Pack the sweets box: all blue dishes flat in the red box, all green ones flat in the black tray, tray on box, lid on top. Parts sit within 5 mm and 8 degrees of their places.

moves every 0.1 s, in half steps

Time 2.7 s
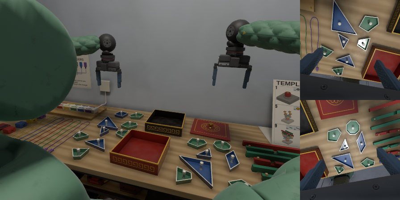C519 R586543424500600500595500469110e620507303 L447557466500600500595500469110e329521422

R497496499 L497498499500500500460
L496512495500500500460
L492532493500500500460
R498498496 L486566489500500500460
L480596486500500500467e478544506
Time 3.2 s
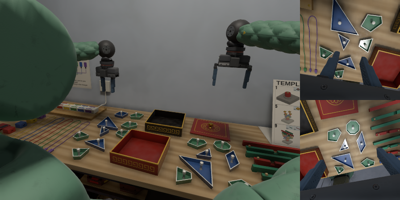C519 R586543424500600500595500469110e620507303 L445567465499600500595500469034e327525423

L475620481e474552506
L475624481e474556506
L475626481e477560507
L477622480e480554505
L480600483e487548506
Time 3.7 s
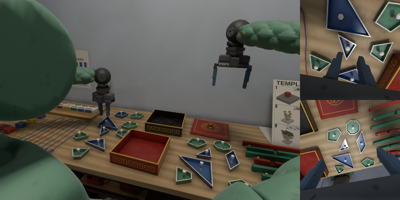C519 R586543424500600500595500469110e620507303 L439601460499600500595500469032e319538423

L485574487e491534504
L491540491
L496514495
hold
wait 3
L499496498
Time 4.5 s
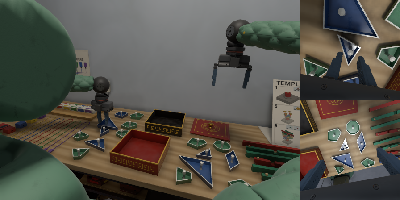C519 R586543424500600500595500469110e620507303 L438609459500600500595500469032e317542423

L498494496
hold
hold
L499500498
L499514498
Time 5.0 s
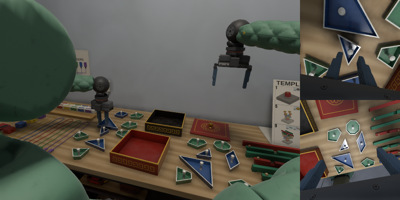C519 R586543424500600500595500469110e620507303 L438609459500600500595500469032e317542423

L499530498
L498536501
L498532501
L499522498501500497500
L498512496
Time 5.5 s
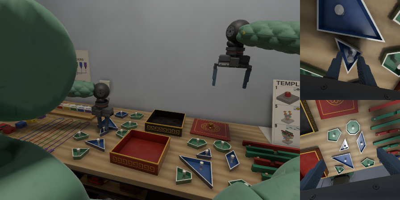C519 R586543424500600500595500469110e620507303 L438617459500600500595500469032e317546424

hold
hold
L500498500500500500468
hold
hold
hold
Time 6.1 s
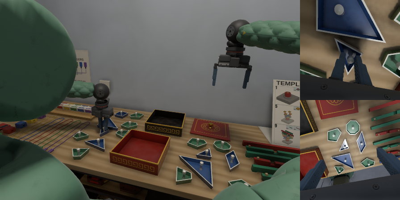C519 R586543424500600500595500469110e620507303 L438617459501600500595499469013e317547424

hold
hold
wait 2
L499458498e510482502
L499420498e508470498
L502398495e509460496
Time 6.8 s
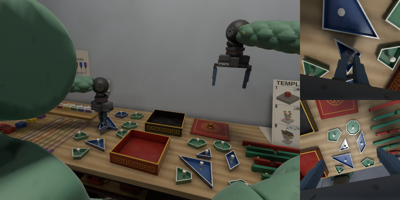C519 R586543424500600500595500469110e620507303 L438607459501600500595499469013e316543422

L506408490500502500500
L524440477500508500500
L545480460498514501500
L568498438501520502500
L586498422500526500500e576482536
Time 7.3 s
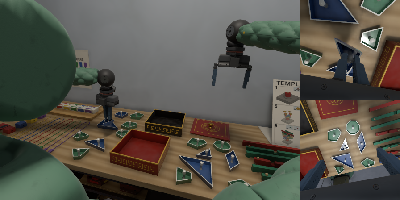C519 R586543424500600500595500469110e620507303 L449597449500600500591500458013e323537425

L597496412500530500500e588478539
L601496406500532500500e601482542
L601500406500530500500e603488541
L598506409499530498500e607492537
L589512418499528498500e604496531
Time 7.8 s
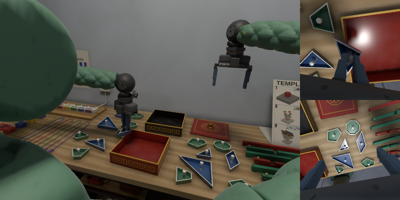C519 R586544424500600500595500469110e620507303 L476598425500600500575500434013e348531434

L575516430499524498500e593502526
L551512450499516498500
L531508467499510498500
L513502485
L502500495500502500500
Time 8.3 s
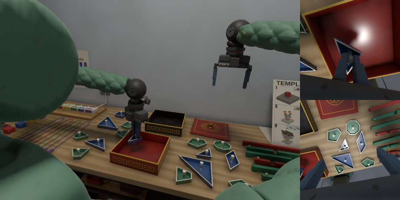C519 R586543424500600500595500469110e620507303 L487601416500600500568500426013e363530438

hold
hold
L500516500
L500536500
L498544501
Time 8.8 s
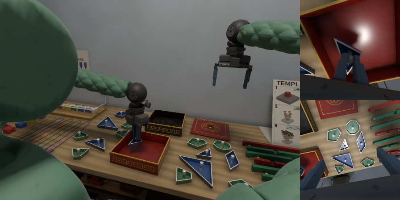C519 R586543423500600500595500469110e620507303 L487607416500600500567500426013e365533439

L497540499
L496534497e508520507
L496528497e510518506
L499518498e505514506
L499512498
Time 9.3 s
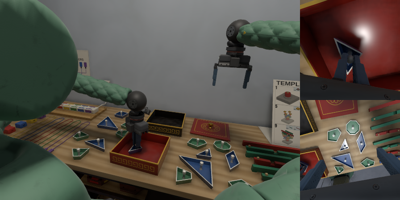C519 R586543424500600500595500469110e620507303 L487615416500600500567500426013e365537441

L497506499
hold
L497498499
hold
L497498499500500500510
hold
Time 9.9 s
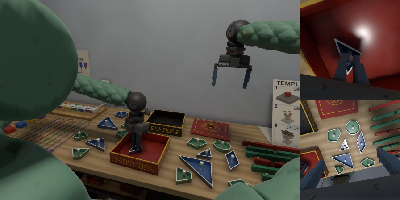C519 R586543424500600500595500469110e620507303 L487615416500600500567500426014e365537441

hold
hold
L499494498
L499472498
L496450500
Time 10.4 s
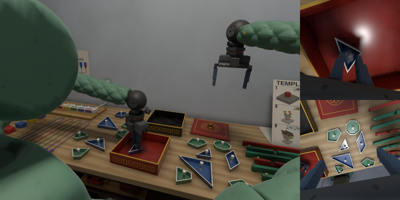C519 R586543424500600500595500469110e620507303 L487612416500600500567500426023e365536440

L486446503
L471458505500500500509
L445470511e445496487
L422480518e426502481
L401488524e401514475
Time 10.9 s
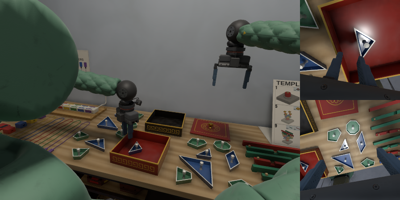C519 R586543424500600500595500469110e620507303 L474604419500600500567500426032e352533436

L391498527e391522469
L387502529
L388506526
L401512524
L412516521e422530463
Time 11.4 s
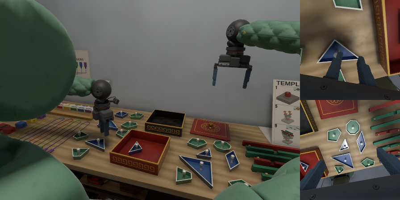C519 R586543423500600500595500468110e620507303 L446606427501600500567499426032e322540425

L438514515e447520473
L461510508e472512485
L481504503e491510495
hold
hold
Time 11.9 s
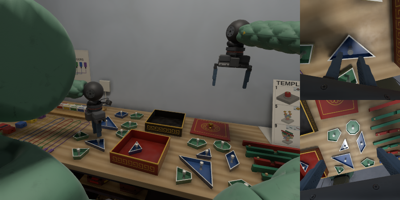C519 R586543424500600500595500469110e620507303 L438608428500600500567500426032e313543420

hold
L499514498
L499532498
L499540498
L499532498
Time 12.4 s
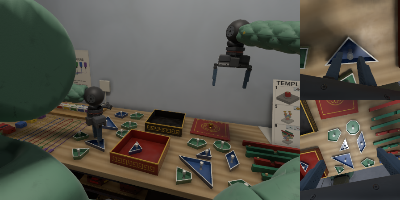C519 R586543424500600500595500469110e620507303 L438615428500600500567500426032e313546421

L499520498
L499512498
hold
hold
L500496500500500500468
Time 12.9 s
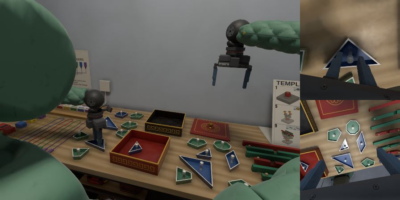C519 R586543424500600500595500469110e620507303 L438617428500600500567500426032e313547421

hold
L499498498
hold
hold
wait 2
L499460498e502482499
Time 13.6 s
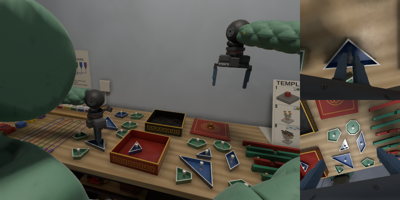C519 R586543424500600500595500469110e620507303 L439617428500600500567500426013e314547422

L499420498e502468495
L502400499e504460494
L509408500500494500500e513462498
L529440504500482500500
L551480508500468500500
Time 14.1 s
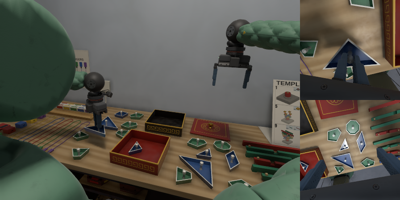C519 R586543423500600500595500469110e620507303 L441597429500600500571500430013e316538420

L580496514500452500500
L601498515500438500500e607470550
L614502515500430500500e622466549
R498496496 L613506516502430499500e621474543
L604510516502434499500e614484537
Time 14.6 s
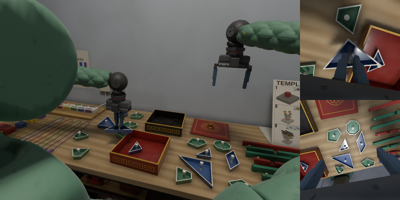C519 R586544424500600500595500469110e620507303 L468598434499600500598500479013e342529432

L589512514502442499500e597492530
L564514508501458497500e575498521
L536510505501476497500
L514502502501488497500
L502498499500496500500
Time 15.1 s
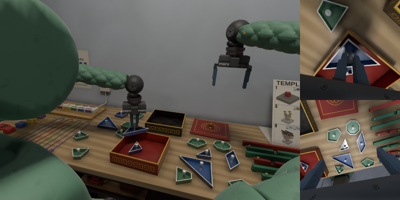C519 R586543424500600500595500469110e620507303 L483601436500600500599500512013e358527436

hold
hold
L498516501
L498536501
L496544500
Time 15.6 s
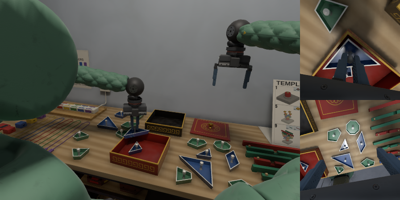C519 R586543424500600500595500469110e620507303 L483605436500600500599500512013e359529437

L497540499
L497534499
L497526499
L496520497e509510505
L498512496e509508505
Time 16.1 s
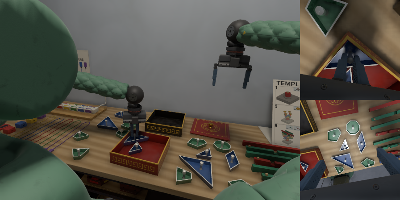C519 R586543424500600500595500469110e620507303 L483614436500600500599500512013e359533438

L499504498
hold
hold
hold
hold
L497498499500500500510
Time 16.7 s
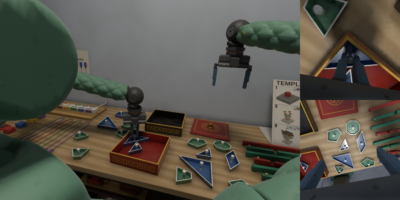C519 R586543424500600500595500469110e620507303 L483615436500600500599500512013e360533438

hold
hold
hold
L499484498
L499460498
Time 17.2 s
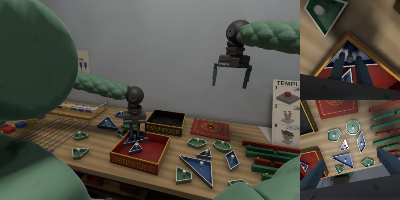C519 R586543424500600500595500469110e620507303 L483614436500600500599500512023e360533438

L495446504
L489450519
L481464543502500499509e488496495
L471476572e482504495
L463486596500500500500e478516500
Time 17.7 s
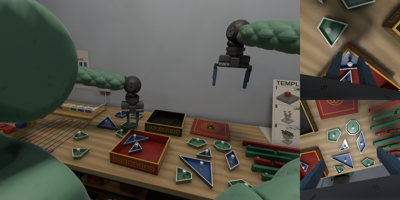C519 R586543424500600500595500469110e620507303 L479604448500600500599500512032e355530436

L456494615e479526503
L452498624e484526503
L450498625e491526504
L451496627e499526507
L453496626e506522508
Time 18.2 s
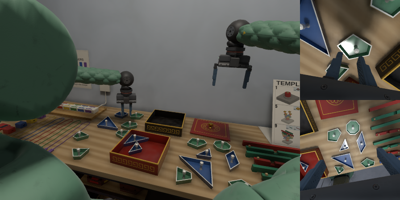C519 R586543424500600500595500469110e620507303 L467604481500600499599500512032e349535436

L450500629e514524511
L452504628e522526514
L454510619e528526515
L457514608
L467516583
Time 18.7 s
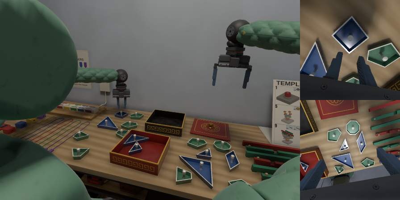C519 R586543424500600500595500469110e620507303 L455607513500600499599500512032e351540438

L480512554
L488506530
hold
hold
L499496498
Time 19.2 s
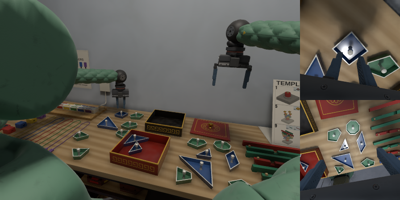C519 R586543424500600500595500469110e620507302 L453608518500600500599500512032e353542439

hold
L497508499
L497524499
L499536498
L499534498e518522509
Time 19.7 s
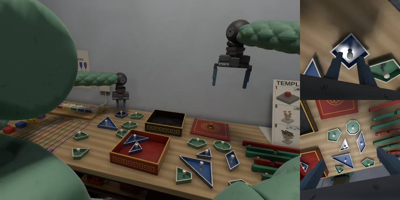C519 R586543424500600500595500469110e620507303 L453614518500600500599500512032e353545440

L499528498e520516508
L497514499
L496506497
hold
L499498498
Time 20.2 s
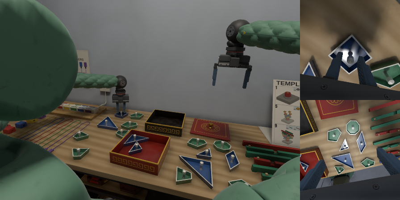C519 R586543424500600500595500469110e620507303 L453617518500600500599500512032e353546440

L499496498500500500468
hold
hold
L497498499
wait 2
L497458499
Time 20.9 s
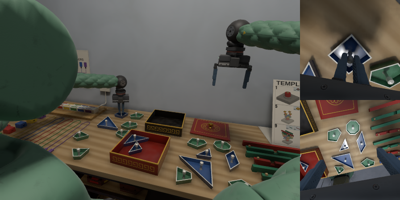C519 R586543424500600500595500469110e620507303 L453617518500600500599500512013e353546440

L499420498
L500398496e519462497
L503408487500502500500
L512438470500506500500
L522480449500510500500
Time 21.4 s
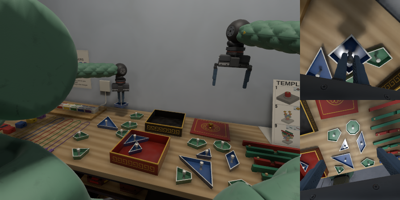C519 R586543423500600500595500469110e620507302 L454597515500600500599500510013e353537438

L535498422500514500500
L546498399500518500500e504496500
L551496386500522500500e509492500
L554494382497522499500e514494502
L555496380497524499500e521498506
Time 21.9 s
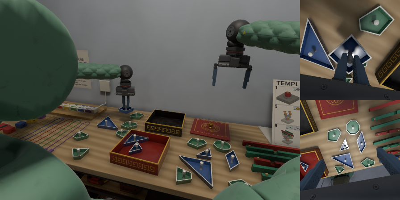C519 R586543424500600500595500469110e620507303 L466597490500600501600500493013e351534436

L555498381498524501500e528496506
L555500381500522500500e532492506
L555498381499522498500e538494508
L555496380499522498500e545494509
L555496380498522501500e550496511
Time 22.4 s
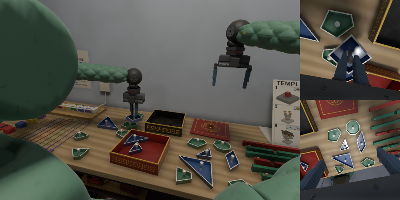C519 R586543424500600500595500469110e620507303 L482597459500600501596500473013e357530437

L554500382498522501500e554498511
L553506385499522498500e559500511
L547512397499520498500e559504511
L541514411497518499500e556504510
L530512434498514501500
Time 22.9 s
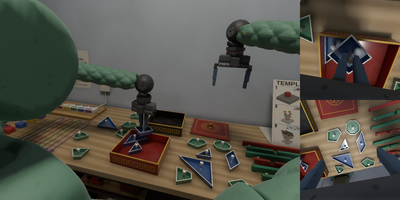C519 R586543424500600500595500469110e620507303 L496600431500600500589500455013e370528439

L516506461500508500500
L505502482
hold
hold
L499496498
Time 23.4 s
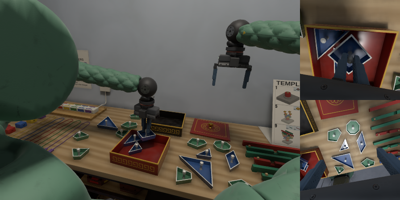C519 R586543424500600500595500469110e620507303 L498601426500600500588500452013e374528439

L499500498
L499516498
L499534498
L499542498
L496540497
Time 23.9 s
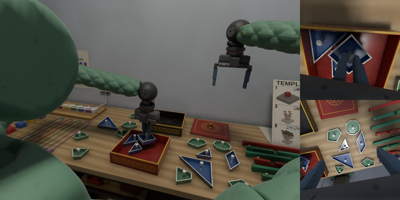C519 R586543424500600500595500469110e620507303 L498608425500600500588500452013e375532440

L496534497
L497528499e510518506
L499520498
L499510498
L497504499
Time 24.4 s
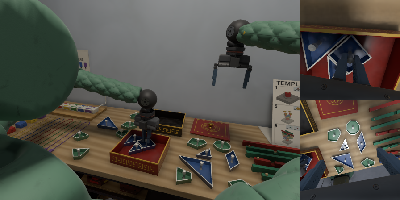C519 R586543424500600500595500469110e620507303 L498615425500600500588500452013e376535441

hold
hold
L497498499500500500510
hold
hold
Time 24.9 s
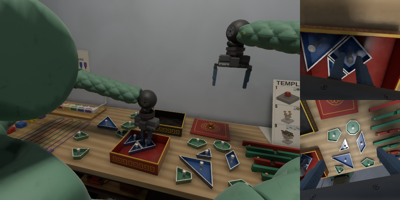C519 R586543424500600500595500469110e620507303 L498615425500600500588500452023e375535442

hold
L499484498
L499460498
L493446504
L481450511
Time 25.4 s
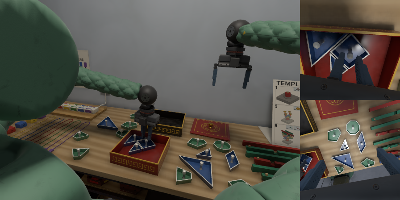C519 R586543424500600500595500469110e620507303 L498609426500600500588500452023e374532441

L463464529500500500509e466496494
L442474551e443502492
L424486567e427514491
L409494578e414522489
L401496584e412524485
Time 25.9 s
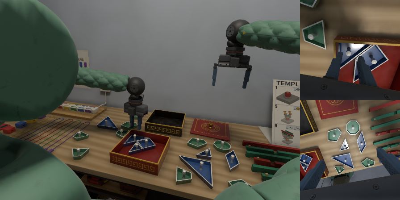C519 R586543424500600500595500469110e620507303 L482604440500600500588500452032e356533437

L401498584e418524482
L400498587e421526481
L404498585e430526481
L402500586e435526481
L400504587e439528481
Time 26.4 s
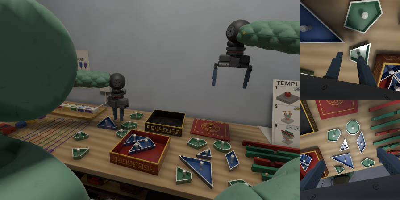C519 R586543424500600500595500469110e620507303 L456604463500600500587500452032e334538431

L406510582e449526483
L415514575e459522485
L433514558
L457510535
L478506518
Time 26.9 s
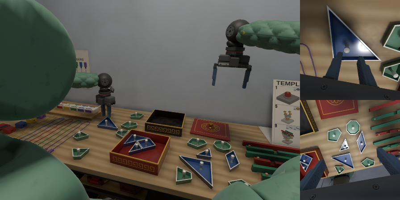C519 R586543424500600500595500469110e620507303 L436608480500600500587500452032e322543426

hold
hold
hold
hold
L500514500
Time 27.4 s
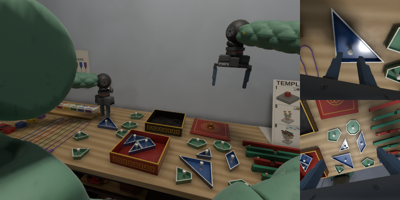C519 R586543424500600500595500469110e620507303 L435608481500600500588500452032e321543426

L500532500
L499540498
L499532498
L499520498
L499510498
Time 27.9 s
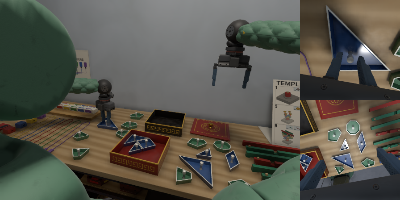C519 R586543424500600500595500469110e620507303 L435617482500600500588500452032e322547427

hold
hold
L499498498500500500468
hold
hold
hold
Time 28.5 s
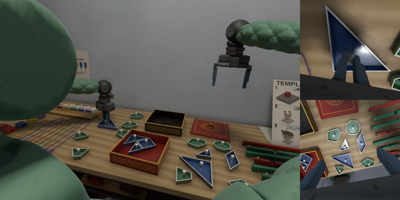C519 R586543424500600500595500469110e620507303 L435617481500600500588500452013e322548427

hold
hold
L499458498e507484501
L499420498e508470498
L500400496e510464497
L506408490500502500500e513468500
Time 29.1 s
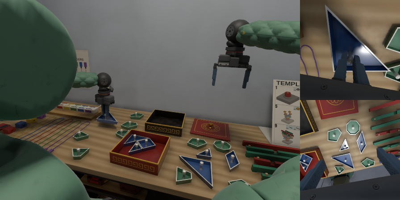C519 R586543424500600500595500469110e620507303 L435605481500600500588500452013e322542425

L522438476500508500500e521480507
L538478459500514500500e529492515
L561496439500520500500e541492520
L577498422500526500500e550492524
L586496411500530500500e561492528
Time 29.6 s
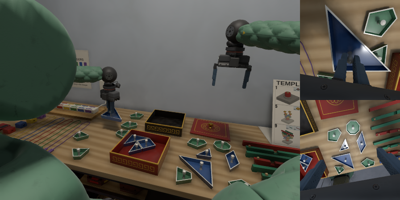C519 R586543424500600500595500469110e620507303 L448597469500600500579500439013e328537428

L586496407499530498500e565492528
L587496406499530498500e572492529
L588496408499530498500e579492530
L587498408500530500500e586492529
L588498408500532500500e592492528
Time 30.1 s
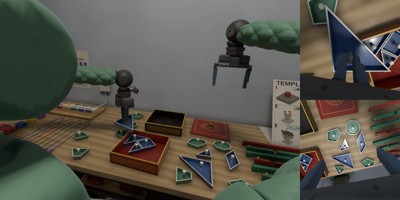C519 R586543424500600500595500469110e620507303 L472597445500600500559500419013e346533435

L587496408499532498500e595494525
L589496405499532498500e600494522
L587500406499530498500e605498520
L584504412500530500500e605502518
L577510417500528500500e601504515
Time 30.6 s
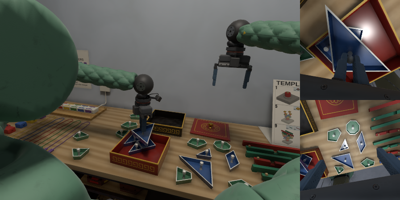C519 R586543424500600500595500469110e620507303 L496598420500600500533500406013e372530440

L564514431499522498500e588510510
L545512451499516498500
L525508470499510498500
L510502484
L502498495500502500500
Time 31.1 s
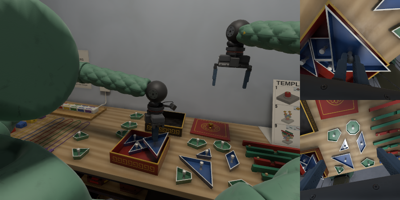C519 R586543424500600500595500469110e620507303 L508602409500600500521500402013e386531441

hold
hold
L497516499
L497536499
L497542499
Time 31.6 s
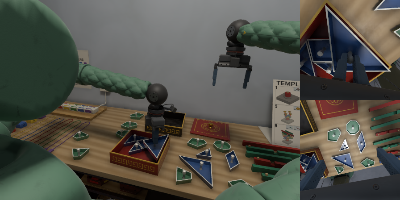C519 R586543424500600500595500469110e620507303 L508604409500600500520500402013e387533442

L497538499e510524506
L497532499
L496528497
L498518496
L499512498
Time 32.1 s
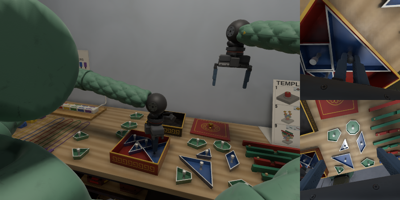C519 R586543424500600500595500469110e620507303 L508614409500600500520500402013e388537443

hold
L497500499
hold
hold
L497498499500500500510
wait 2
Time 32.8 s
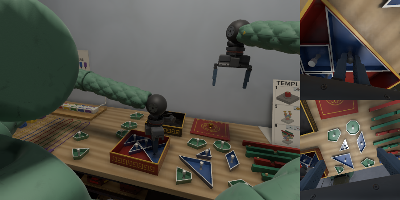C519 R586543424500600500595500469110e620507303 L508616409500600500520500402023e389538443

hold
R499508494500504500460 L497484499
R500528487500510500460 L497460499
R504560476500518500460 L491444500
R509592464500530500500e525538479 L479446502e477480494
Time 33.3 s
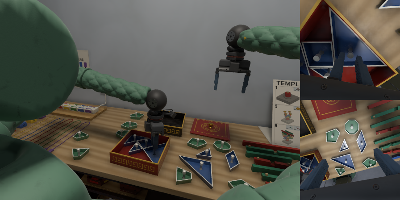C519 R587550421500600500592500462087e622510301 L507609409500600500520500402023e387535442

R512616456500536500460e528546471 L453458508500500500509e453484494
R510624453500540500462 L422464514e419490493
R507624454500540500500e537580475 L396470520e393504490
R508618458500538500500 L380474523e377510485
R512624456500538500500 L370478526e366512477
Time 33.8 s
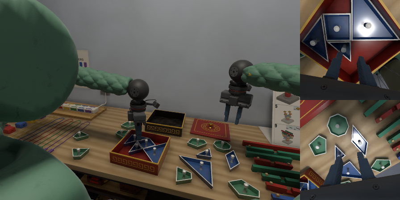C519 R590583410500600500573500432032e631527290 L486600413500600500520500402032e363532439

R511620454500538500500 L366478526e362514468
R510608457500534500500e521560479 L364478527e359518458
R507578470500524500500e516560488 L364478527e363524452
R505548482500516500500e512546497 L364478527e365528444
L364478527e371532436
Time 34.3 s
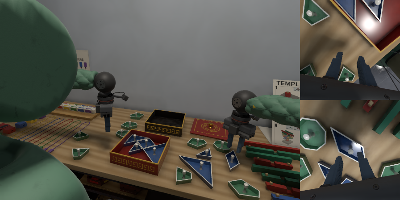C519 R593608401500600500553500415032e636541283 L451595420501600500520500402032e324536425

R498502496 L362478528e373536428
L360478529e379540421
L372478525e398536423
L386480522e414534429
L409484518e436528442
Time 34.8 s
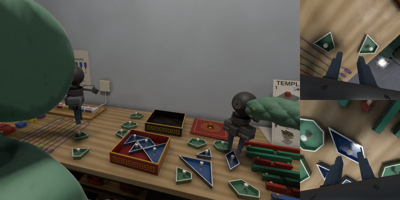C519 R593609401500600500552500415032e636542282 L416590427501600500520500402032e293546403

L437490513
L464494509
L486496503
L497496499
hold
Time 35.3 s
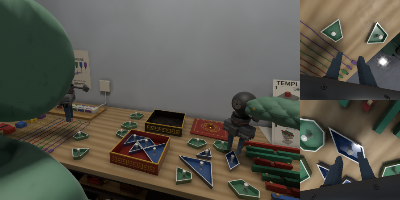C519 R593609401500600500553500415032e636542283 L407589429500600500520500402032e286549397

hold
hold
R499496498
R498494496
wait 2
R499496498
hold
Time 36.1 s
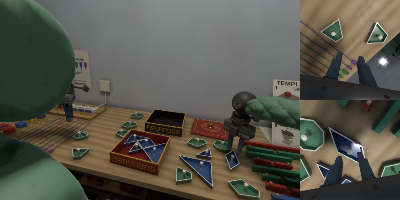C519 R593608401500600500553500415032e636542282 L407589429500600500520500402032e286549397

hold
R499512498
R499528498
R499536498
R500534500
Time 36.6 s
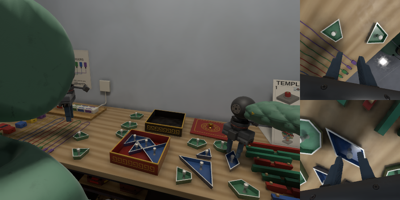C519 R593614401500600500553500415032e637543283 L407589429500600500520500402032e286549397

R499524498
R499512498
R499504498
hold
R499498498500500500468
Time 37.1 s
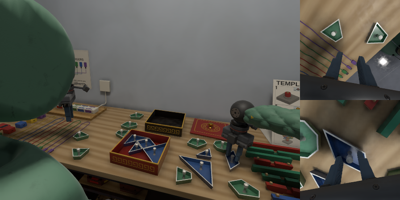C519 R593617401500600500553500415032e637545283 L407589429500600500520500402032e286549397

hold
hold
hold
hold
hold
R499458498e496484506
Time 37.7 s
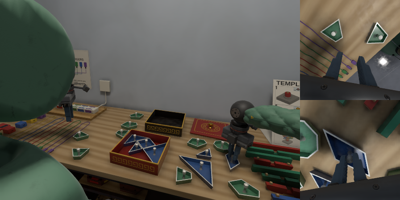C519 R593617401500600499553500415013e637545283 L407589429500600500520500402032e286549397

R499420498e495474503
R495400498e493468504
R487406500e492468511
R466436503e492472524
R443474506500502500500e491472536
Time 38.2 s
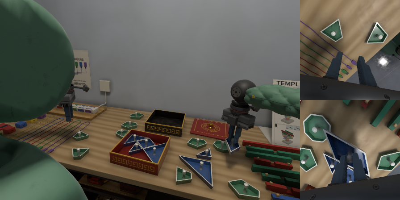C519 R588597401500600500553500415013e635538283 L407589429500600500520500402032e286549397

R411496510500504500500
R385498512500504500500
R372498512500504500500e476460583
R370496513500504500500e470454588
R366494512501504502500e463454596
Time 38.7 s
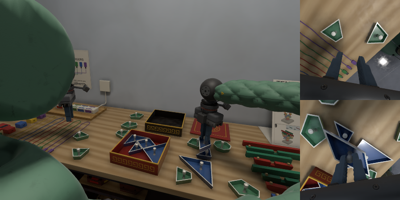C519 R557597405501600499549499413013e630528300 L407589429500600500520500402032e286549397

R366496512501504502500e459456598
R368498513501504502500e452458602
R368498513500504500500e446460607
R371498514501504502500e440462605
R370498513501504502500e433462604
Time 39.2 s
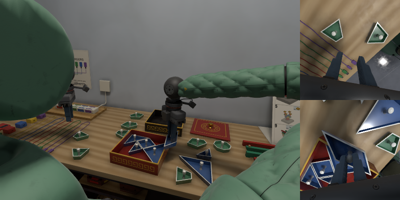C519 R522597409500600500546499411013e617516325 L407589429500600500520500402032e286549397

R368496512501504502500e425466606
R368496513501504502500e420470604
R368500513501504502500e413474605
R373506513501504502500e411482600
R387512511e415490591
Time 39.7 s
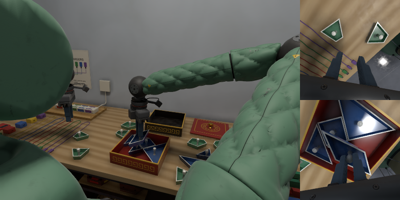C519 R487598412500600499543499410013e595506351 L407589429500600500520500402032e286549397

R402514510501504502500e421496579
R432512507
R459510502
R482502500
hold
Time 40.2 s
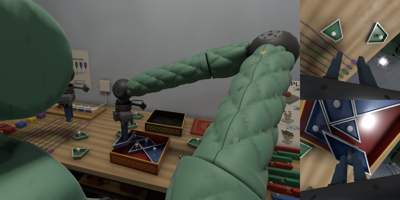C519 R474601414500600500541500409013e582505363 L407589429500600500520500402032e287548397

hold
hold
hold
hold
R502498499
R504498498
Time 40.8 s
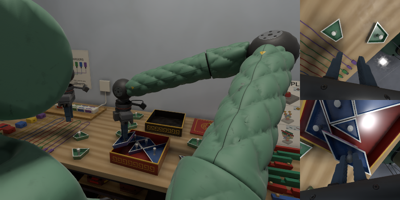C519 R474601414500600500541500409013e582505363 L407589429500600500520500402032e287548397

hold
hold
hold
R499500498502506499500
R499506498502512499500
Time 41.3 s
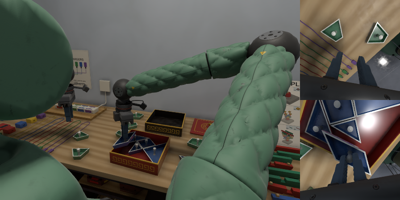C519 R474602414500600500540500408013e582505363 L407589429500600500520500402032e287548397

R501520497500510500500
R502532499
R502538499
R501536497e490518521
R501530497
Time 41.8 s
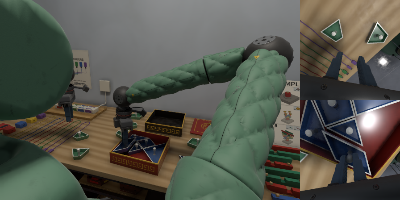C519 R474610414500600500536500407013e581508366 L407589429500600500520500402032e287548397

R501524497
R503518496
R501512497
R501504497
hold
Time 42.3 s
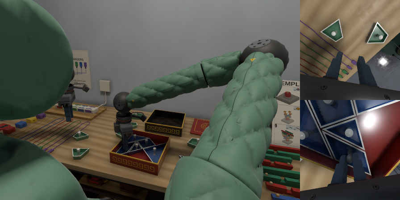C519 R474615414500600500536500407013e580510368 L407589429500600500520500402032e287548397

hold
R501498497500500500510
hold
hold
hold
R501494497
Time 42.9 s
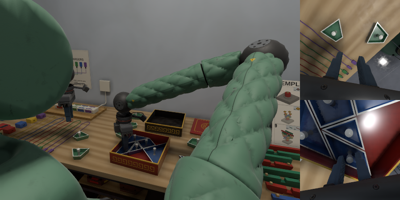C519 R474615414500600500536500407023e580510368 L407589429500600500520500402032e287548397

R501472497
R504450498
R514446497500504500500
R530460497500510500509e516486474
R557474494500518500500
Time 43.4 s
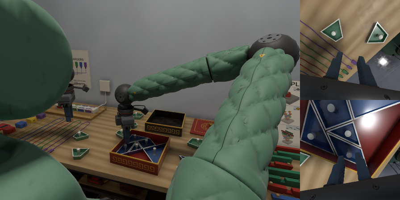C519 R477606414500600500533500406023e583506362 L407589429500600500520500402032e287548397

R584480494500526500500
R607490492500534500500e567508436
R623494491500540500500e570508425
R627498491500540500500e571514423
R623498491499538498500e564520426
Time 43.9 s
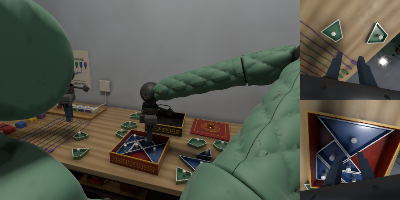C519 R505604413499600500502500400032e602507342 L407589429500600500520500402032e287548397

R625498492499540498500e560522423
R627498491501542497500e558526423
R627496491502540499500e553526423
R625498492500540500500e556548428
R628502493499540498500e560568431
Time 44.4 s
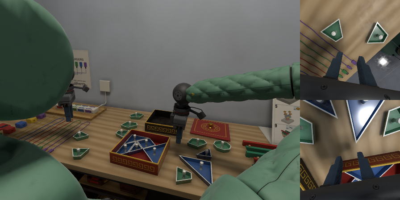C519 R538603411499600500465500406032e619515319 L407589429500600500520500402032e286549397

R623508493499540498500e548560439
R615514493500536500500e542560444
R595516494502530499500e534562456
R566514494501522497500e522546476
R540510496499514498500e509520491
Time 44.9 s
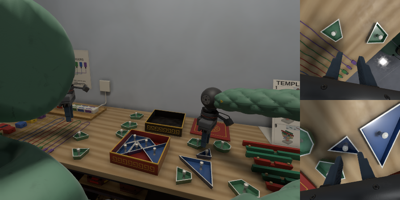C519 R565608410500600500439500420032e630530303 L407589429500600500520500402032e286549397

R519504497e502506504
hold
hold
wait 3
R497496499
hold
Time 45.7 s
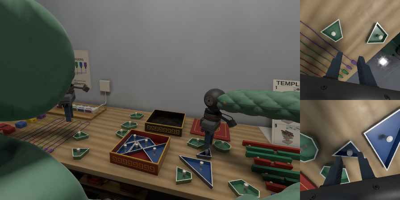C519 R568608410500600500437500422032e630531302 L407589429500600500520500402032e286549397

hold
hold
R501516497
R501534497
R501538497
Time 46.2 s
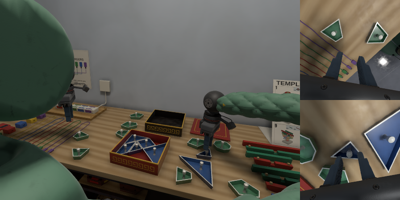C519 R568612410500600499437500422032e631532303 L407589429500600500520500402032e286549397

R499530498
R499522498
R501512497
hold
hold
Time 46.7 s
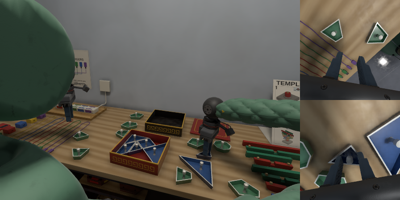C519 R568618410500600500437500422032e631534304 L407589429500600500520500402032e286549397

R499496498502502499468
hold
R499498498500500500500
hold
hold
hold
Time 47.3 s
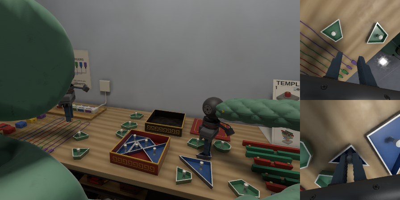C519 R568617410500600500437500422013e631534304 L407589429500600500520500402032e286549397

R499460498e495484503
R499422498e493470495
R497398499500502500500e491466495
R491406500500504500500e488468503
R473440509500512500500e484470526
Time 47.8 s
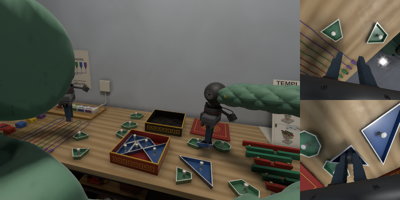C519 R567602410500600500436500423013e630528301 L407589429500600500520500402032e286549397

R450478516500524500500e477472549
R422496527500536500500e467466574
R400498533500546500500e456458591
R390496534500550500500e447456597
R385496534500554500500e440456601
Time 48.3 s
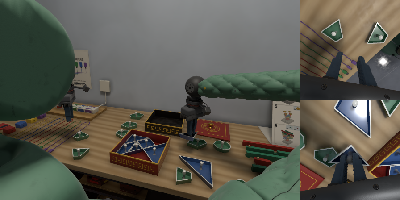C519 R549597416501600499416500445013e620517318 L407589429500600500520500402032e286549397

R383500538501556502500e432458602
R389506537503554501500e430464599
R400512531503548501500e431472592
R413514527501542502500e438482582
R440514518501530502500e454494561
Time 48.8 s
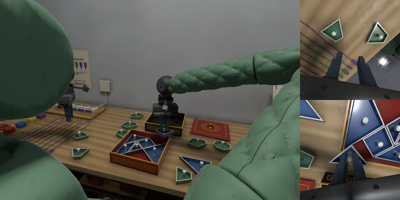C519 R517600427500600500400500493013e603507341 L407589429500600500520500402032e286549397

R464510509500518500500e469498542
R486504503
hold
R501498497501500502500
R501496497
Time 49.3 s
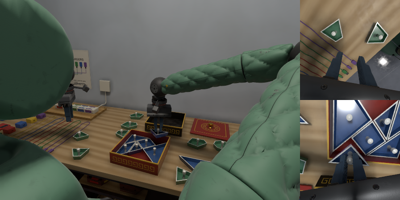C519 R512602428500600500400500501013e599506345 L407589429500600500520500402032e286548397

R501500497
R502516499
R502534499
R502540499
R502538499
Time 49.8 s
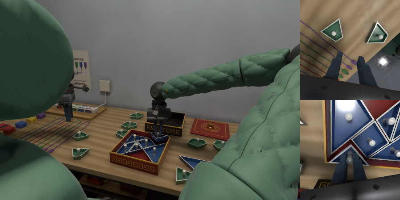C519 R512608429500600500400500501013e599509347 L407589429500600500520500402032e286548397

R503534496
R503528496e493512517
R501518497e492508515
R499510498e494508514
R501504497e497510513
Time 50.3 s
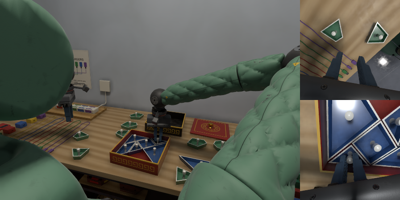C519 R512615428500600500400500501013e599511350 L407589429500600500520500402032e286549397

Re496510511
R501498497
hold
R499496498500500500510
hold
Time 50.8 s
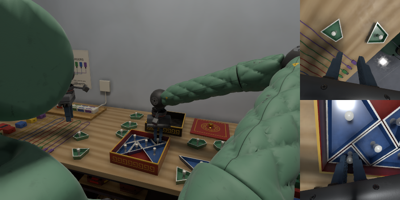C519 R512615428500600500400500501016e599511350 L407589429500600500520500402032e286549397

R501498497
hold
R501494497
R501472497
R503450496
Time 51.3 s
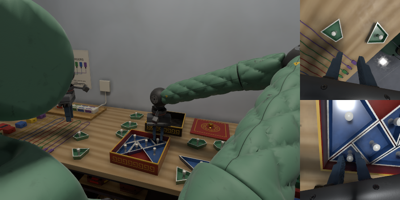C519 R512612428500600500400500501023e599510349 L407589429500600500520500402032e286549397

R512446488
R524460477500500500509
R548472457
R568482438e550504429
R586490420
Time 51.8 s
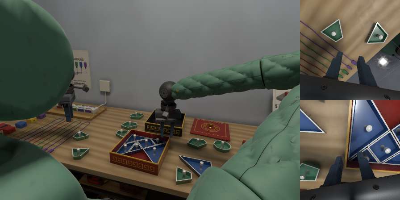C519 R524604418500600500400500501032e607508335 L407589429500600500520500402032e287549397

R595496409
R598502405e569538386
R599508407e565548383
R589514414e570584392
R576516427e565614410
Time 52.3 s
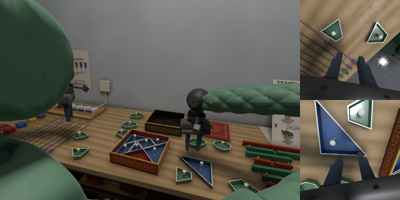C519 R548606395500600500400500501032e627521303 L407589429500600500520500402032e286549397

R559518447e545590433
R538512468
R513502485
hold
R499498498
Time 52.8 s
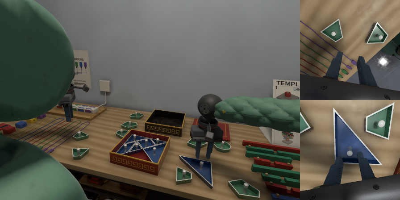C519 R555608389500600500400500501032e633534291 L407589429500600500520500402032e286549397

hold
hold
hold
R499514498
R499532498
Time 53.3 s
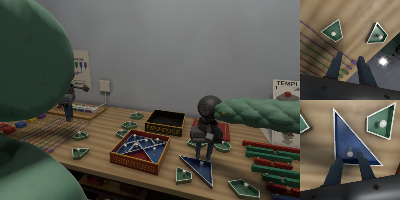C519 R555611389500600499400500501032e633534292 L407589429500600500520500402032e286549397

R499538498
R500532500
R499522498502500499500
R501512497
hold
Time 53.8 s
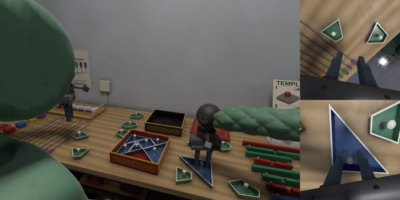C519 R556617389500600500400500501032e634537293 L407589429500600500520500402032e286549397

hold
R499498498500500500468
hold
hold
hold
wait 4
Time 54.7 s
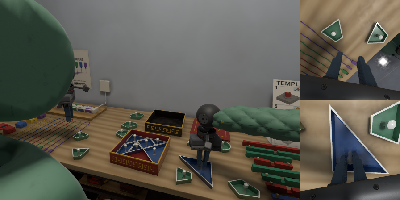C519 R556618389500600500400500501013e634537293 L407589429500600500520500402032e286549397

R499458498e494480501
R499420498e492468493
R496400500e492466493
R491406500500498500500e490468503
R472440502500492500500e487470524
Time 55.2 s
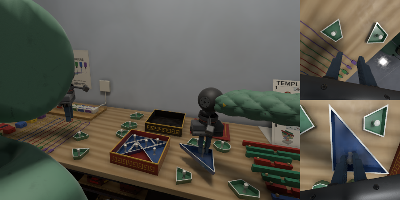C519 R555600389500600500400500501013e632531290 L407589429500600500520500402032e286549397

R450476507500484500500e484470548
R426498512500476500500e475468572
R405498515500468500500e467466592
R392496515500464500500e459462603
R387496515501464502500e454462605
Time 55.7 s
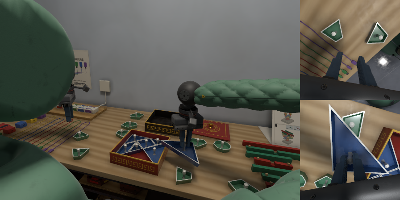C519 R534597393501600500403501477013e625521308 L407589429500600500520500402032e286549397

R385496516501464502500e446466609
R390498516501464502500e443472606
R390502516501464502500e438478609
R390506516501464502500e433484609
R402512515500468500500e437492598
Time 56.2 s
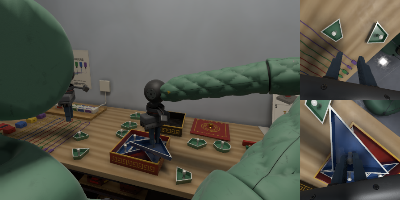C519 R504598397501600500415501447013e609512336 L407589429500600500520500402032e286549397

R414514511498472501500e443500588
R439512508501480502500e459504562
R464508504501488502500
R487504500
hold
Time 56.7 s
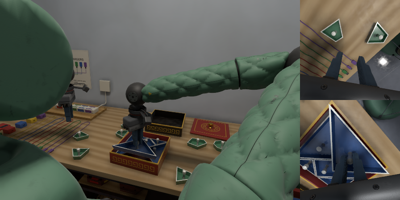C519 R489602400500600500425500434013e600512349 L407589429500600500520500402032e287549397

hold
hold
hold
hold
hold
R503498496
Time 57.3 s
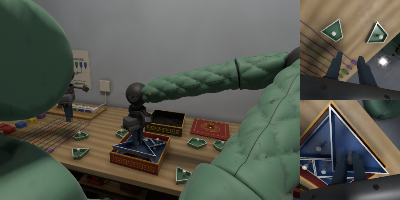C519 R489602400500600500425500434013e599512349 L407589429500600500520500402032e286549397

hold
hold
hold
R501516497
R502534499
R502542499
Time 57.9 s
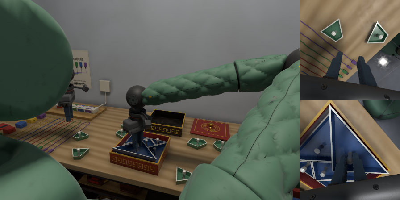C519 R490606400500600500425500434013e600514351 L407589429500600500520500402032e286549397

R499538498
R501532497e494518519
R501528497e495514516
R501518497
R501512497
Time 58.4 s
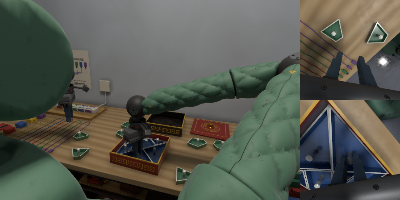C519 R490614400500600500425500434013e599517354 L407589429500600500520500402032e286549397

hold
hold
hold
R501498497500500500510
hold
hold
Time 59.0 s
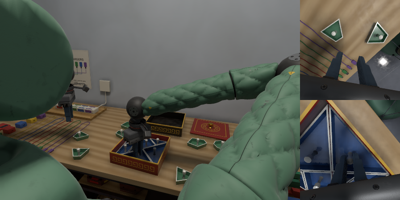C519 R490616400500600500425500434023e599518354 L407589429500600500520500402032e287549397

hold
R501484497
R501460497
R506448495
R517452489
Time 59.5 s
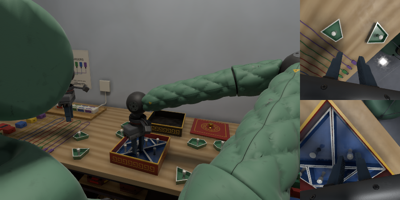C519 R490609400500600500425500434023e600515352 L407589429500600500520500402032e287549397

R537464480500500500509e529494459
R562476467e548506439
R583486455e564518417
R599492447e574532401
R606498443e577538389
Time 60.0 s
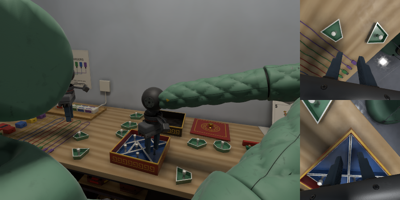C519 R505604392500600500425500434032e614517331 L407589429500600500520500402032e287549397

R606506443e571548387
R602512445e563550387
R592516451e552550397
R571514463e535544422
R548512474e523534451
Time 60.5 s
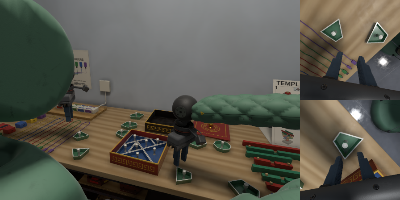C519 R532607378500600500425500434032e630530302 L407589429500600500520500402032e286549397

R524508486e510518479
Re504506498
hold
hold
hold
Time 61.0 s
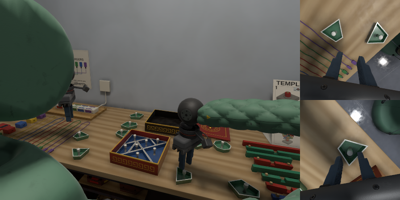C519 R535608376500600500425500434032e632532298 L407589429500600500520500402032e286549397

R501516497
R502532499
R502538499
R499532498e501510515
R498522496e501504511
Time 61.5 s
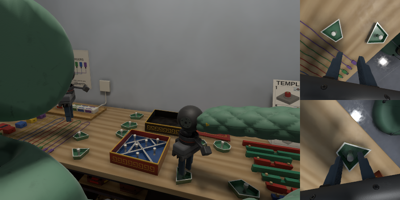C519 R536616377500600500425500434032e632535300 L407589429500600500520500402032e286549397

R499510498
hold
R501500497
R501498497501500502468
hold
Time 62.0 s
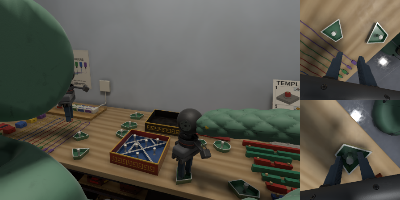C519 R535618376500600500425500434032e632535300 L407589429500600500520500402032e286549397

hold
hold
hold
hold
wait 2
R501460497
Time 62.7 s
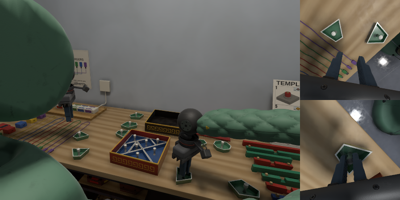C519 R535617376500600500425499434013e632536300 L407589429500600500520500402032e286549397

R500420500
R499402503500498500500e490460489
R499408507499494498500e487458497
R496440529499484498500e486470525
R492478557500474500500e483484555
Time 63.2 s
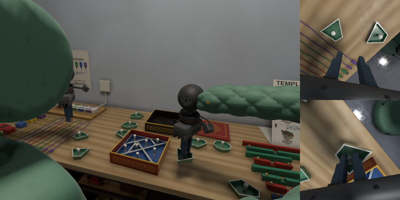C519 R535597381500600500431500428013e630527298 L407589429500600500520500402032e286549397

R490498588500460500500e476486583
R487500609500450500500e469488600
R485498623501442502500e463492607
R483498629503440501500e460500609
R484498626503440501500e456506606
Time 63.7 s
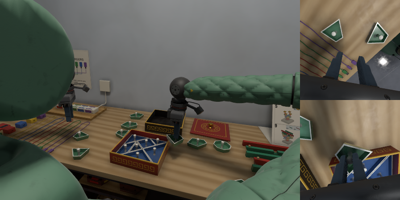C519 R531597412500600499473499404013e622524322 L407589429500600500520500402032e286549397

R486498625502440499500e454510605
R486498630502438499500e451514604
R485498628503440501500e447518602
R485500628503440501500e446524598
R487504627503440501500e441528598
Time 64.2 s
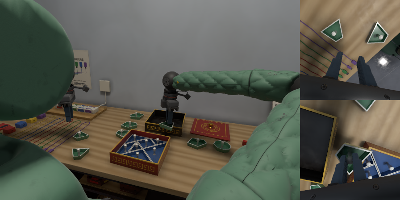C519 R526598447500600499528499404013e609527348 L407589429500600500520500402032e286549397

R488508615502444499500e442532591
R490510598502454499500e447530577
R493508568503468501500
R498506541503478501500
R502502517
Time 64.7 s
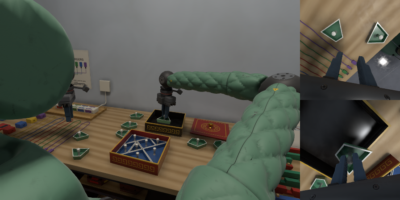C519 R524601467499600500558500418013e598532364 L407589429500600500520500402032e286548397

hold
hold
R501496497
R501500497
R501516497
R501534497499500503500
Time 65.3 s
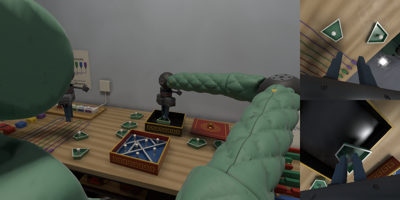C519 R524603467499600500558500418013e597533365 L407589429500600500520500402032e286549397

R502542499
R502538499
R501532497
R500526496e493514512
R500518496
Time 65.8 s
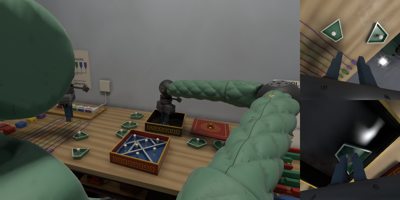C519 R524613467499600499558500418013e598538366 L407589429500600500520500402032e286549397

R501512497
hold
hold
hold
R501498497500500500510
hold
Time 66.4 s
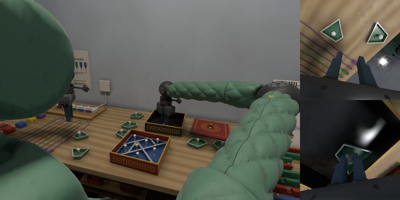C519 R524614467499600499558500418013e598539366 L407589429500600500520500402032e286548397

hold
hold
R501492497
R501472497
R503450496
R506450486502506499500
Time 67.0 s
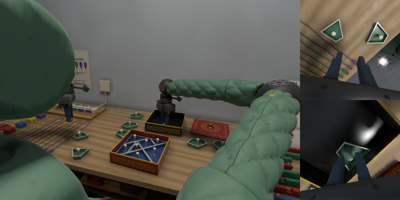C519 R524611467499600499558500418023e598537365 L407589429500600500520500402032e286548397

R515462472502514499509
R530476447500526500500
R545484424498538501500e542488446
R558492405500548500500e553488427
R562494391500554500500e560492413
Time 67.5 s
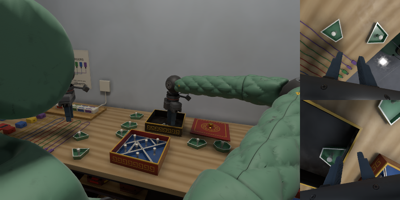C519 R533604452499600500533501406032e609532351 L407589429500600500520500402032e286548397

R564496386498556501500
R563496389498558501500
R565500388497558499500
R567498387497558499500e549508396
R567498387497558499500e546512390
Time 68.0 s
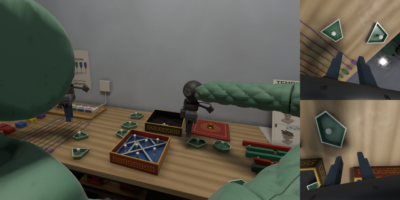C519 R550604423499600500481500402032e625532321 L407589429500600500520500402032e286549397

R565498388500558500500e542518386
R566498385500558500500
R564498386497556499500
R567498387497558499500
R567498387497560499500e524552372
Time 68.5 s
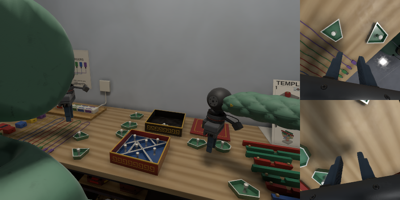C519 R567604393500600501434500425032e636541287 L407589429500600500520500402032e286549397

R565502388499558498500e515556372
R562506391499556498500e509566373
R556512401498550501500e502570386
R550516415498544501500
R536514438499532498500
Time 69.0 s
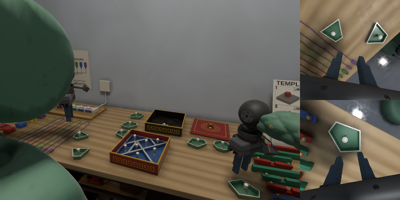C519 R583607367499600501406500465032e638560252 L407589429500600500520500402032e286549397

R521510461499518498500
R509504482497508499500
R502500495
hold
hold
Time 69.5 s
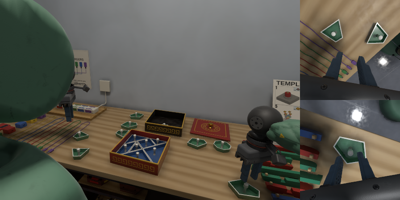C519 R586608361500600500404500473032e637564246 L408589429500600500520500402032e287549397

hold
hold
R497496499
R496496500
hold
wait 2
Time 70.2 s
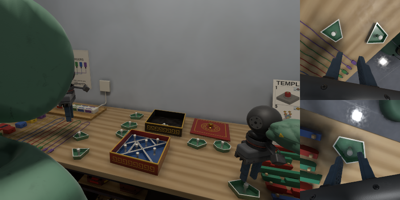C519 R586608362500600500404500473032e637564247 L408589429500600500520500402032e287549397

R499514498
R499532498
R497538499
R497532499
R499520498
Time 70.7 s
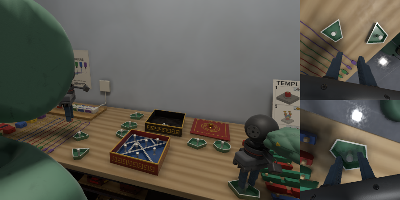C519 R586616362500600500404500473032e637565247 L408589429500600500520500402032e286549397

R499510498
hold
hold
R499498498502500499468
hold
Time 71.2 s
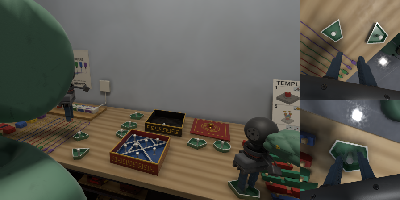C519 R586618362500600500404500473025e637566246 L408589429500600500520500402032e287549397

hold
hold
R497496499
hold
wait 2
R499458498
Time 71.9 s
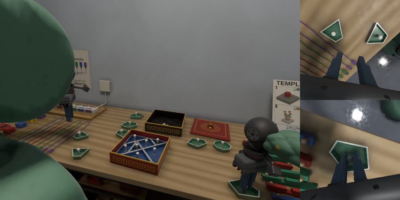C519 R586617362500600500404500473013e637566246 L408589429500600500520500402032e286549397

R499420498
R496400502
R495408507499494498500
R487438524497482499500e505450547
R479478544498468501500
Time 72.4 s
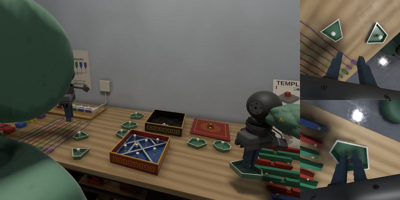C519 R584597365500600500406500465013e637560251 L407589429500600500520500402032e286549397

R467494570500450500500
R457498586500436500500
R454496596502430499500e496430618
R451496600503426501500e490438621
R453496599503426501500e484446622
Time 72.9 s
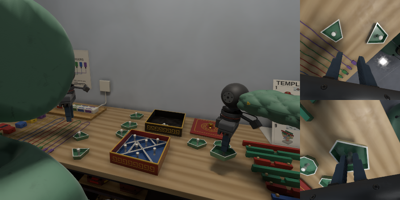C519 R573597389500600500443500418013e637543277 L408589429500600500520500402032e287549397

R452496602501424502500e479454626
R453496603501424502500e475462626
R452498602502424499500e470470624
R452498602502424499500e466478621
R452496602503424501500e462486619
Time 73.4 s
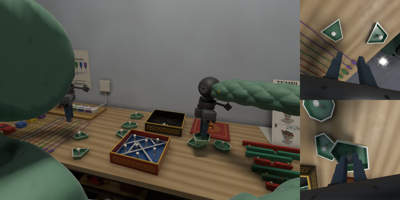C519 R561597417500600499509499400013e630533308 L407589429500600500520500402032e286549397

R453496603503424501500e459492616
R455496603503424501500e455496613
R456498602500424500500e451502613
R454498601500424500500e447506611
R454500601503424501500e446514607
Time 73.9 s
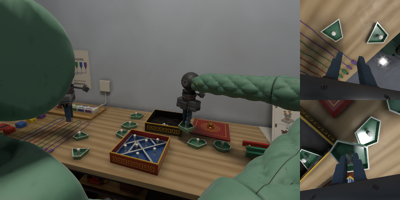C519 R548597445500600499572499430013e618531336 L407589429500600500520500402032e286549397

R456502597503428501500e445520601
R463506587502434499500e445520592
R466510577502442499500e448522581
R477508554503458501500e462520559
R486504531503476501500
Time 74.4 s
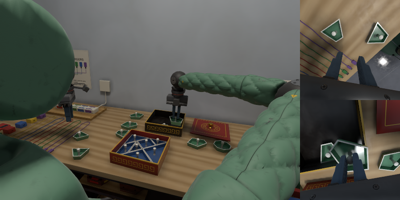C519 R539600464500600499597500474013e606535356 L407589429500600500520500402032e286549397

R495500513503488501500
R501498502500496500500
hold
hold
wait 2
R503496496
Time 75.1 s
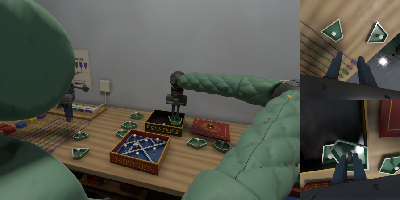C519 R538600466500600500597500477013e604536358 L407589429500600500520500402032e286549397

R505496496
hold
hold
hold
R502500499500496500500
R502506499500492500500
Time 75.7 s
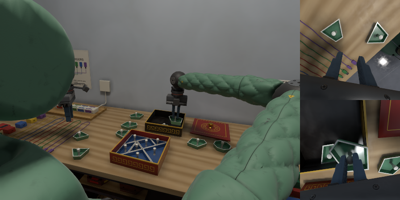C519 R539600465500600500597500477013e605536357 L407589429500600500520500402032e286549397

R502520499
R501534497
R501540497
R501536497
R501530497
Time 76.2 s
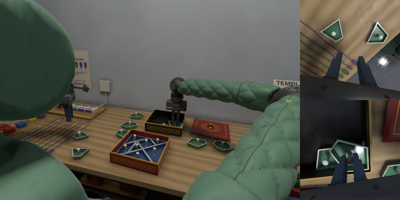C519 R539608466500600499598500480013e605540358 L407589429500600500520500402032e286549397

R501524497
R501518497e493510512
R501510497
R501504497
hold
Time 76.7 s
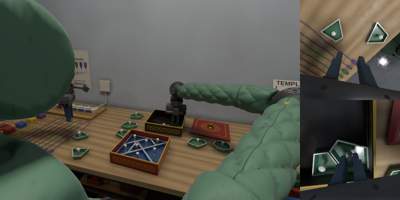C519 R539614466500600499598500480013e605542359 L407589429500600500520500402032e286549397

hold
R501498497502500499510
hold
hold
hold
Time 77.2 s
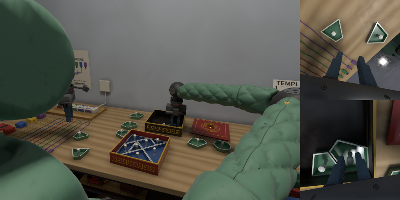C519 R539615466500600500598500480023e605542359 L407589429500600500520500402032e286549397

R501484497
R501458497
R505448493
R517456485500502500500
R536470473500506500509
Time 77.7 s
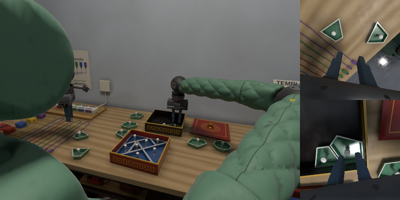C519 R541606464500600500598500479023e606539357 L407589429500600500520500402032e286549397

R560480459501512502500e531498458
R581488442500514500500e542502441
R593492432500516500500e550510429
R599496429500518500500e552516421
R604498426498520501500e551518417
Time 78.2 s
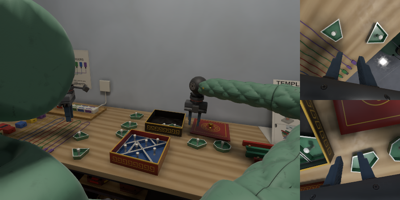C519 R561604450500600501594500467032e619539337 L407589429500600500520500402032e286549397

R602500426498520501500e544516418
R602504426500518500500e540516418
R593510432500516500500
R587514437500516500500
R569518450500514500500
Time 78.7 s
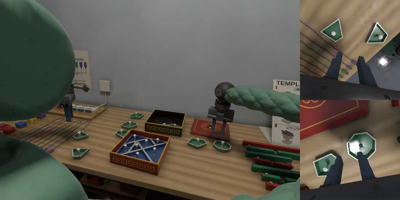C519 R589607431500600501587501451032e631544313 L407589429500600500520500402032e286549397

R546514466499510498500
R522506482
R507500492
R501496497500500500500
R499496498
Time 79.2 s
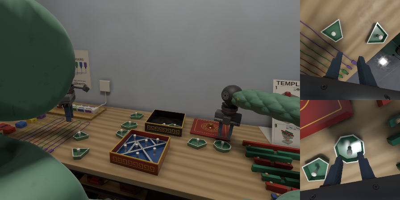C519 R594608428500600500585500448032e633546307 L407589429500600500520500402032e286549397

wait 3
R497498499
R496498500
R497496499
hold
hold
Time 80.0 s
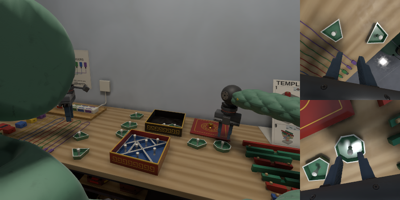C519 R593608428500600500585500448032e633546307 L407589429500600500520500402032e286549397

R499516498e496502515
R499532498e496504515
R499538498e498512514
R499532498
R501520497
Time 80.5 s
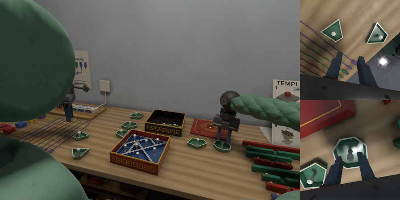C519 R593616428500600500585500448032e633548308 L407589429500600500520500402032e286549397

R499510498
R499504498
hold
hold
R499496498500500500468
hold
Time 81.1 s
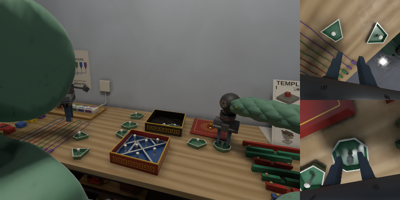C519 R593618428500600500585500448032e633548308 L407589429500600500520500402032e286549397

hold
hold
hold
hold
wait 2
R499458498
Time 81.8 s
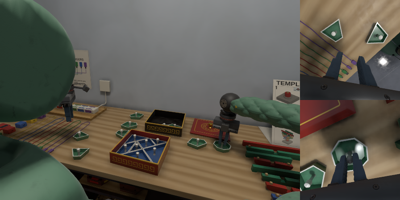C519 R593617428500600500585500448013e633548308 L407589429500600500520500402032e286549397

R500420500
R496400502e490464512
R491408504
R478440518500496500500
R460478533500494500500
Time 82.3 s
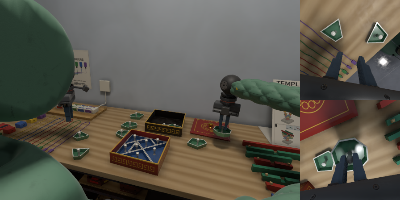C519 R590597431500600500586500450013e631541310 L407589429500600500520500402032e286549397

R437496553500492500500
R420498568500490500500e461482597
R408496576500488500500e452478606
R406494577500486500500
R408496576502486499500
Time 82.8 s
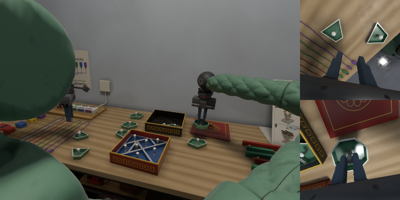C519 R570597448500600499591500458013e621537332 L407589429500600500520500402032e286549397

R409498578502488499500
R407498579501488502500e432496607
R407498579501488502500e428496602
R409500578502488499500e424504600
R408504576502488499500e420510600
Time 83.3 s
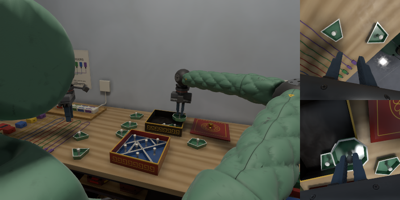C519 R543598472500600499595500469013e604535357 L407589429500600500520500402032e286549397

R416506570503488501500e423514589
R433506558503490501500e433516573
R453508541500492500500e447518555
R470504526
hold
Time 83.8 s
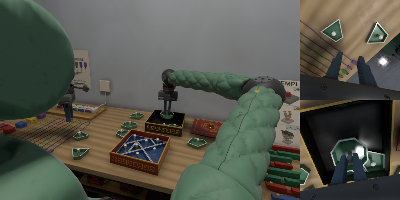C519 R528600484500600499597500476013e590536372 L407589429500600500520500402032e286548397

R498498501503500501500
hold
hold
hold
hold
R503496496
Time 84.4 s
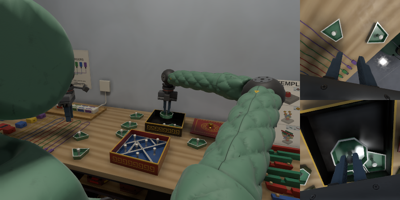C519 R528600484500600500597500476013e590537373 L407589429500600500520500402032e286549397

R505496496
hold
hold
hold
R501516497
R501536497
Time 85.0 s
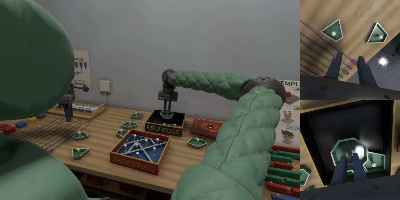C519 R529602484500600500597500476013e590537373 L407589429500600500520500402032e286549397

R504544498
R504538498
R501532497500500500500
R498526496
R500520496
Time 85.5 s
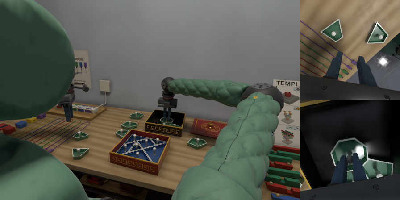C519 R529612484500600500597500476013e591543374 L407589429500600500520500402032e286549397

R501512497
hold
R501498497
hold
hold
R501498497500500500510
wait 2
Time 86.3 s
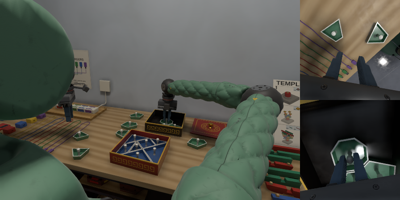C519 R529614484500600500597500476023e591544374 L407589429500600500520500402032e286549397

hold
R501484497e487496511
R501458497
R505446493
R512456483
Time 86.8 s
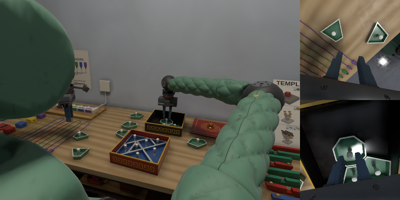C519 R529608484500600500597500476023e591540373 L407589429500600500520500402032e286548397

R523472466500500500509
R537480444
R552488425
R561494412e560498432
R566496403
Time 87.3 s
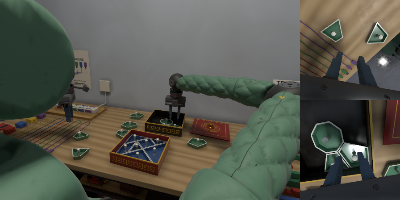C519 R540604468500600500597500476032e604537359 L407589429500600500520500402032e286548397

R565494401
R566500403
R568506402e557514416
R565512406e551512417
R557514416
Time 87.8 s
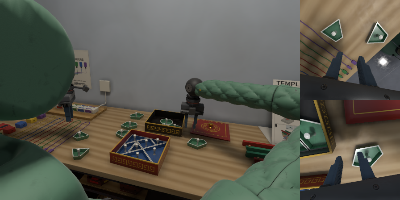C519 R557605443500600501597500476032e621539334 L407589429500600500520500402032e286549397

R542514437
R530512456
R515508477
R507504488
hold
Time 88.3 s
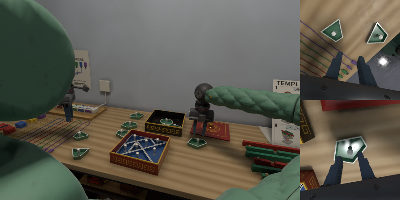C519 R564608433500600500597500476032e627542324 L407589429500600500520500402032e286549397

hold
hold
R500514500
R500532500
R501540497
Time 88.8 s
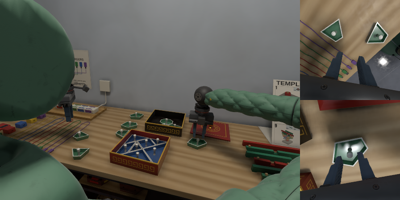C519 R564613433500600500597500476032e627543324 L407589429500600500520500402032e286549397

R501532497
R501520497
R499512498
hold
hold
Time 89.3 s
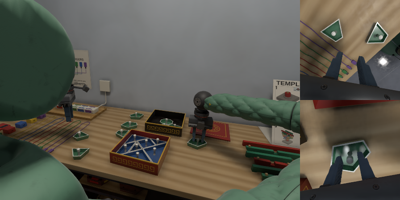C519 R564618433500600500597500476032e627546325 L407589429500600500520500402032e286549397

R501496497500500500468
hold
R501498497
Re495496509
hold
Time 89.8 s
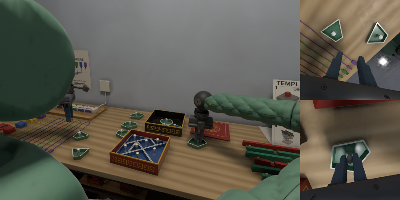C519 R564617433500600500597500476013e627545325 L407589429500600500520500402032e286549397

hold
hold
R501460497
R499420498
R498398501e489462505
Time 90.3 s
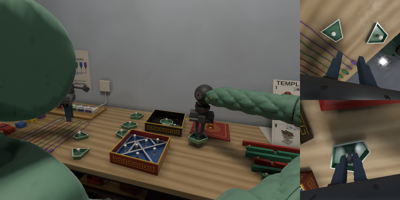C519 R564610433500600500597500476013e627543324 L407589429500600500520500402032e286549397

R494406505500504500500
R485438523500512500500
R472478543500522500500
R457498568500534500500
R446500585500542500500e445486596
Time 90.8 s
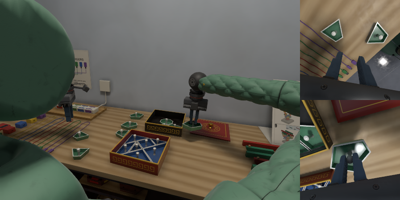C519 R557597445500600499590500457013e621536333 L407589429500600500520500402032e286549397

R439498593500546500500e435484603
R433494595502548499500e428488607
R435494594502550499500e424494604
R436496596502550499500e419498602
R439498597503550501500e416502597
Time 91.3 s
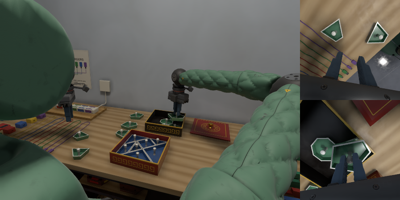C519 R539597471500600499563499422013e602532358 L407589429500600500520500402032e286549397

R437498598503548501500e409506596
R435500599502550499500e399510599
R438504595502548499500e398516592
R444506585502544499500
R453508572502538499500
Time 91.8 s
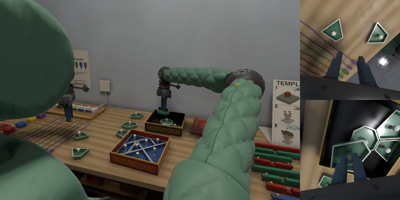C519 R522599496500600499524499403013e578532380 L407589429500600500520500402032e286548397

R467508552502528499500
R482506531503518501500
R495500512
R500496500502502499500
hold
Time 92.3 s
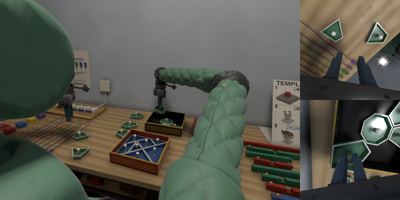C519 R519600503500600500513500401013e570534386 L407589429500600500520500402032e287548397

hold
R502516499
R504536498
R503544496
R501540497
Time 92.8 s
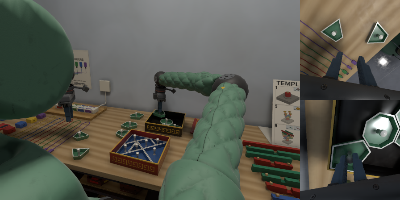C519 R519607503500600500513500401013e570537387 L407589429500600500520500402032e286548397

R501532497
R501526497
R501518497
R501512497
R501504497
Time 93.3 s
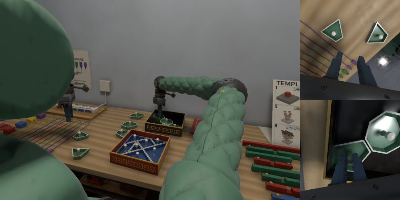C519 R519614503500600500513500401013e571541388 L407589429500600500520500402032e286548397

hold
hold
R501498497500500500510
hold
hold
hold
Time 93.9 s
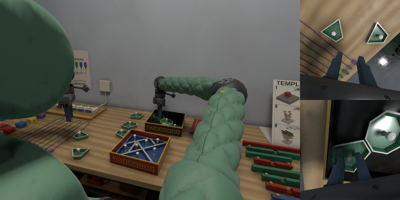C519 R519614503500600500513500401023e571541388 L407589429500600500520500402032e286548397

R501482497 L510508484
R501458497e483490506 L527530460
R507446492e489482501 L543550439
R518454482 L551562426
R537464466500500500509 L552564425
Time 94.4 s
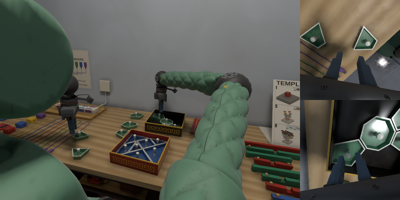C519 R521605501500600500513500401023e572536386 L416601416500600500520500402032e291548402

R558470449 L550560429
R578472433 L535538449e531502532
R592474419 L516516474e512502514
R599476411 Le502502504
R601476410
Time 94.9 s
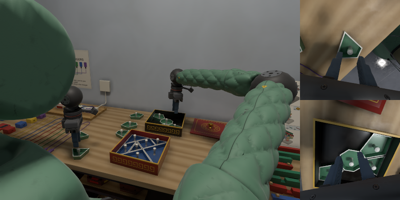C519 R544599481500600501513500401032e593531368 L422608408500600500520500402032e297548408

R603478409e576496418
R602478412e569496417
R603476411e567502414
R604476409e563508411
R601478410e556510415
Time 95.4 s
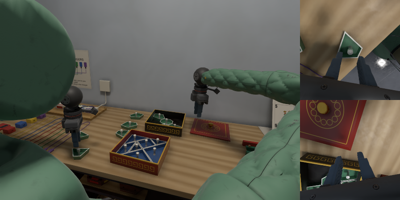C519 R571593458500600501513500401032e614529342 L422608408500600500520500402032e297549408

R603478409e552512412
R595478417e544514418
R587480424e537514426
R567484442e525512447
R541490462e515512471
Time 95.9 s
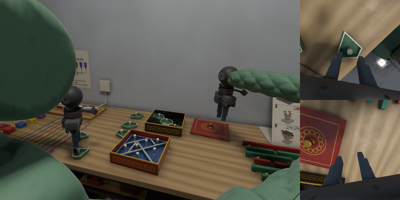C519 R593589439500600500513500401032e626532318 L422608408500600500520500402032e296548408

R523494478e505506488
R509494491
hold
hold
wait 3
R496498500
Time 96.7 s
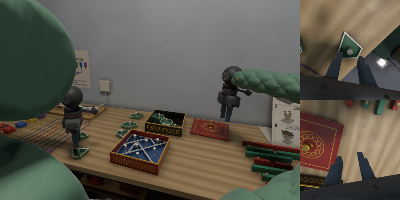C519 R595589438500600500513500401032e627532315 L422608408500600500520500402032e297549408

hold
R496496497
hold
hold
L499516498
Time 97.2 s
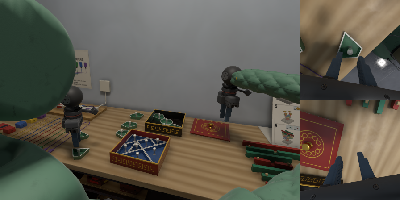C519 R595589438500600500513500401032e627532315 L422608408500600500520500402032e297549408

L500534500
L499538498
L499532498
L499520498
L499512498
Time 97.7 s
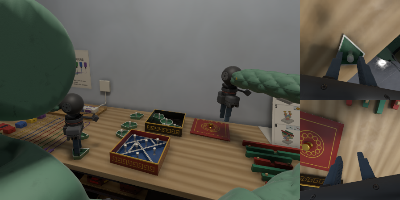C519 R595589438500600500513500401032e627532315 L422617408500600500520500402032e297553409

hold
hold
L499498498500500500468
hold
hold
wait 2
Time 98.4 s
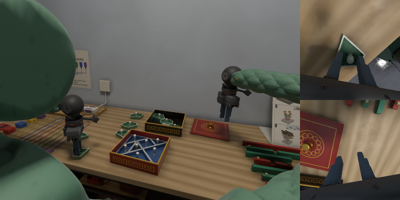C519 R595589438500600500513500401032e627532315 L422618408500600500520500402020e297553409

hold
hold
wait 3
L499458498
L500420500e500466496
L503402501502498499500e505458496
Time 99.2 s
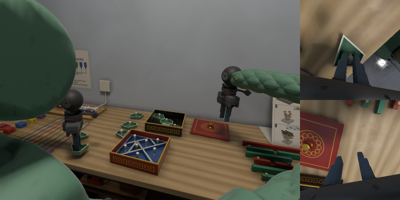C519 R595589438500600500513500401032e627532315 L422610408500600500520500402013e297550408

L509408505500496500500e513462503
L525442519500490500500e528472520
L543478537500484500500e547480537
L567498559500474500500e572482556
L584500575500468500500e589478563
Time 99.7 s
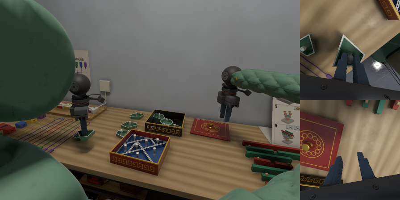C519 R595589438500600500513500401032e627532315 L431597416500600500532500405013e306541414

L594498583500464500500
L598496586502462499500
L596496587502462499500e603486556
L597498588502462499500e603486552
L596498587504462498500e605490546
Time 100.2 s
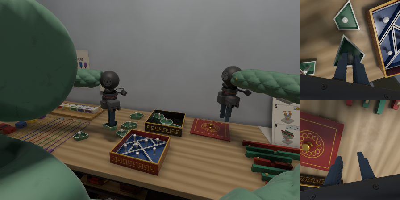C519 R595589438500600500513500401032e627532315 L457597439499600499562500422013e331536429

L599498587504462498500e609496545
L596496587502462499500e608496538
R497496499 L597496588502462499500e613500536
L597498588502462499500e615502530
L597498588502460499500e618506527
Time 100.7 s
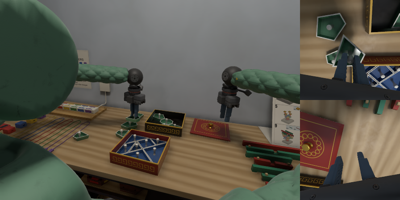C519 R595589438500600500513500401032e627532315 L484597463499600499585500448013e360533438

L594500587504462498500e621510523
L596504587504462498500e625514519
L586508580502466499500e618520513
L573510567502470499500e607524510
L550506547502478499500e579522506
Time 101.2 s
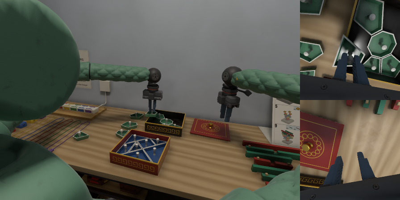C519 R595589438500600500513500401032e627532315 L507600485499600499598500478013e388535442

L529502528504486498500e555518504
L509500513
hold
hold
L499498498
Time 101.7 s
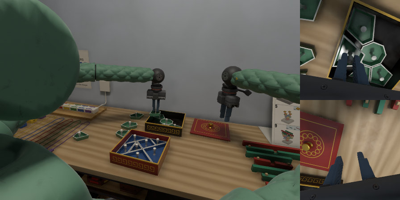C519 R595589438500600500513500401032e627532315 L511600489500600501599500484013e393536442

hold
hold
L497514499
L499534498
L499544498
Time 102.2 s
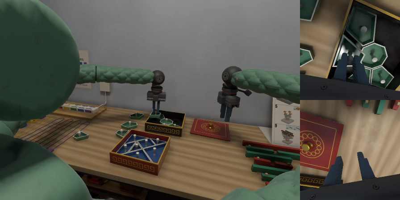C519 R595589438500600500513500401032e627532315 L512603489500600501599500484013e393538443

L498538501
L497532499e518524505
L496526497
L498516496
L497510499
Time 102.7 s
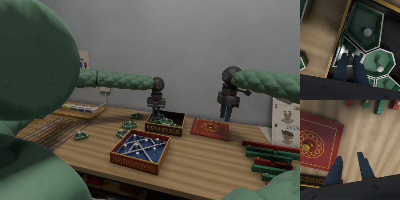C519 R595589438500600500513500401032e627532315 L512613489500600501599500484013e393542444

L497504499
hold
L497498499
hold
L497498499500500500510
hold
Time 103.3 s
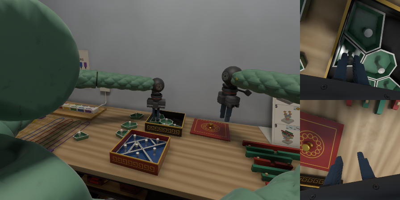C519 R595589438500600500513500401032e627532315 L512614489500600500599500484018e393543444

hold
hold
L499492498
L497472499
L495450498
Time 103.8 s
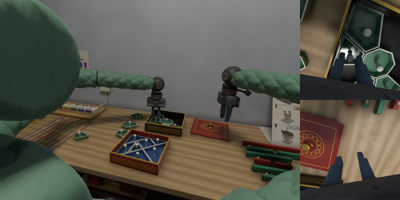C519 R595589438500600500513500401032e627532315 L512611489500600500599500484023e393542444

L484448495e504488498
L471462490500500500509e486492498
L441478484e457494499
L413486478e428496498
L391494473e406502495
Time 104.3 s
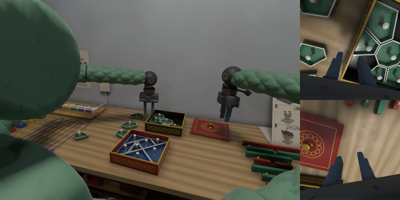C519 R595589438500600500513500401032e627532315 L498604485500600501599500484032e381536442

L380504470e395510491
L385512470e401514489
L404514473e419518489
L432514480e450518493
L456512488e471514496
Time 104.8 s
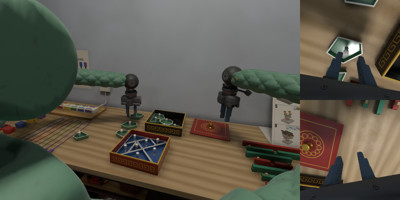C519 R595589438500600500513500401032e627532315 L474608479500600501599500484032e355538438

L479504494
hold
hold
hold
hold
L497516499
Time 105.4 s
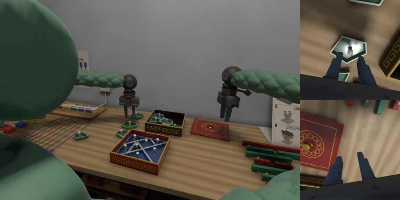C519 R595589438500600500513500401032e627532315 L472608478500600501599500484032e353538438

L499532498
L497538499
L497530499
L496520497
L498510496
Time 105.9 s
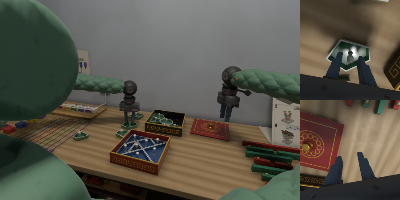C519 R595589438500600500513500401032e627532315 L472617478500600500599500484032e353542439

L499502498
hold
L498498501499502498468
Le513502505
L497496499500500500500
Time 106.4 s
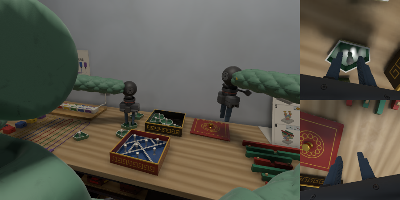C519 R595589438500600500513500401032e627532315 L472618479500600500599500483020e353542439

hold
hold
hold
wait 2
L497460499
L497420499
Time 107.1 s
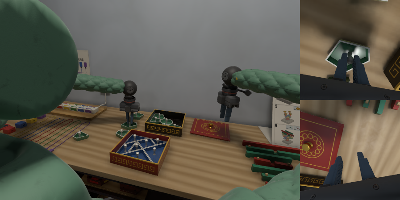C519 R595589438500600500513500401032e627532315 L472615478500600500599500484013e353541439

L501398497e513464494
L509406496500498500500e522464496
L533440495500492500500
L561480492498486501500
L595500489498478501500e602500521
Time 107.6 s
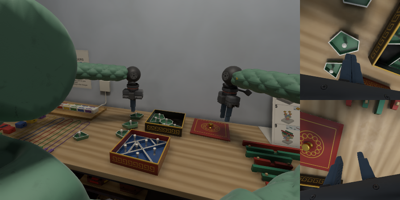C519 R595589438500600500513500401032e627532315 L480597478500600500599500489000e359533438

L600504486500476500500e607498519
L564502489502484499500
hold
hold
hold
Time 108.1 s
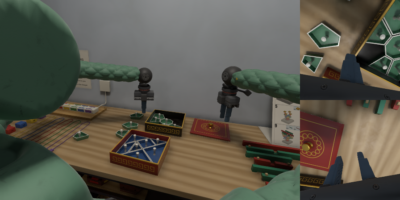C519 R595589438500600500513500401032e627532315 L493598476500600500600500501000e371531440

hold
hold
L461518502500500500532
L422536505
L401546506e427532496
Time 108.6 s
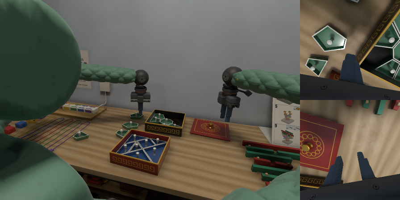C519 R595589438500600500513500401032e627532315 L486602477500600500600500501005e364534440

L413542505e439526494
R499496498 L447526501
L484508499
L499498498
hold
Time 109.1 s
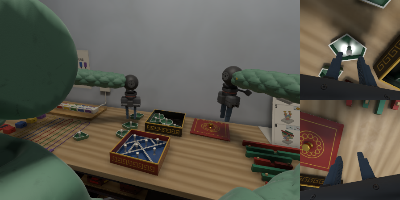C519 R595589438500600500513500401032e627532315 L474609477500600500600500501032e354537438

hold
hold
hold
L497514499
L497532499
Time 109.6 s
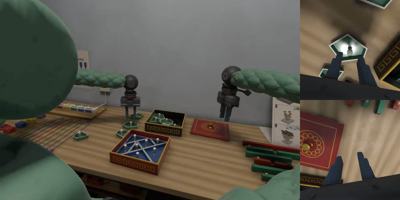C519 R595589438500600500513500401032e627532315 L474610478500600500600500501032e354537438

L497538499
L499532498
R496496497 L497520499
L497510499
hold
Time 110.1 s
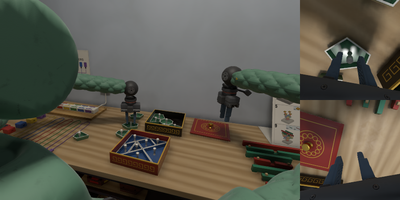C519 R595589438500600500513500401032e627532315 L474617478500600500600500501032e354541439

hold
L497498499500500500468
hold
hold
hold
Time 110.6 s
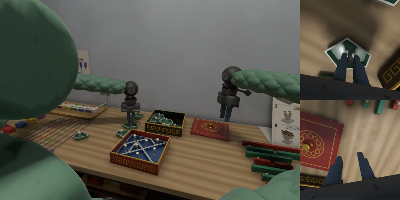C519 R595589438500600500513500401032e627532315 L474618478500600500600500501013e355541439

hold
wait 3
L499458498e511484499
L499420498e511468495
L501400497500498500500e513464494
L507412496500496500500e521472497
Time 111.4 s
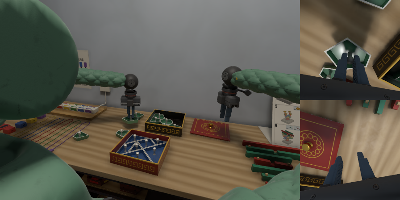C519 R595589438500600500513500401032e627532315 L474605477500600500600500501013e354535438

L531440496500488500500e542478504
L557480494500476500500
L591500491500464500500
L612506487500456500500e621498519
L615506486502454499500e622498513
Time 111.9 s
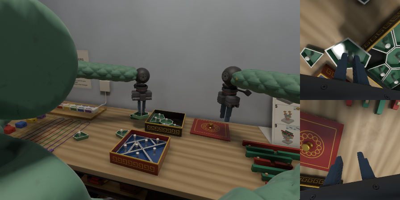C519 R595589438500600500513500401032e627532315 L493599476499600499597501526013e372530440

L598506487502458499500e609504509
L571506490502470499500e583510506
L542504495501482497500e558510505
L517502498501492497500e531514505
hold
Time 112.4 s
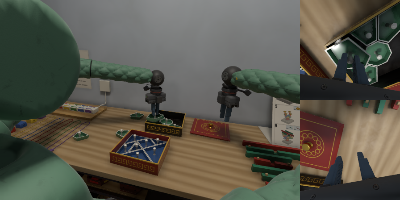C519 R595589438500600500513500401032e627532315 L510601474500600500587500549013e388529440

L498496496500500500500
hold
L497496499
L496500500500494500500
L496506500500490500500
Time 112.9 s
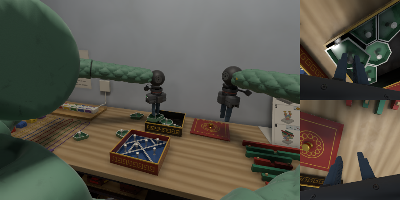C519 R595589438500600500513500401032e627532315 L510601474500600500587500550013e388529441

L496518497
L496532497
L497538499
L497534499
L497530499e519522506
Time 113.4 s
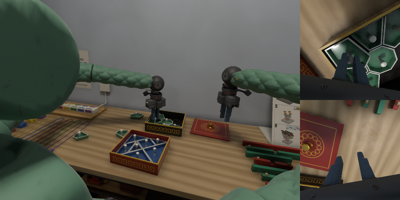C519 R595589438500600500513500401032e627532315 L510609474500600500585500552013e389533442

L497524499
L499514498
L497510499
L497504499
hold
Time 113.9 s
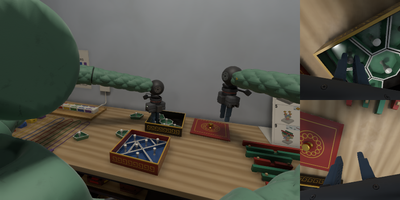C519 R595589438500600500513500401032e627532315 L510614474500600500585500552013e389535442

hold
L497500499500500500510
hold
hold
R497496499
L499482498
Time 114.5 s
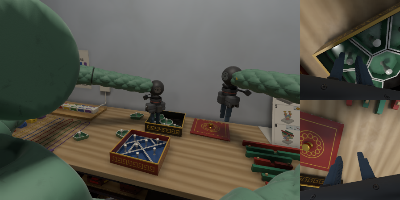C519 R595589438500600500513500401032e627532315 L510615474500600500585500552023e389535442

L498456496
L491446495
L480454492
L460472482500500500509e474490497
L437482471e451490495
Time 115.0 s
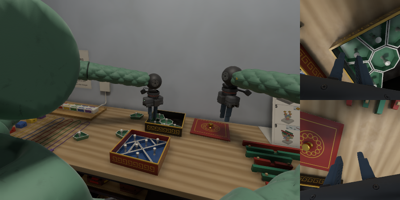C519 R595589438500600500513500401032e627532315 L504605472500600500585500552026e384530441

L414488462e426498494
L399494454e411502490
L391498451e402502486
L390504449e403506483
L397510453e409512482
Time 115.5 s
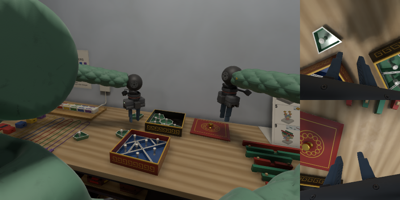C519 R595589438500600500513500401032e627532315 L478605459500600501585500552032e358528436

L405514457e420516482
L425516465e439516485
L451512477
L473506486
hold
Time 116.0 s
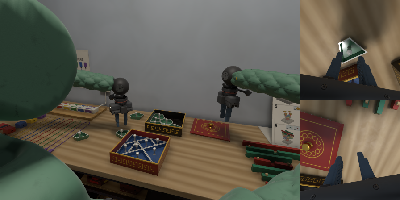C519 R595589438500600500513500401032e627532315 L464608453500600500585500552032e341530432

L496500497
hold
hold
hold
L497514499
L497532499
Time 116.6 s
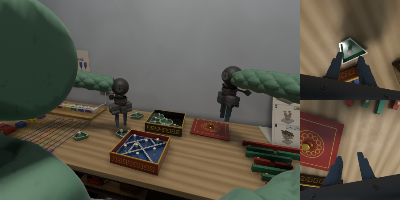C519 R595589438500600500513500401032e627532315 L464609453500600500585500552032e341531432

L497540499
L499532498
L499520498
L499512498
L497504499
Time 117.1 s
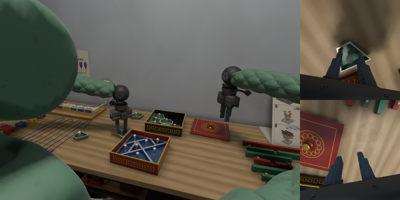C519 R595589438500600500513500401032e627532315 L464617453500600500585500552032e342535433

hold
L497496499500500500468
hold
hold
hold
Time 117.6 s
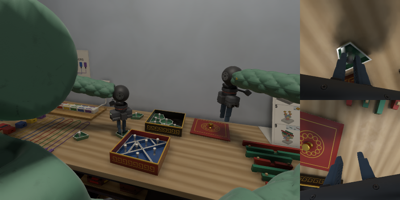C519 R595589438500600500513500401032e627532315 L464618453499600500585500552013e342535433

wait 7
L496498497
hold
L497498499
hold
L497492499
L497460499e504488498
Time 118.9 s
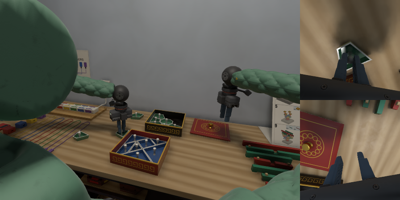C519 R595589438500600500513500401032e627532315 L464617453499600500585500552013e342535433

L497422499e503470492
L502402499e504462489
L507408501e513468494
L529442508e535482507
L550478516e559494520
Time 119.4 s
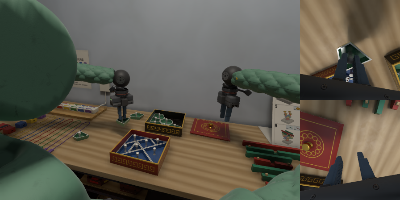C519 R595588438500600500513500401032e627532315 L466597453500600500585500552013e343526431

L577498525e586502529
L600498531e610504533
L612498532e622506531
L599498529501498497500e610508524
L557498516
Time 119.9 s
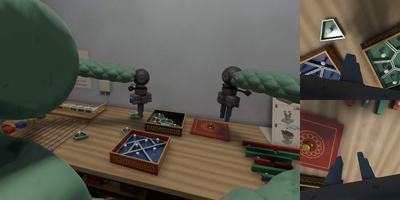C519 R595589438500600500513500401032e627532315 L491598462499600499585501553000e368524437

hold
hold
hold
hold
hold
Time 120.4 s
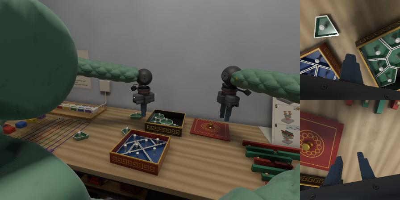C519 R595589438500600500513500401032e627532315 L493598462500600500585500553000e370525438

L454518492500510500532
L408538485500520500500
L385548483500522500500e407536492
L394544483500522500500e417534490
R499496498 L436526487500514500500e453524494
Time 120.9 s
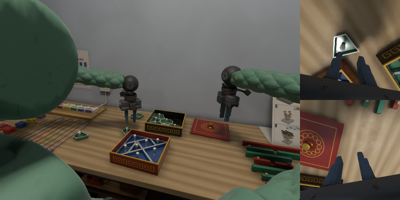C519 R594588438500600500513500401032e627532315 L473607459500600500592500539032e350530435

L479508494
hold
hold
L497514499
L496532500
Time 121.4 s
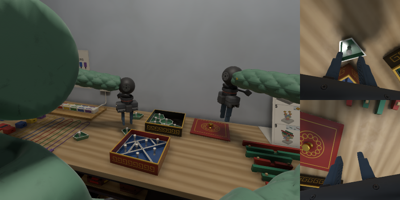C519 R595589438500600500513500401032e627532315 L471609459500600500593500538032e348532435

L496538500
L497532499
L499520498
L499510498
hold
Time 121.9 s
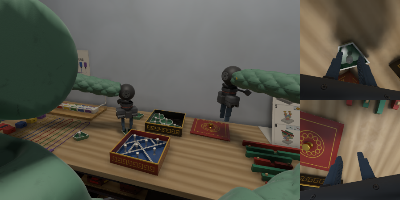C519 R595589438500600500513500401032e627532315 L471617459500600500593500538032e349536436

hold
L497498499500500500468
hold
hold
hold
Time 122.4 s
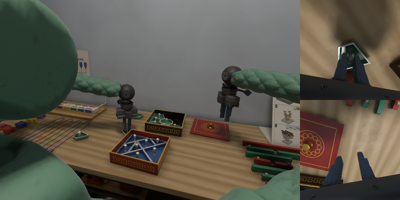C519 R595589438500600500513500401032e627532315 L471618459500600500593500538013e349536436

hold
hold
L497458499e510482497
L499420498
L502400499
L507410501
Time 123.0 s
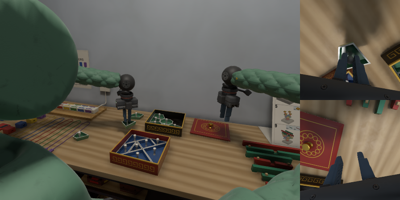C519 R595589438500600500513500401032e627532315 L471602459500600500593500538013e348530434

L528444506500496500500e540480505
L554480514500492500500e568490516
L585498523500488500500e599498525
L607498528500484500500e621504528
L621498529500482500500e635508525
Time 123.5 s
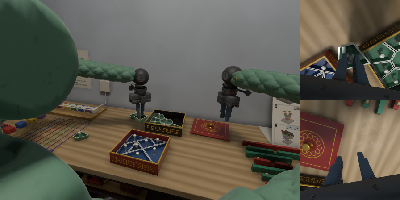C519 R595589438500600500513500401032e627532315 L492598465499600499588501547013e366525437

L625498532502482499500e639512519
L625496532502482499500e642516513
L625496532502482499500e646520506
L625500532502482499500e645526500
L625502532504482498500e647534495
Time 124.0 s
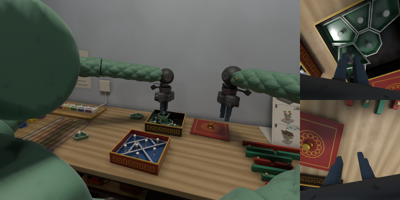C519 R595589438500600500513500401032e627532315 L526598474499600499579502561013e401527439

L614506529503484496500e635536489
L595510525501486497500e620538486
L564506517502490499500
L538504510502494499500
L516500505
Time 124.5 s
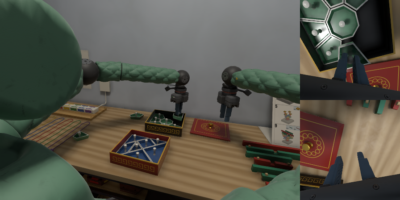C519 R595589438500600500513500401032e627532315 L545601479499600499573501568013e425532436

hold
hold
hold
L496516497
L496534497
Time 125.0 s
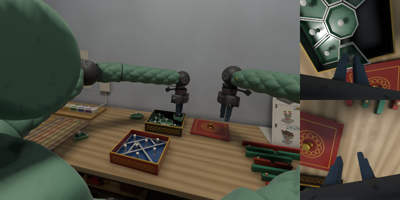C519 R595589438500600500513500401032e627532315 L546603479500600500573501568013e426533437

L496544497
L497540499e521534503
L497534499e521530501
L496524497e519528502
L496518497
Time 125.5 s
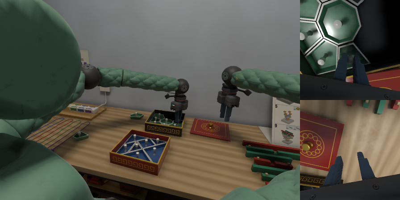C519 R595589438500600500513500401032e627531315 L545613479500600500573500568013e426538438

L497512499
hold
hold
L496500497500500500510
hold
hold
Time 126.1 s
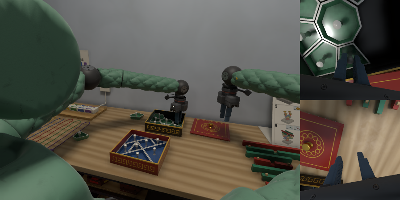C519 R595589438500600500513500401032e627531315 L545615479500600500573500568023e426539438

hold
L497492499
L497470499
L496448497
L484448495
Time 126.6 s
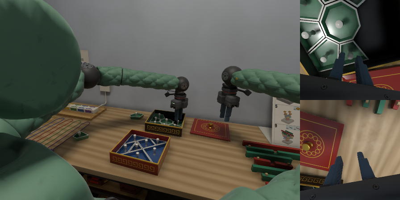C519 R595589438500600500513500401032e627531315 L545608479500600500573500568023e426537438

L469462491502502499509e485488501
L440476487e454486507
L412484479500502500500e427488514
L387490473498504501500e401490515
L376494470498504501500e390492512
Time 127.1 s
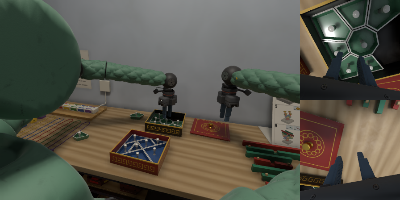C519 R595589438500600500513500401032e627531315 L524604474500600500575500566032e406530440

L371496468498504501500e385496507
L370496466500504500500e383496502
L372498467500506500500e386502498
L371498468498506501500e385504492
L366498468e382508487
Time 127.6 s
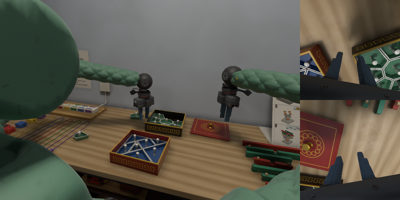C519 R595589438500600500513500401032e627532315 L490604465500600501578499563032e371526438

L371498468498504501500e387510482
L368496467498504501500e383512475
L371498468498504501500e388516471
L368498467498506501500e384520463
L368498467e386522458
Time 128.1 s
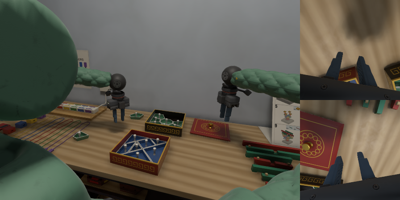C519 R595589438500600500513500401032e627532315 L456604456500600500581500559032e338528429

L366498468500504500500e384524450
L369498469500504500500
L371502468498506501500
L372508467
L383514471499504503500e407542439
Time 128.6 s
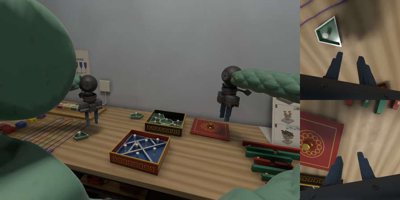C519 R595589438500600500513500401032e627532315 L422605448501600500583499556032e305536412

L396516475e423538442
L429512483501502502500e452528461
L456510488500502500500e473520477
L481504494
hold
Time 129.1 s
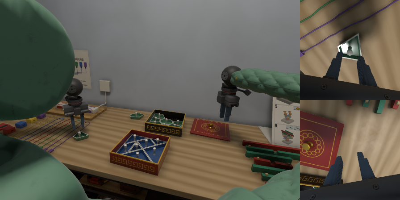C519 R595588438500600500513500401032e627532315 L409608444501600500584499555032e290543400

hold
hold
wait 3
L503498496
hold
hold
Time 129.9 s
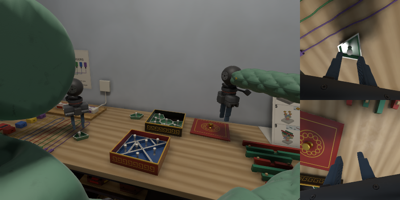C519 R595589438500600500513500401032e627532315 L409608444500600500584500555032e291543401

L499496498
hold
L499506498
L499524498
L499536498
L499534498
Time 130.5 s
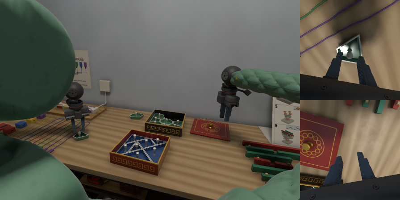C519 R595589438500600500513500401032e627532315 L409614444500600500584500555032e291545401

L499526498
L499516498
L499506498
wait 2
L501498497500500500468
hold
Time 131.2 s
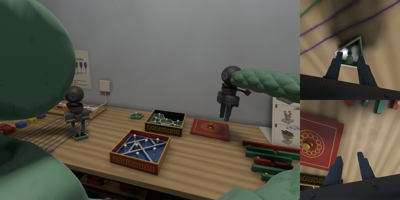C519 R595589438500600500513500401032e627532315 L409618444500600500584500555032e291547402

hold
hold
hold
hold
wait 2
L500458500
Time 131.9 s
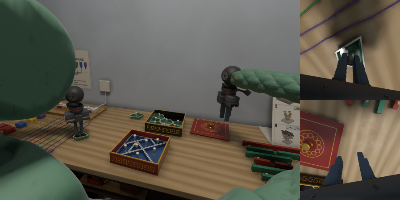C519 R595589438500600500513500401032e627532315 L409617444500600500584500555013e291547402

L500420500e509470500
L502400499e511462499
L509408500e520466508
L530440512499498503500e539466530
L556480524499496503500e561470552
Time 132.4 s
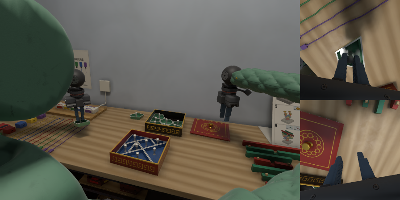C519 R595588438500600500513500401032e627532315 L414597446500600500583500556013e293539402

L585496536500494500500e587464569
L604498545502494499500e604462576
L615496548502492499500e618464578
L620498550502492499500e626470576
L624496553502492499500e631478572
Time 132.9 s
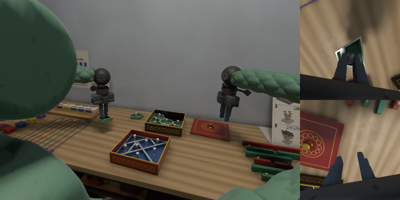C519 R595589438500600500513500401032e627532315 L442598459499600499579501561013e320529420

L624496553501492497500e632484564
L624498553501492497500e636490558
L623496555502492499500e637496553
L622498554502492499500e638500546
L619496553502492499500
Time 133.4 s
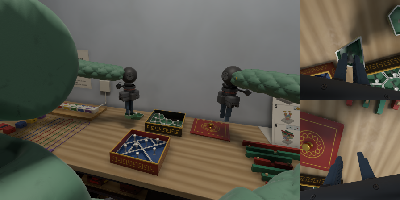C519 R595589438500600500513500401032e627532315 L476598474499600499575501567013e353525434

L620496555502492499500
L620498555502492499500
L620498555504490498500e644520521
L620498555504490498500e647522513
L620498555502492499500e653532507
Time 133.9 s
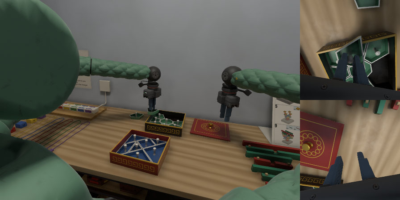C519 R595589438500600500513500401032e627532315 L509598489499600499569501572013e388527440

R496496497 L619504553502492499500e657542501
L609506549502492499500e650546493
L592508542504494498500e635548489
L562506530504496498500e602544490
L536504518e572536492
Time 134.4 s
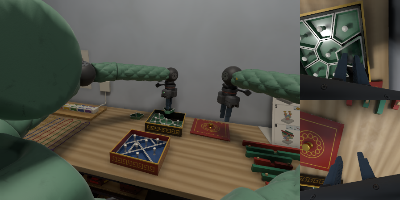C519 R595589438500600500513500401032e627532315 L533600500499600500565501576013e420535438

L512500510e545528496
Le530522498
hold
hold
hold
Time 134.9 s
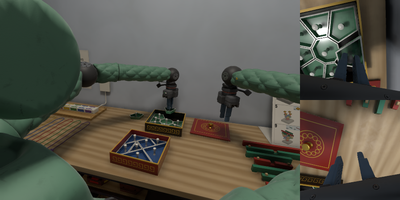C519 R595589438500600500513500401032e627532315 L534601501500600500565500576013e423536438

hold
hold
L493496499
hold
hold
L499496498
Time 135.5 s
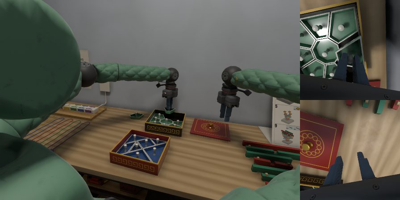C519 R595589438500600500513500401032e627532315 L534601501500600500565500576013e422536438

hold
L498506496
L496524497
L497538499
L497542499
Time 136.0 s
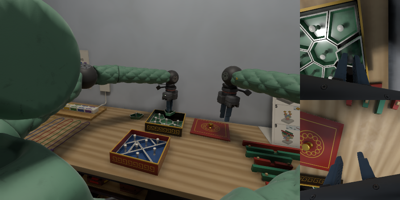C519 R595589438500600500513500401032e627532315 L534606501500600500565500576013e423538439

L498536496e523536502
L498528496e524528499
L496520497e524524499
L497516499
L497508499
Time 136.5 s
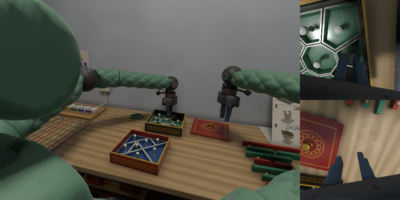C519 R595589438500600500513500401032e627532315 L534614501499600500565500576013e423541439

hold
hold
L497498499500500500510
hold
hold
hold
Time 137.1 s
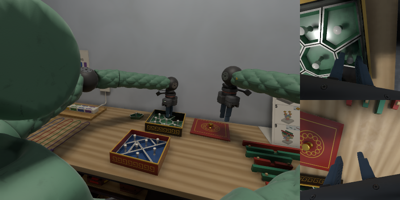C519 R595589438500600500513500401032e627532315 L534615501500600500565500576023e423542440

L497482499
L496458497
L488446499
L477456503
L453472510499500498509e483500506
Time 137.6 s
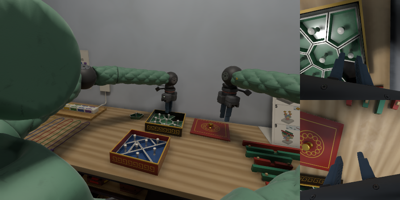C519 R595589438500600500513500401032e627532315 L532606501500600500565500576023e420538439

L426482516e459498511
L398486523e431500514
L381492525e418504516
L369498529e411508515
L367504529e411512510
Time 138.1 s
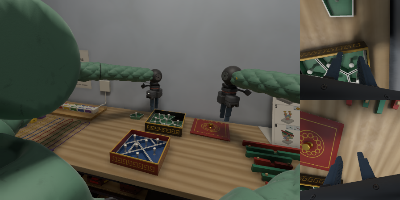C519 R595588438500600500513500401032e627532315 L506604507500600500565500576032e396534442

L377510527e421518508
L389514523e432522507
L417514516e453524505
L439512512e473522504
L468506507e497516504
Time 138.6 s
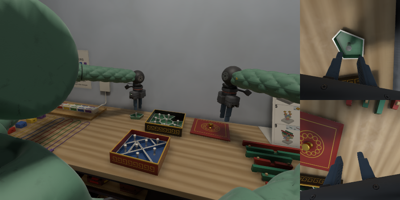C519 R595589438500600500513500401032e627532314 L481608513501600500565500576032e376536442

L487500502
hold
hold
hold
hold
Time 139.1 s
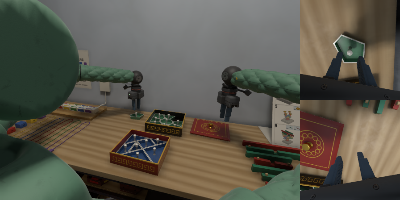C519 R595589438500600500513500401032e627532315 L479608513500600500565500576032e375536442

hold
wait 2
L499516498
L498532496
L496540497
L497530499
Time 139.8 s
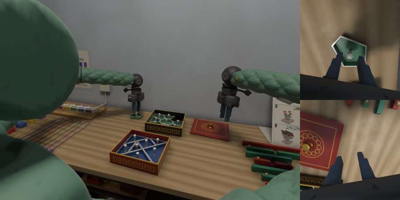C519 R595589438500600500513500401032e627532315 L479614513500600500565500576032e375539442

L497522499
L499510498
hold
hold
L497498499500500500468
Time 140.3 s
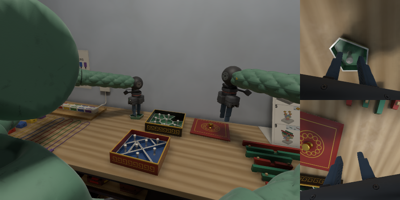C519 R595589438500600500513500401032e627532315 L479618513500600500565500576032e375541443

hold
hold
hold
L496496497
hold
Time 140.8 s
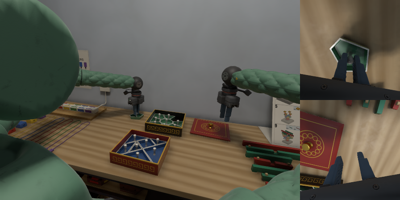C519 R595589438500600500513500401032e627532315 L479618513500600500565500576013e375541443

hold
hold
L497458499e521490501
L499420498e521472497
L503398496e522468494
L506412495500498500500e527478496
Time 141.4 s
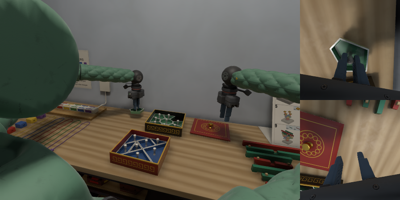C519 R595589438500600500513500401032e627532314 L480605513500600500565500576013e375534441

L525442492
L548480485500496500500
L575500476501494502500
L595498471500492500500e598510505
L608494467500492500500e612508501
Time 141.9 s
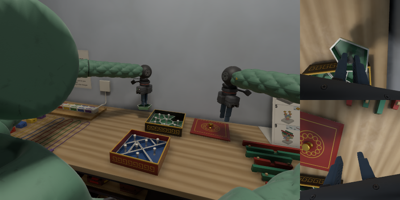C519 R595589438500600500513500401032e627532315 L496598509500600499561501579013e388531441

L612494465502492499500e615514499
L613496462502492499500e618520495
L610498466500492500500e619522488
L614500464500492500500e626526485
L612504465502492499500e624532481
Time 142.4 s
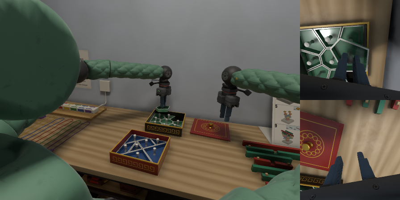C519 R595589438500600500513500401032e627532315 L527598500499600499555501583013e415532439

L599508469501494497500e613536480
L583508475501494497500e603534478
L559504480
L533504486500498500500
L513500494500498500500
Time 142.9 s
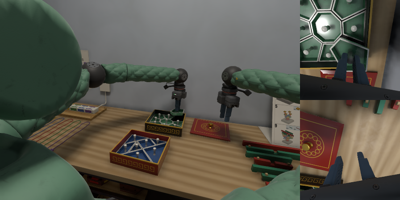C519 R595589438500600500513500401032e627532315 L547601494500600500551500586013e434536435

hold
L497496499
hold
L499500498
L498516496
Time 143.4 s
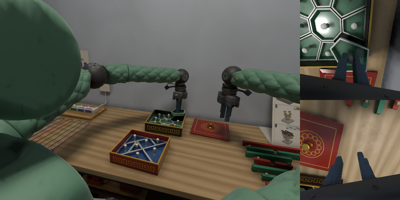C519 R595589438500600500513500401032e627532315 L548602494500600500551500586013e435536434

L496532497
L496540497
L497538499
L496532497
L496526497e523530497
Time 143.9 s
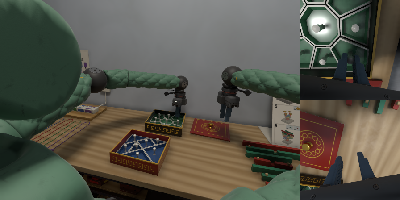C519 R595589438500600500513500401032e627532315 L547612494500600500551500586013e434541436

L496518497e525524497
L497510499
hold
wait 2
L497498499500500500510
hold
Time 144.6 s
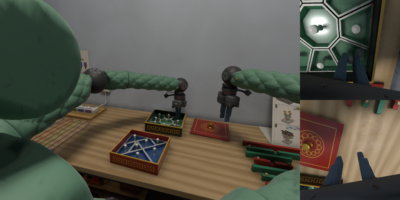C519 R595589438500600500513500401032e627531315 L547615494500600500551500586013e435542436

hold
hold
R496496500500498500490 L498492496
R488500508500492500500 L498472496
R474504519500482500500 L496450497
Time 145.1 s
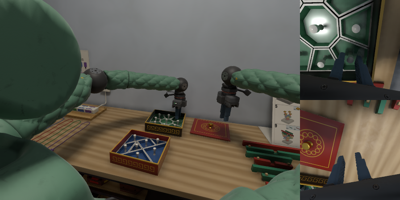C519 R594589439500600500515500401022e627532316 L548613494500600500551500586023e435542436

R453512541500466500500 L488444499500506500500
R433520559502450499500 L477454498500516500500
R415528577502436499500e457512603 L459470498500532500500e478496504
R405532584500426500500e447514615 L441480498500548500500e459498511
R403530588500424500500e440520619 L428486495500560500500e444504518
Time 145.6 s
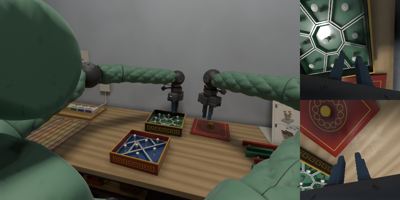C519 R576596456500600500561500421022e618533336 L540603494500600500569500572023e425535437

R405530584502426499500e437528613 L421494494500566500500e437512522
R410530580502430499500e437532607 L417496494500572500500e429514519
R426524567502442499500e444532590 L417498494498570501500e432518516
R448516548501458502500e455526567 L419498493498570501500e434520515
R467508527501474502500 L419500493498570501500e433522513
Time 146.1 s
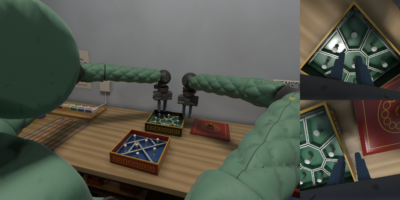C519 R555604475500600500594500466022e605537358 L519603493500600500599500517023e402535442

R486502512502488499500 L424502495500566500500e439526512
L437502495500554500500e451526509
L454504496498538501500e474522506
L471502496498524501500e491516504
L487500497
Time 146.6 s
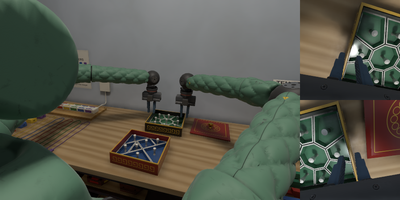C519 R554604477500600500596500471022e603537360 L504604492500600500596500473023e387537443

L495498498
L497496499500500500500
L497496499
R496498497 L497500499
R496512497 L497514499
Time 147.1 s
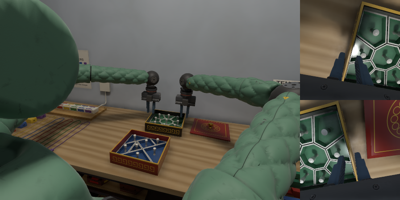C519 R553605476500600500596500471022e603537360 L504605492500600500596500471023e387537443

R497528499 L497528499
R498536501 L497536499
R497534499 L499534498
R496526497 L498524496
R498516496 L498516496
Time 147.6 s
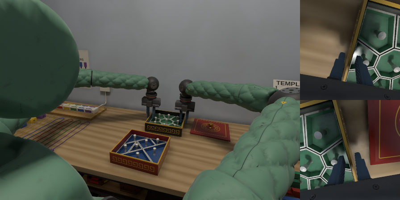C519 R553613477500600500596500471022e604541360 L504613492500600500596500471023e387541444

R499506498 L497506499
hold
hold
R497496499500500500478 L497496499500500500477
hold
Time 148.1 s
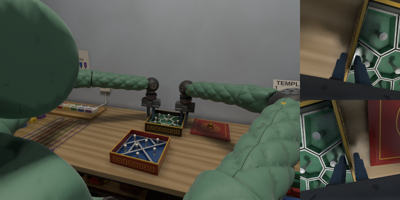C519 R554614477500600500596500471007e604542360 L504614492500600500596500471007e387542444

hold
hold
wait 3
R497480499 L499482498e515500499
R497464499 L499464498e517492498
R497442499 L498444496e513484496
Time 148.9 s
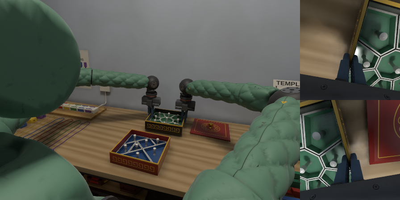C519 R554611477500600500596500471006e604541360 L504611492500600500596500471006e387540444

R496430497 L497436495
R495432498 L496438497
R496444497 L497446499
R497468499 L497468499
hold
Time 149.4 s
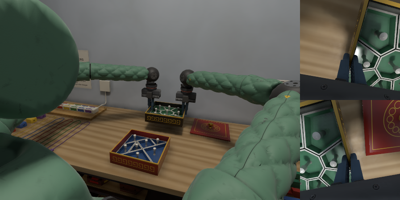C519 R554599477500600500596500471006e603536359 L504599492500600500596500471006e386535442

hold
R497492499500500500500
hold
hold
R496492497
R496492497
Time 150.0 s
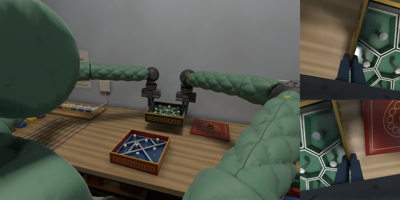C519 R554599477500600500596500471006e603536359 L504599492500600500596500471006e386535442

hold
R495492498
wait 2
L499494498
R494486492 L496488493
R489474483 L492476484
R479464466e500490496 L483466466e492492497
R468462444e508486485 L471464445e478486495
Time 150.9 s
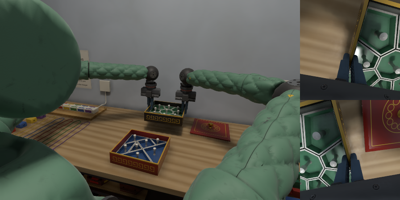C519 R552596473500600500596500471006e605534357 L502596489500600500596500471006e383533441

R458468425500502500500e514490475 L462470427500502500500e462486494
R452482412e521496470 L456482415e455494495
R451490404e523498469 L454492407e453498494
R451494404e521500470 L454496407498502501500e453500494
R448494403499502503500e519500471 L452496408e454498492
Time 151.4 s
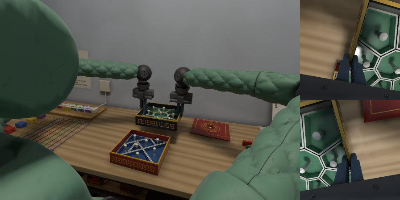C519 R542593453501600500595499469006e612530345 L492593469500600500595500470006e368528438

R448494403e517500471 L451494406501502502500e455498491
R450494402e515500472 L452494403e457498490
R450492402500500500500e513498476 L453494405500502500500e459498489
R451494404e511498481 L452496408e461498488
R449500405498500501500e511500481 L452500408e464500491
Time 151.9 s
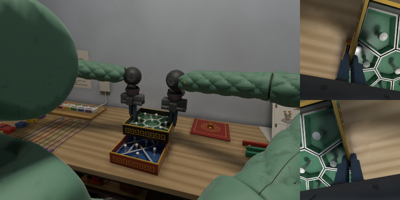C519 R528593425501600501595500467006e617527335 L479593442500600500595500468006e353525434

R453504409e508502485 L456506410499502503500e471504494
R457508417498500501500e506504490 L460510419e475504494
R466508436e505504496 L469510437e483506497
R477506458501500502500e503506501 L478506460e490508498
R486502476e500506504 L489502477e498506501
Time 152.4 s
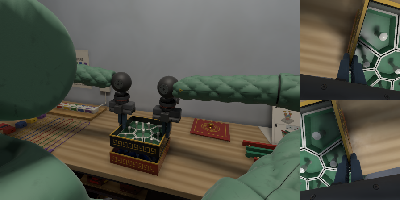C519 R519596406500600500594500466006e619527331 L470596424500600500594500467006e345525431

L496498491500500500500e504506503
Le506506504
hold
hold
R499500498 L498504496
R499508498 L501510497
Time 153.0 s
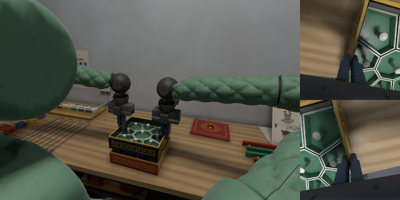C519 R518597405500600500594500466006e619527331 L470597423500600500594500467006e345526431

R497512499 L499514498
R497512499 L499512498
R496508497 L499510498
R498504496 L501506497
hold
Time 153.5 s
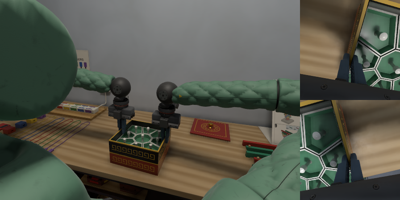C519 R519602405500600500594500466006e619529331 L470602423500600500594500466006e345528432

R497496499 L499498498
hold
hold
R497498499500500500513 L499500498500500500513
hold
hold
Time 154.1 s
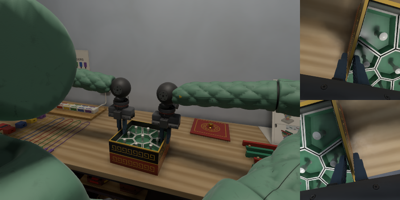C519 R518602405500600500594500466019e620530332 L470602423500600500594500466019e346528433

hold
R499484498 L499484498
R499460498e496484500 L499460498e502484495
R504448503e494480496 L493446499
R512454510 L481448503
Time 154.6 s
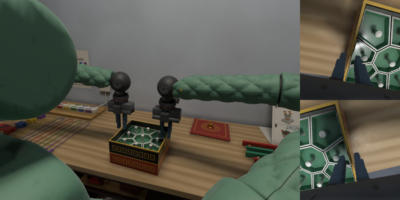C519 R519594406500600500594500466019e619526330 L469594423500600500594500466019e345524431

R528470526500502500529 L463458511500500500513
R549482545500504500500 L444462523
R566490561500508500500e505512502 L423464529e425510470
R581494574499508498500e503514505 L405462533e413514463
R584494577499508498500e501516511 L400460533e411518459
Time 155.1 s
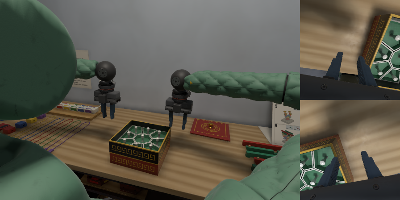C519 R536591421500600500592500462048e621528328 L450585430500600500594500466032e327525423

R588498579502510499500e500518513 L399462534e414524457
R589498581502510499500e496516520 L405464533e424524459
R592498582502508499500e493516526 L415466531e437522462
R591498580502508499500e491518531 L434474524
R592498582502510499500e486512536 L456482515
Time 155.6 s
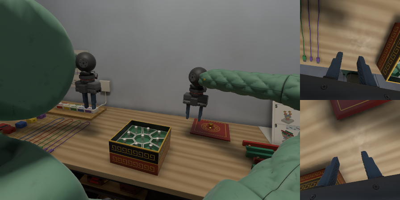C519 R559591443499600500589500454048e621531331 L428577438501600500594499466032e306531411

R592500582502510499500 L478488506
R592504582501508497500 L492494502
R592518582501508497500
R592538582502510499500e475530562
R586552576502510499500e474534560
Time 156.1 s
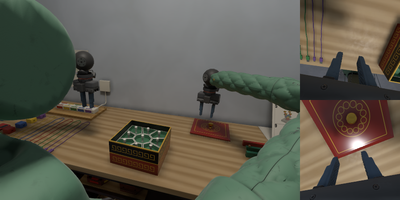C519 R583597465499600499584500446048e616536341 L427577439500600500594500466032e304531409

R575560566502506499500e474540560
R557556552502504499500
R539544534501504497500
R522526518
hold
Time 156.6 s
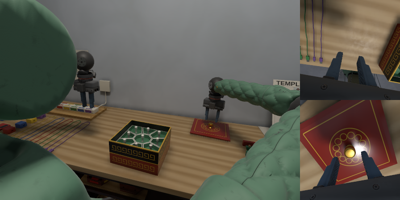C519 R595609476500600499583500444048e613543350 L427576439500600500594500466032e304531409

hold
hold
hold
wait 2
R502500499
L503496496
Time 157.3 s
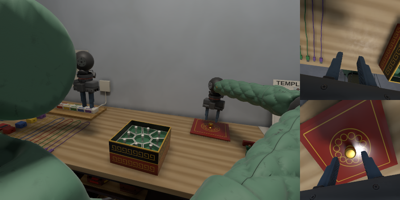C519 R595609476500600500583500444048e612543350 L427576439500600500594500466032e304531409

hold
R501496497
L499498498
R501500497
R499516498
R499532498
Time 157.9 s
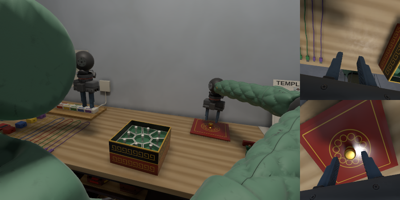C519 R595611476500600500583500444048e613544350 L427576438500600500594500466032e304531410

R501536497
R501530497
R501520497
R499510498
R499502498
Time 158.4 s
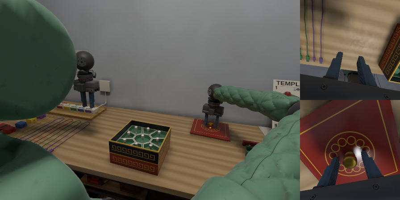C519 R595618476500600500583500444048e613547351 L427576439500600500594500466032e304531410

hold
R501498497503500501460
R501496497503500501460
R501496497500500500460
R499496498500500500473
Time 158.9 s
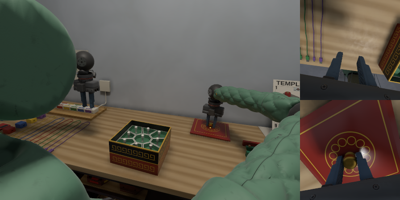C519 R595619476500600500583500444027e613548350 L427576438500600500594500466032e304531409

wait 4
R499494498
hold
hold
R499466498
R499434498e486478513
R499396498e482460513
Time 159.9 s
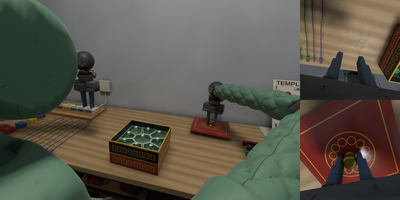C519 R595613476500600500583500444027e613545350 L427576439500600500594500466032e304531409

R497374495e481456511
R488372490e482460509
R476386483e485462505
R452426470e491472500
R430464457e500484491
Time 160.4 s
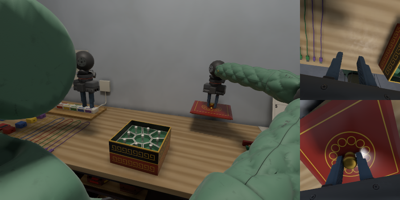C519 R590585473500600501582500443027e612532346 L427576438500600500594500466032e304531409

R410486444e505492488
R402492437498498501500e505492488
R398496434e504492489
R391498433e501492493
R391496433500498500500e497492499
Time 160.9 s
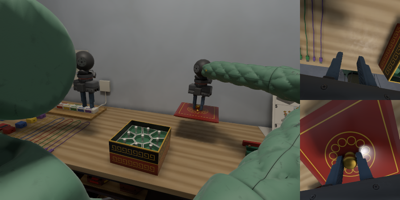C519 R564584457500600500583500444027e614528340 L427576438500600500594500466032e304531410

R391496433e495490503
R394496434e492490506
R393496432e488490512
R396496433499498503500e486488516
R394496434e483486520
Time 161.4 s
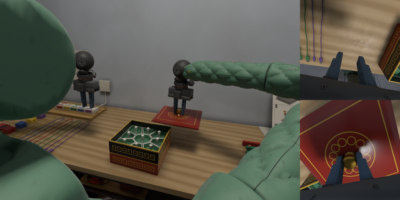C519 R536584439500600500584500445027e613523339 L427576439500600500594500466032e304531410

R394496434e477486527
R391498433500498500500e473484531
R393500432e469484533
R397506435e467486536
R406512441e468488538
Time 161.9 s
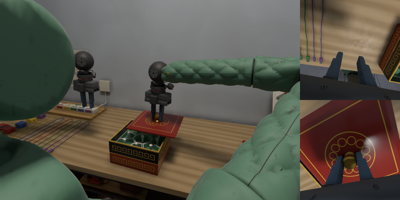C519 R508585422501600501584500446027e607518344 L427577439500600500594500466032e304531410

R418514447e468492540
R444512463e477498531
R466508477e485504523
R485502487500498500500e492506515
R495498494500498500500e495504509
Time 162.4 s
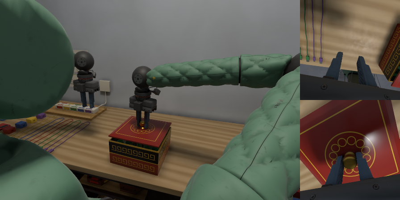C519 R494588414500600500584500446027e601515350 L427577439500600500594500466032e305531410

hold
hold
R502494499
hold
R504496498
hold
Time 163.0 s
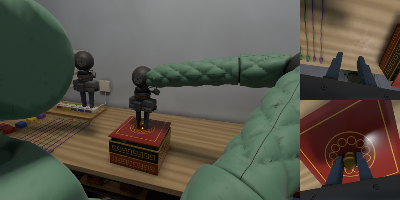C519 R494588414500600500585500447027e601515350 L427577439500600500594500466032e305531410

hold
hold
R501504497
R501510497
R501512497
R501510497
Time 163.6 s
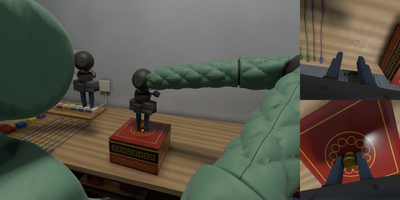C519 R494591414500600500585500447027e601516351 L427577439500600500594500466032e305531410

R501508497
R501504497
R501500497
hold
hold
R501498497500500500521
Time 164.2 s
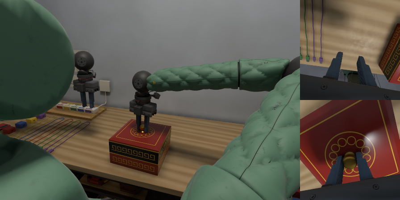C519 R494593414500600500585500447027e602518351 L427576439500600500594500466032e305531410

hold
hold
hold
hold
hold
R502484499
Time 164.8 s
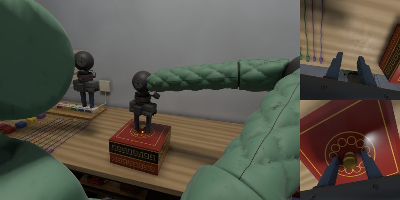C519 R494593414500600500585500447048e602518351 L427577439500600500594500466032e305531410

R502460499
R514442487e506482479
R535440467e524486457
R558442449e542494435
R572440438e552500419
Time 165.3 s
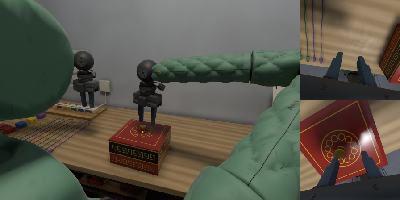C519 R501580408500600501585500447048e607513341 L427576439500600500594500466032e305531410

R574444437e552504414
R567454441e543510425
R547468459
R521484479
hold
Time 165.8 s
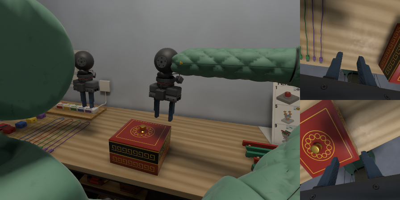C519 R515570396500600501585501447048e617514323 L427576438500600500594500467032e304531410

R500498500
hold
hold
hold
hold
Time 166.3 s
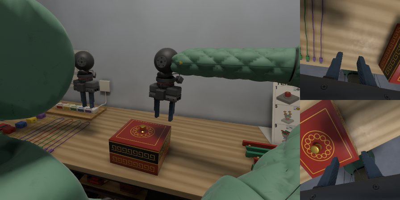C519 R515570396500600500585500447048e617514323 L427576439500600500594500466032e304531410

hold
hold
hold
hold
hold
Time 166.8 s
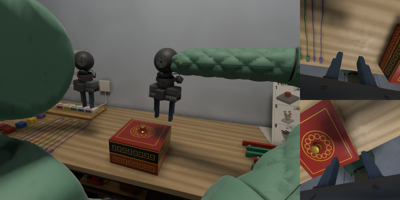C519 R515570396500600500585500447048e617514323 L427577439500600500594500466032e304531410

hold
hold
hold
hold
hold
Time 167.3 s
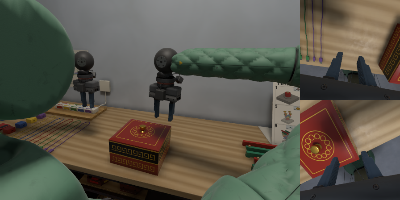C519 R515570396500600500585500447048e617514323 L427576439500600500594500466032e304531410

done
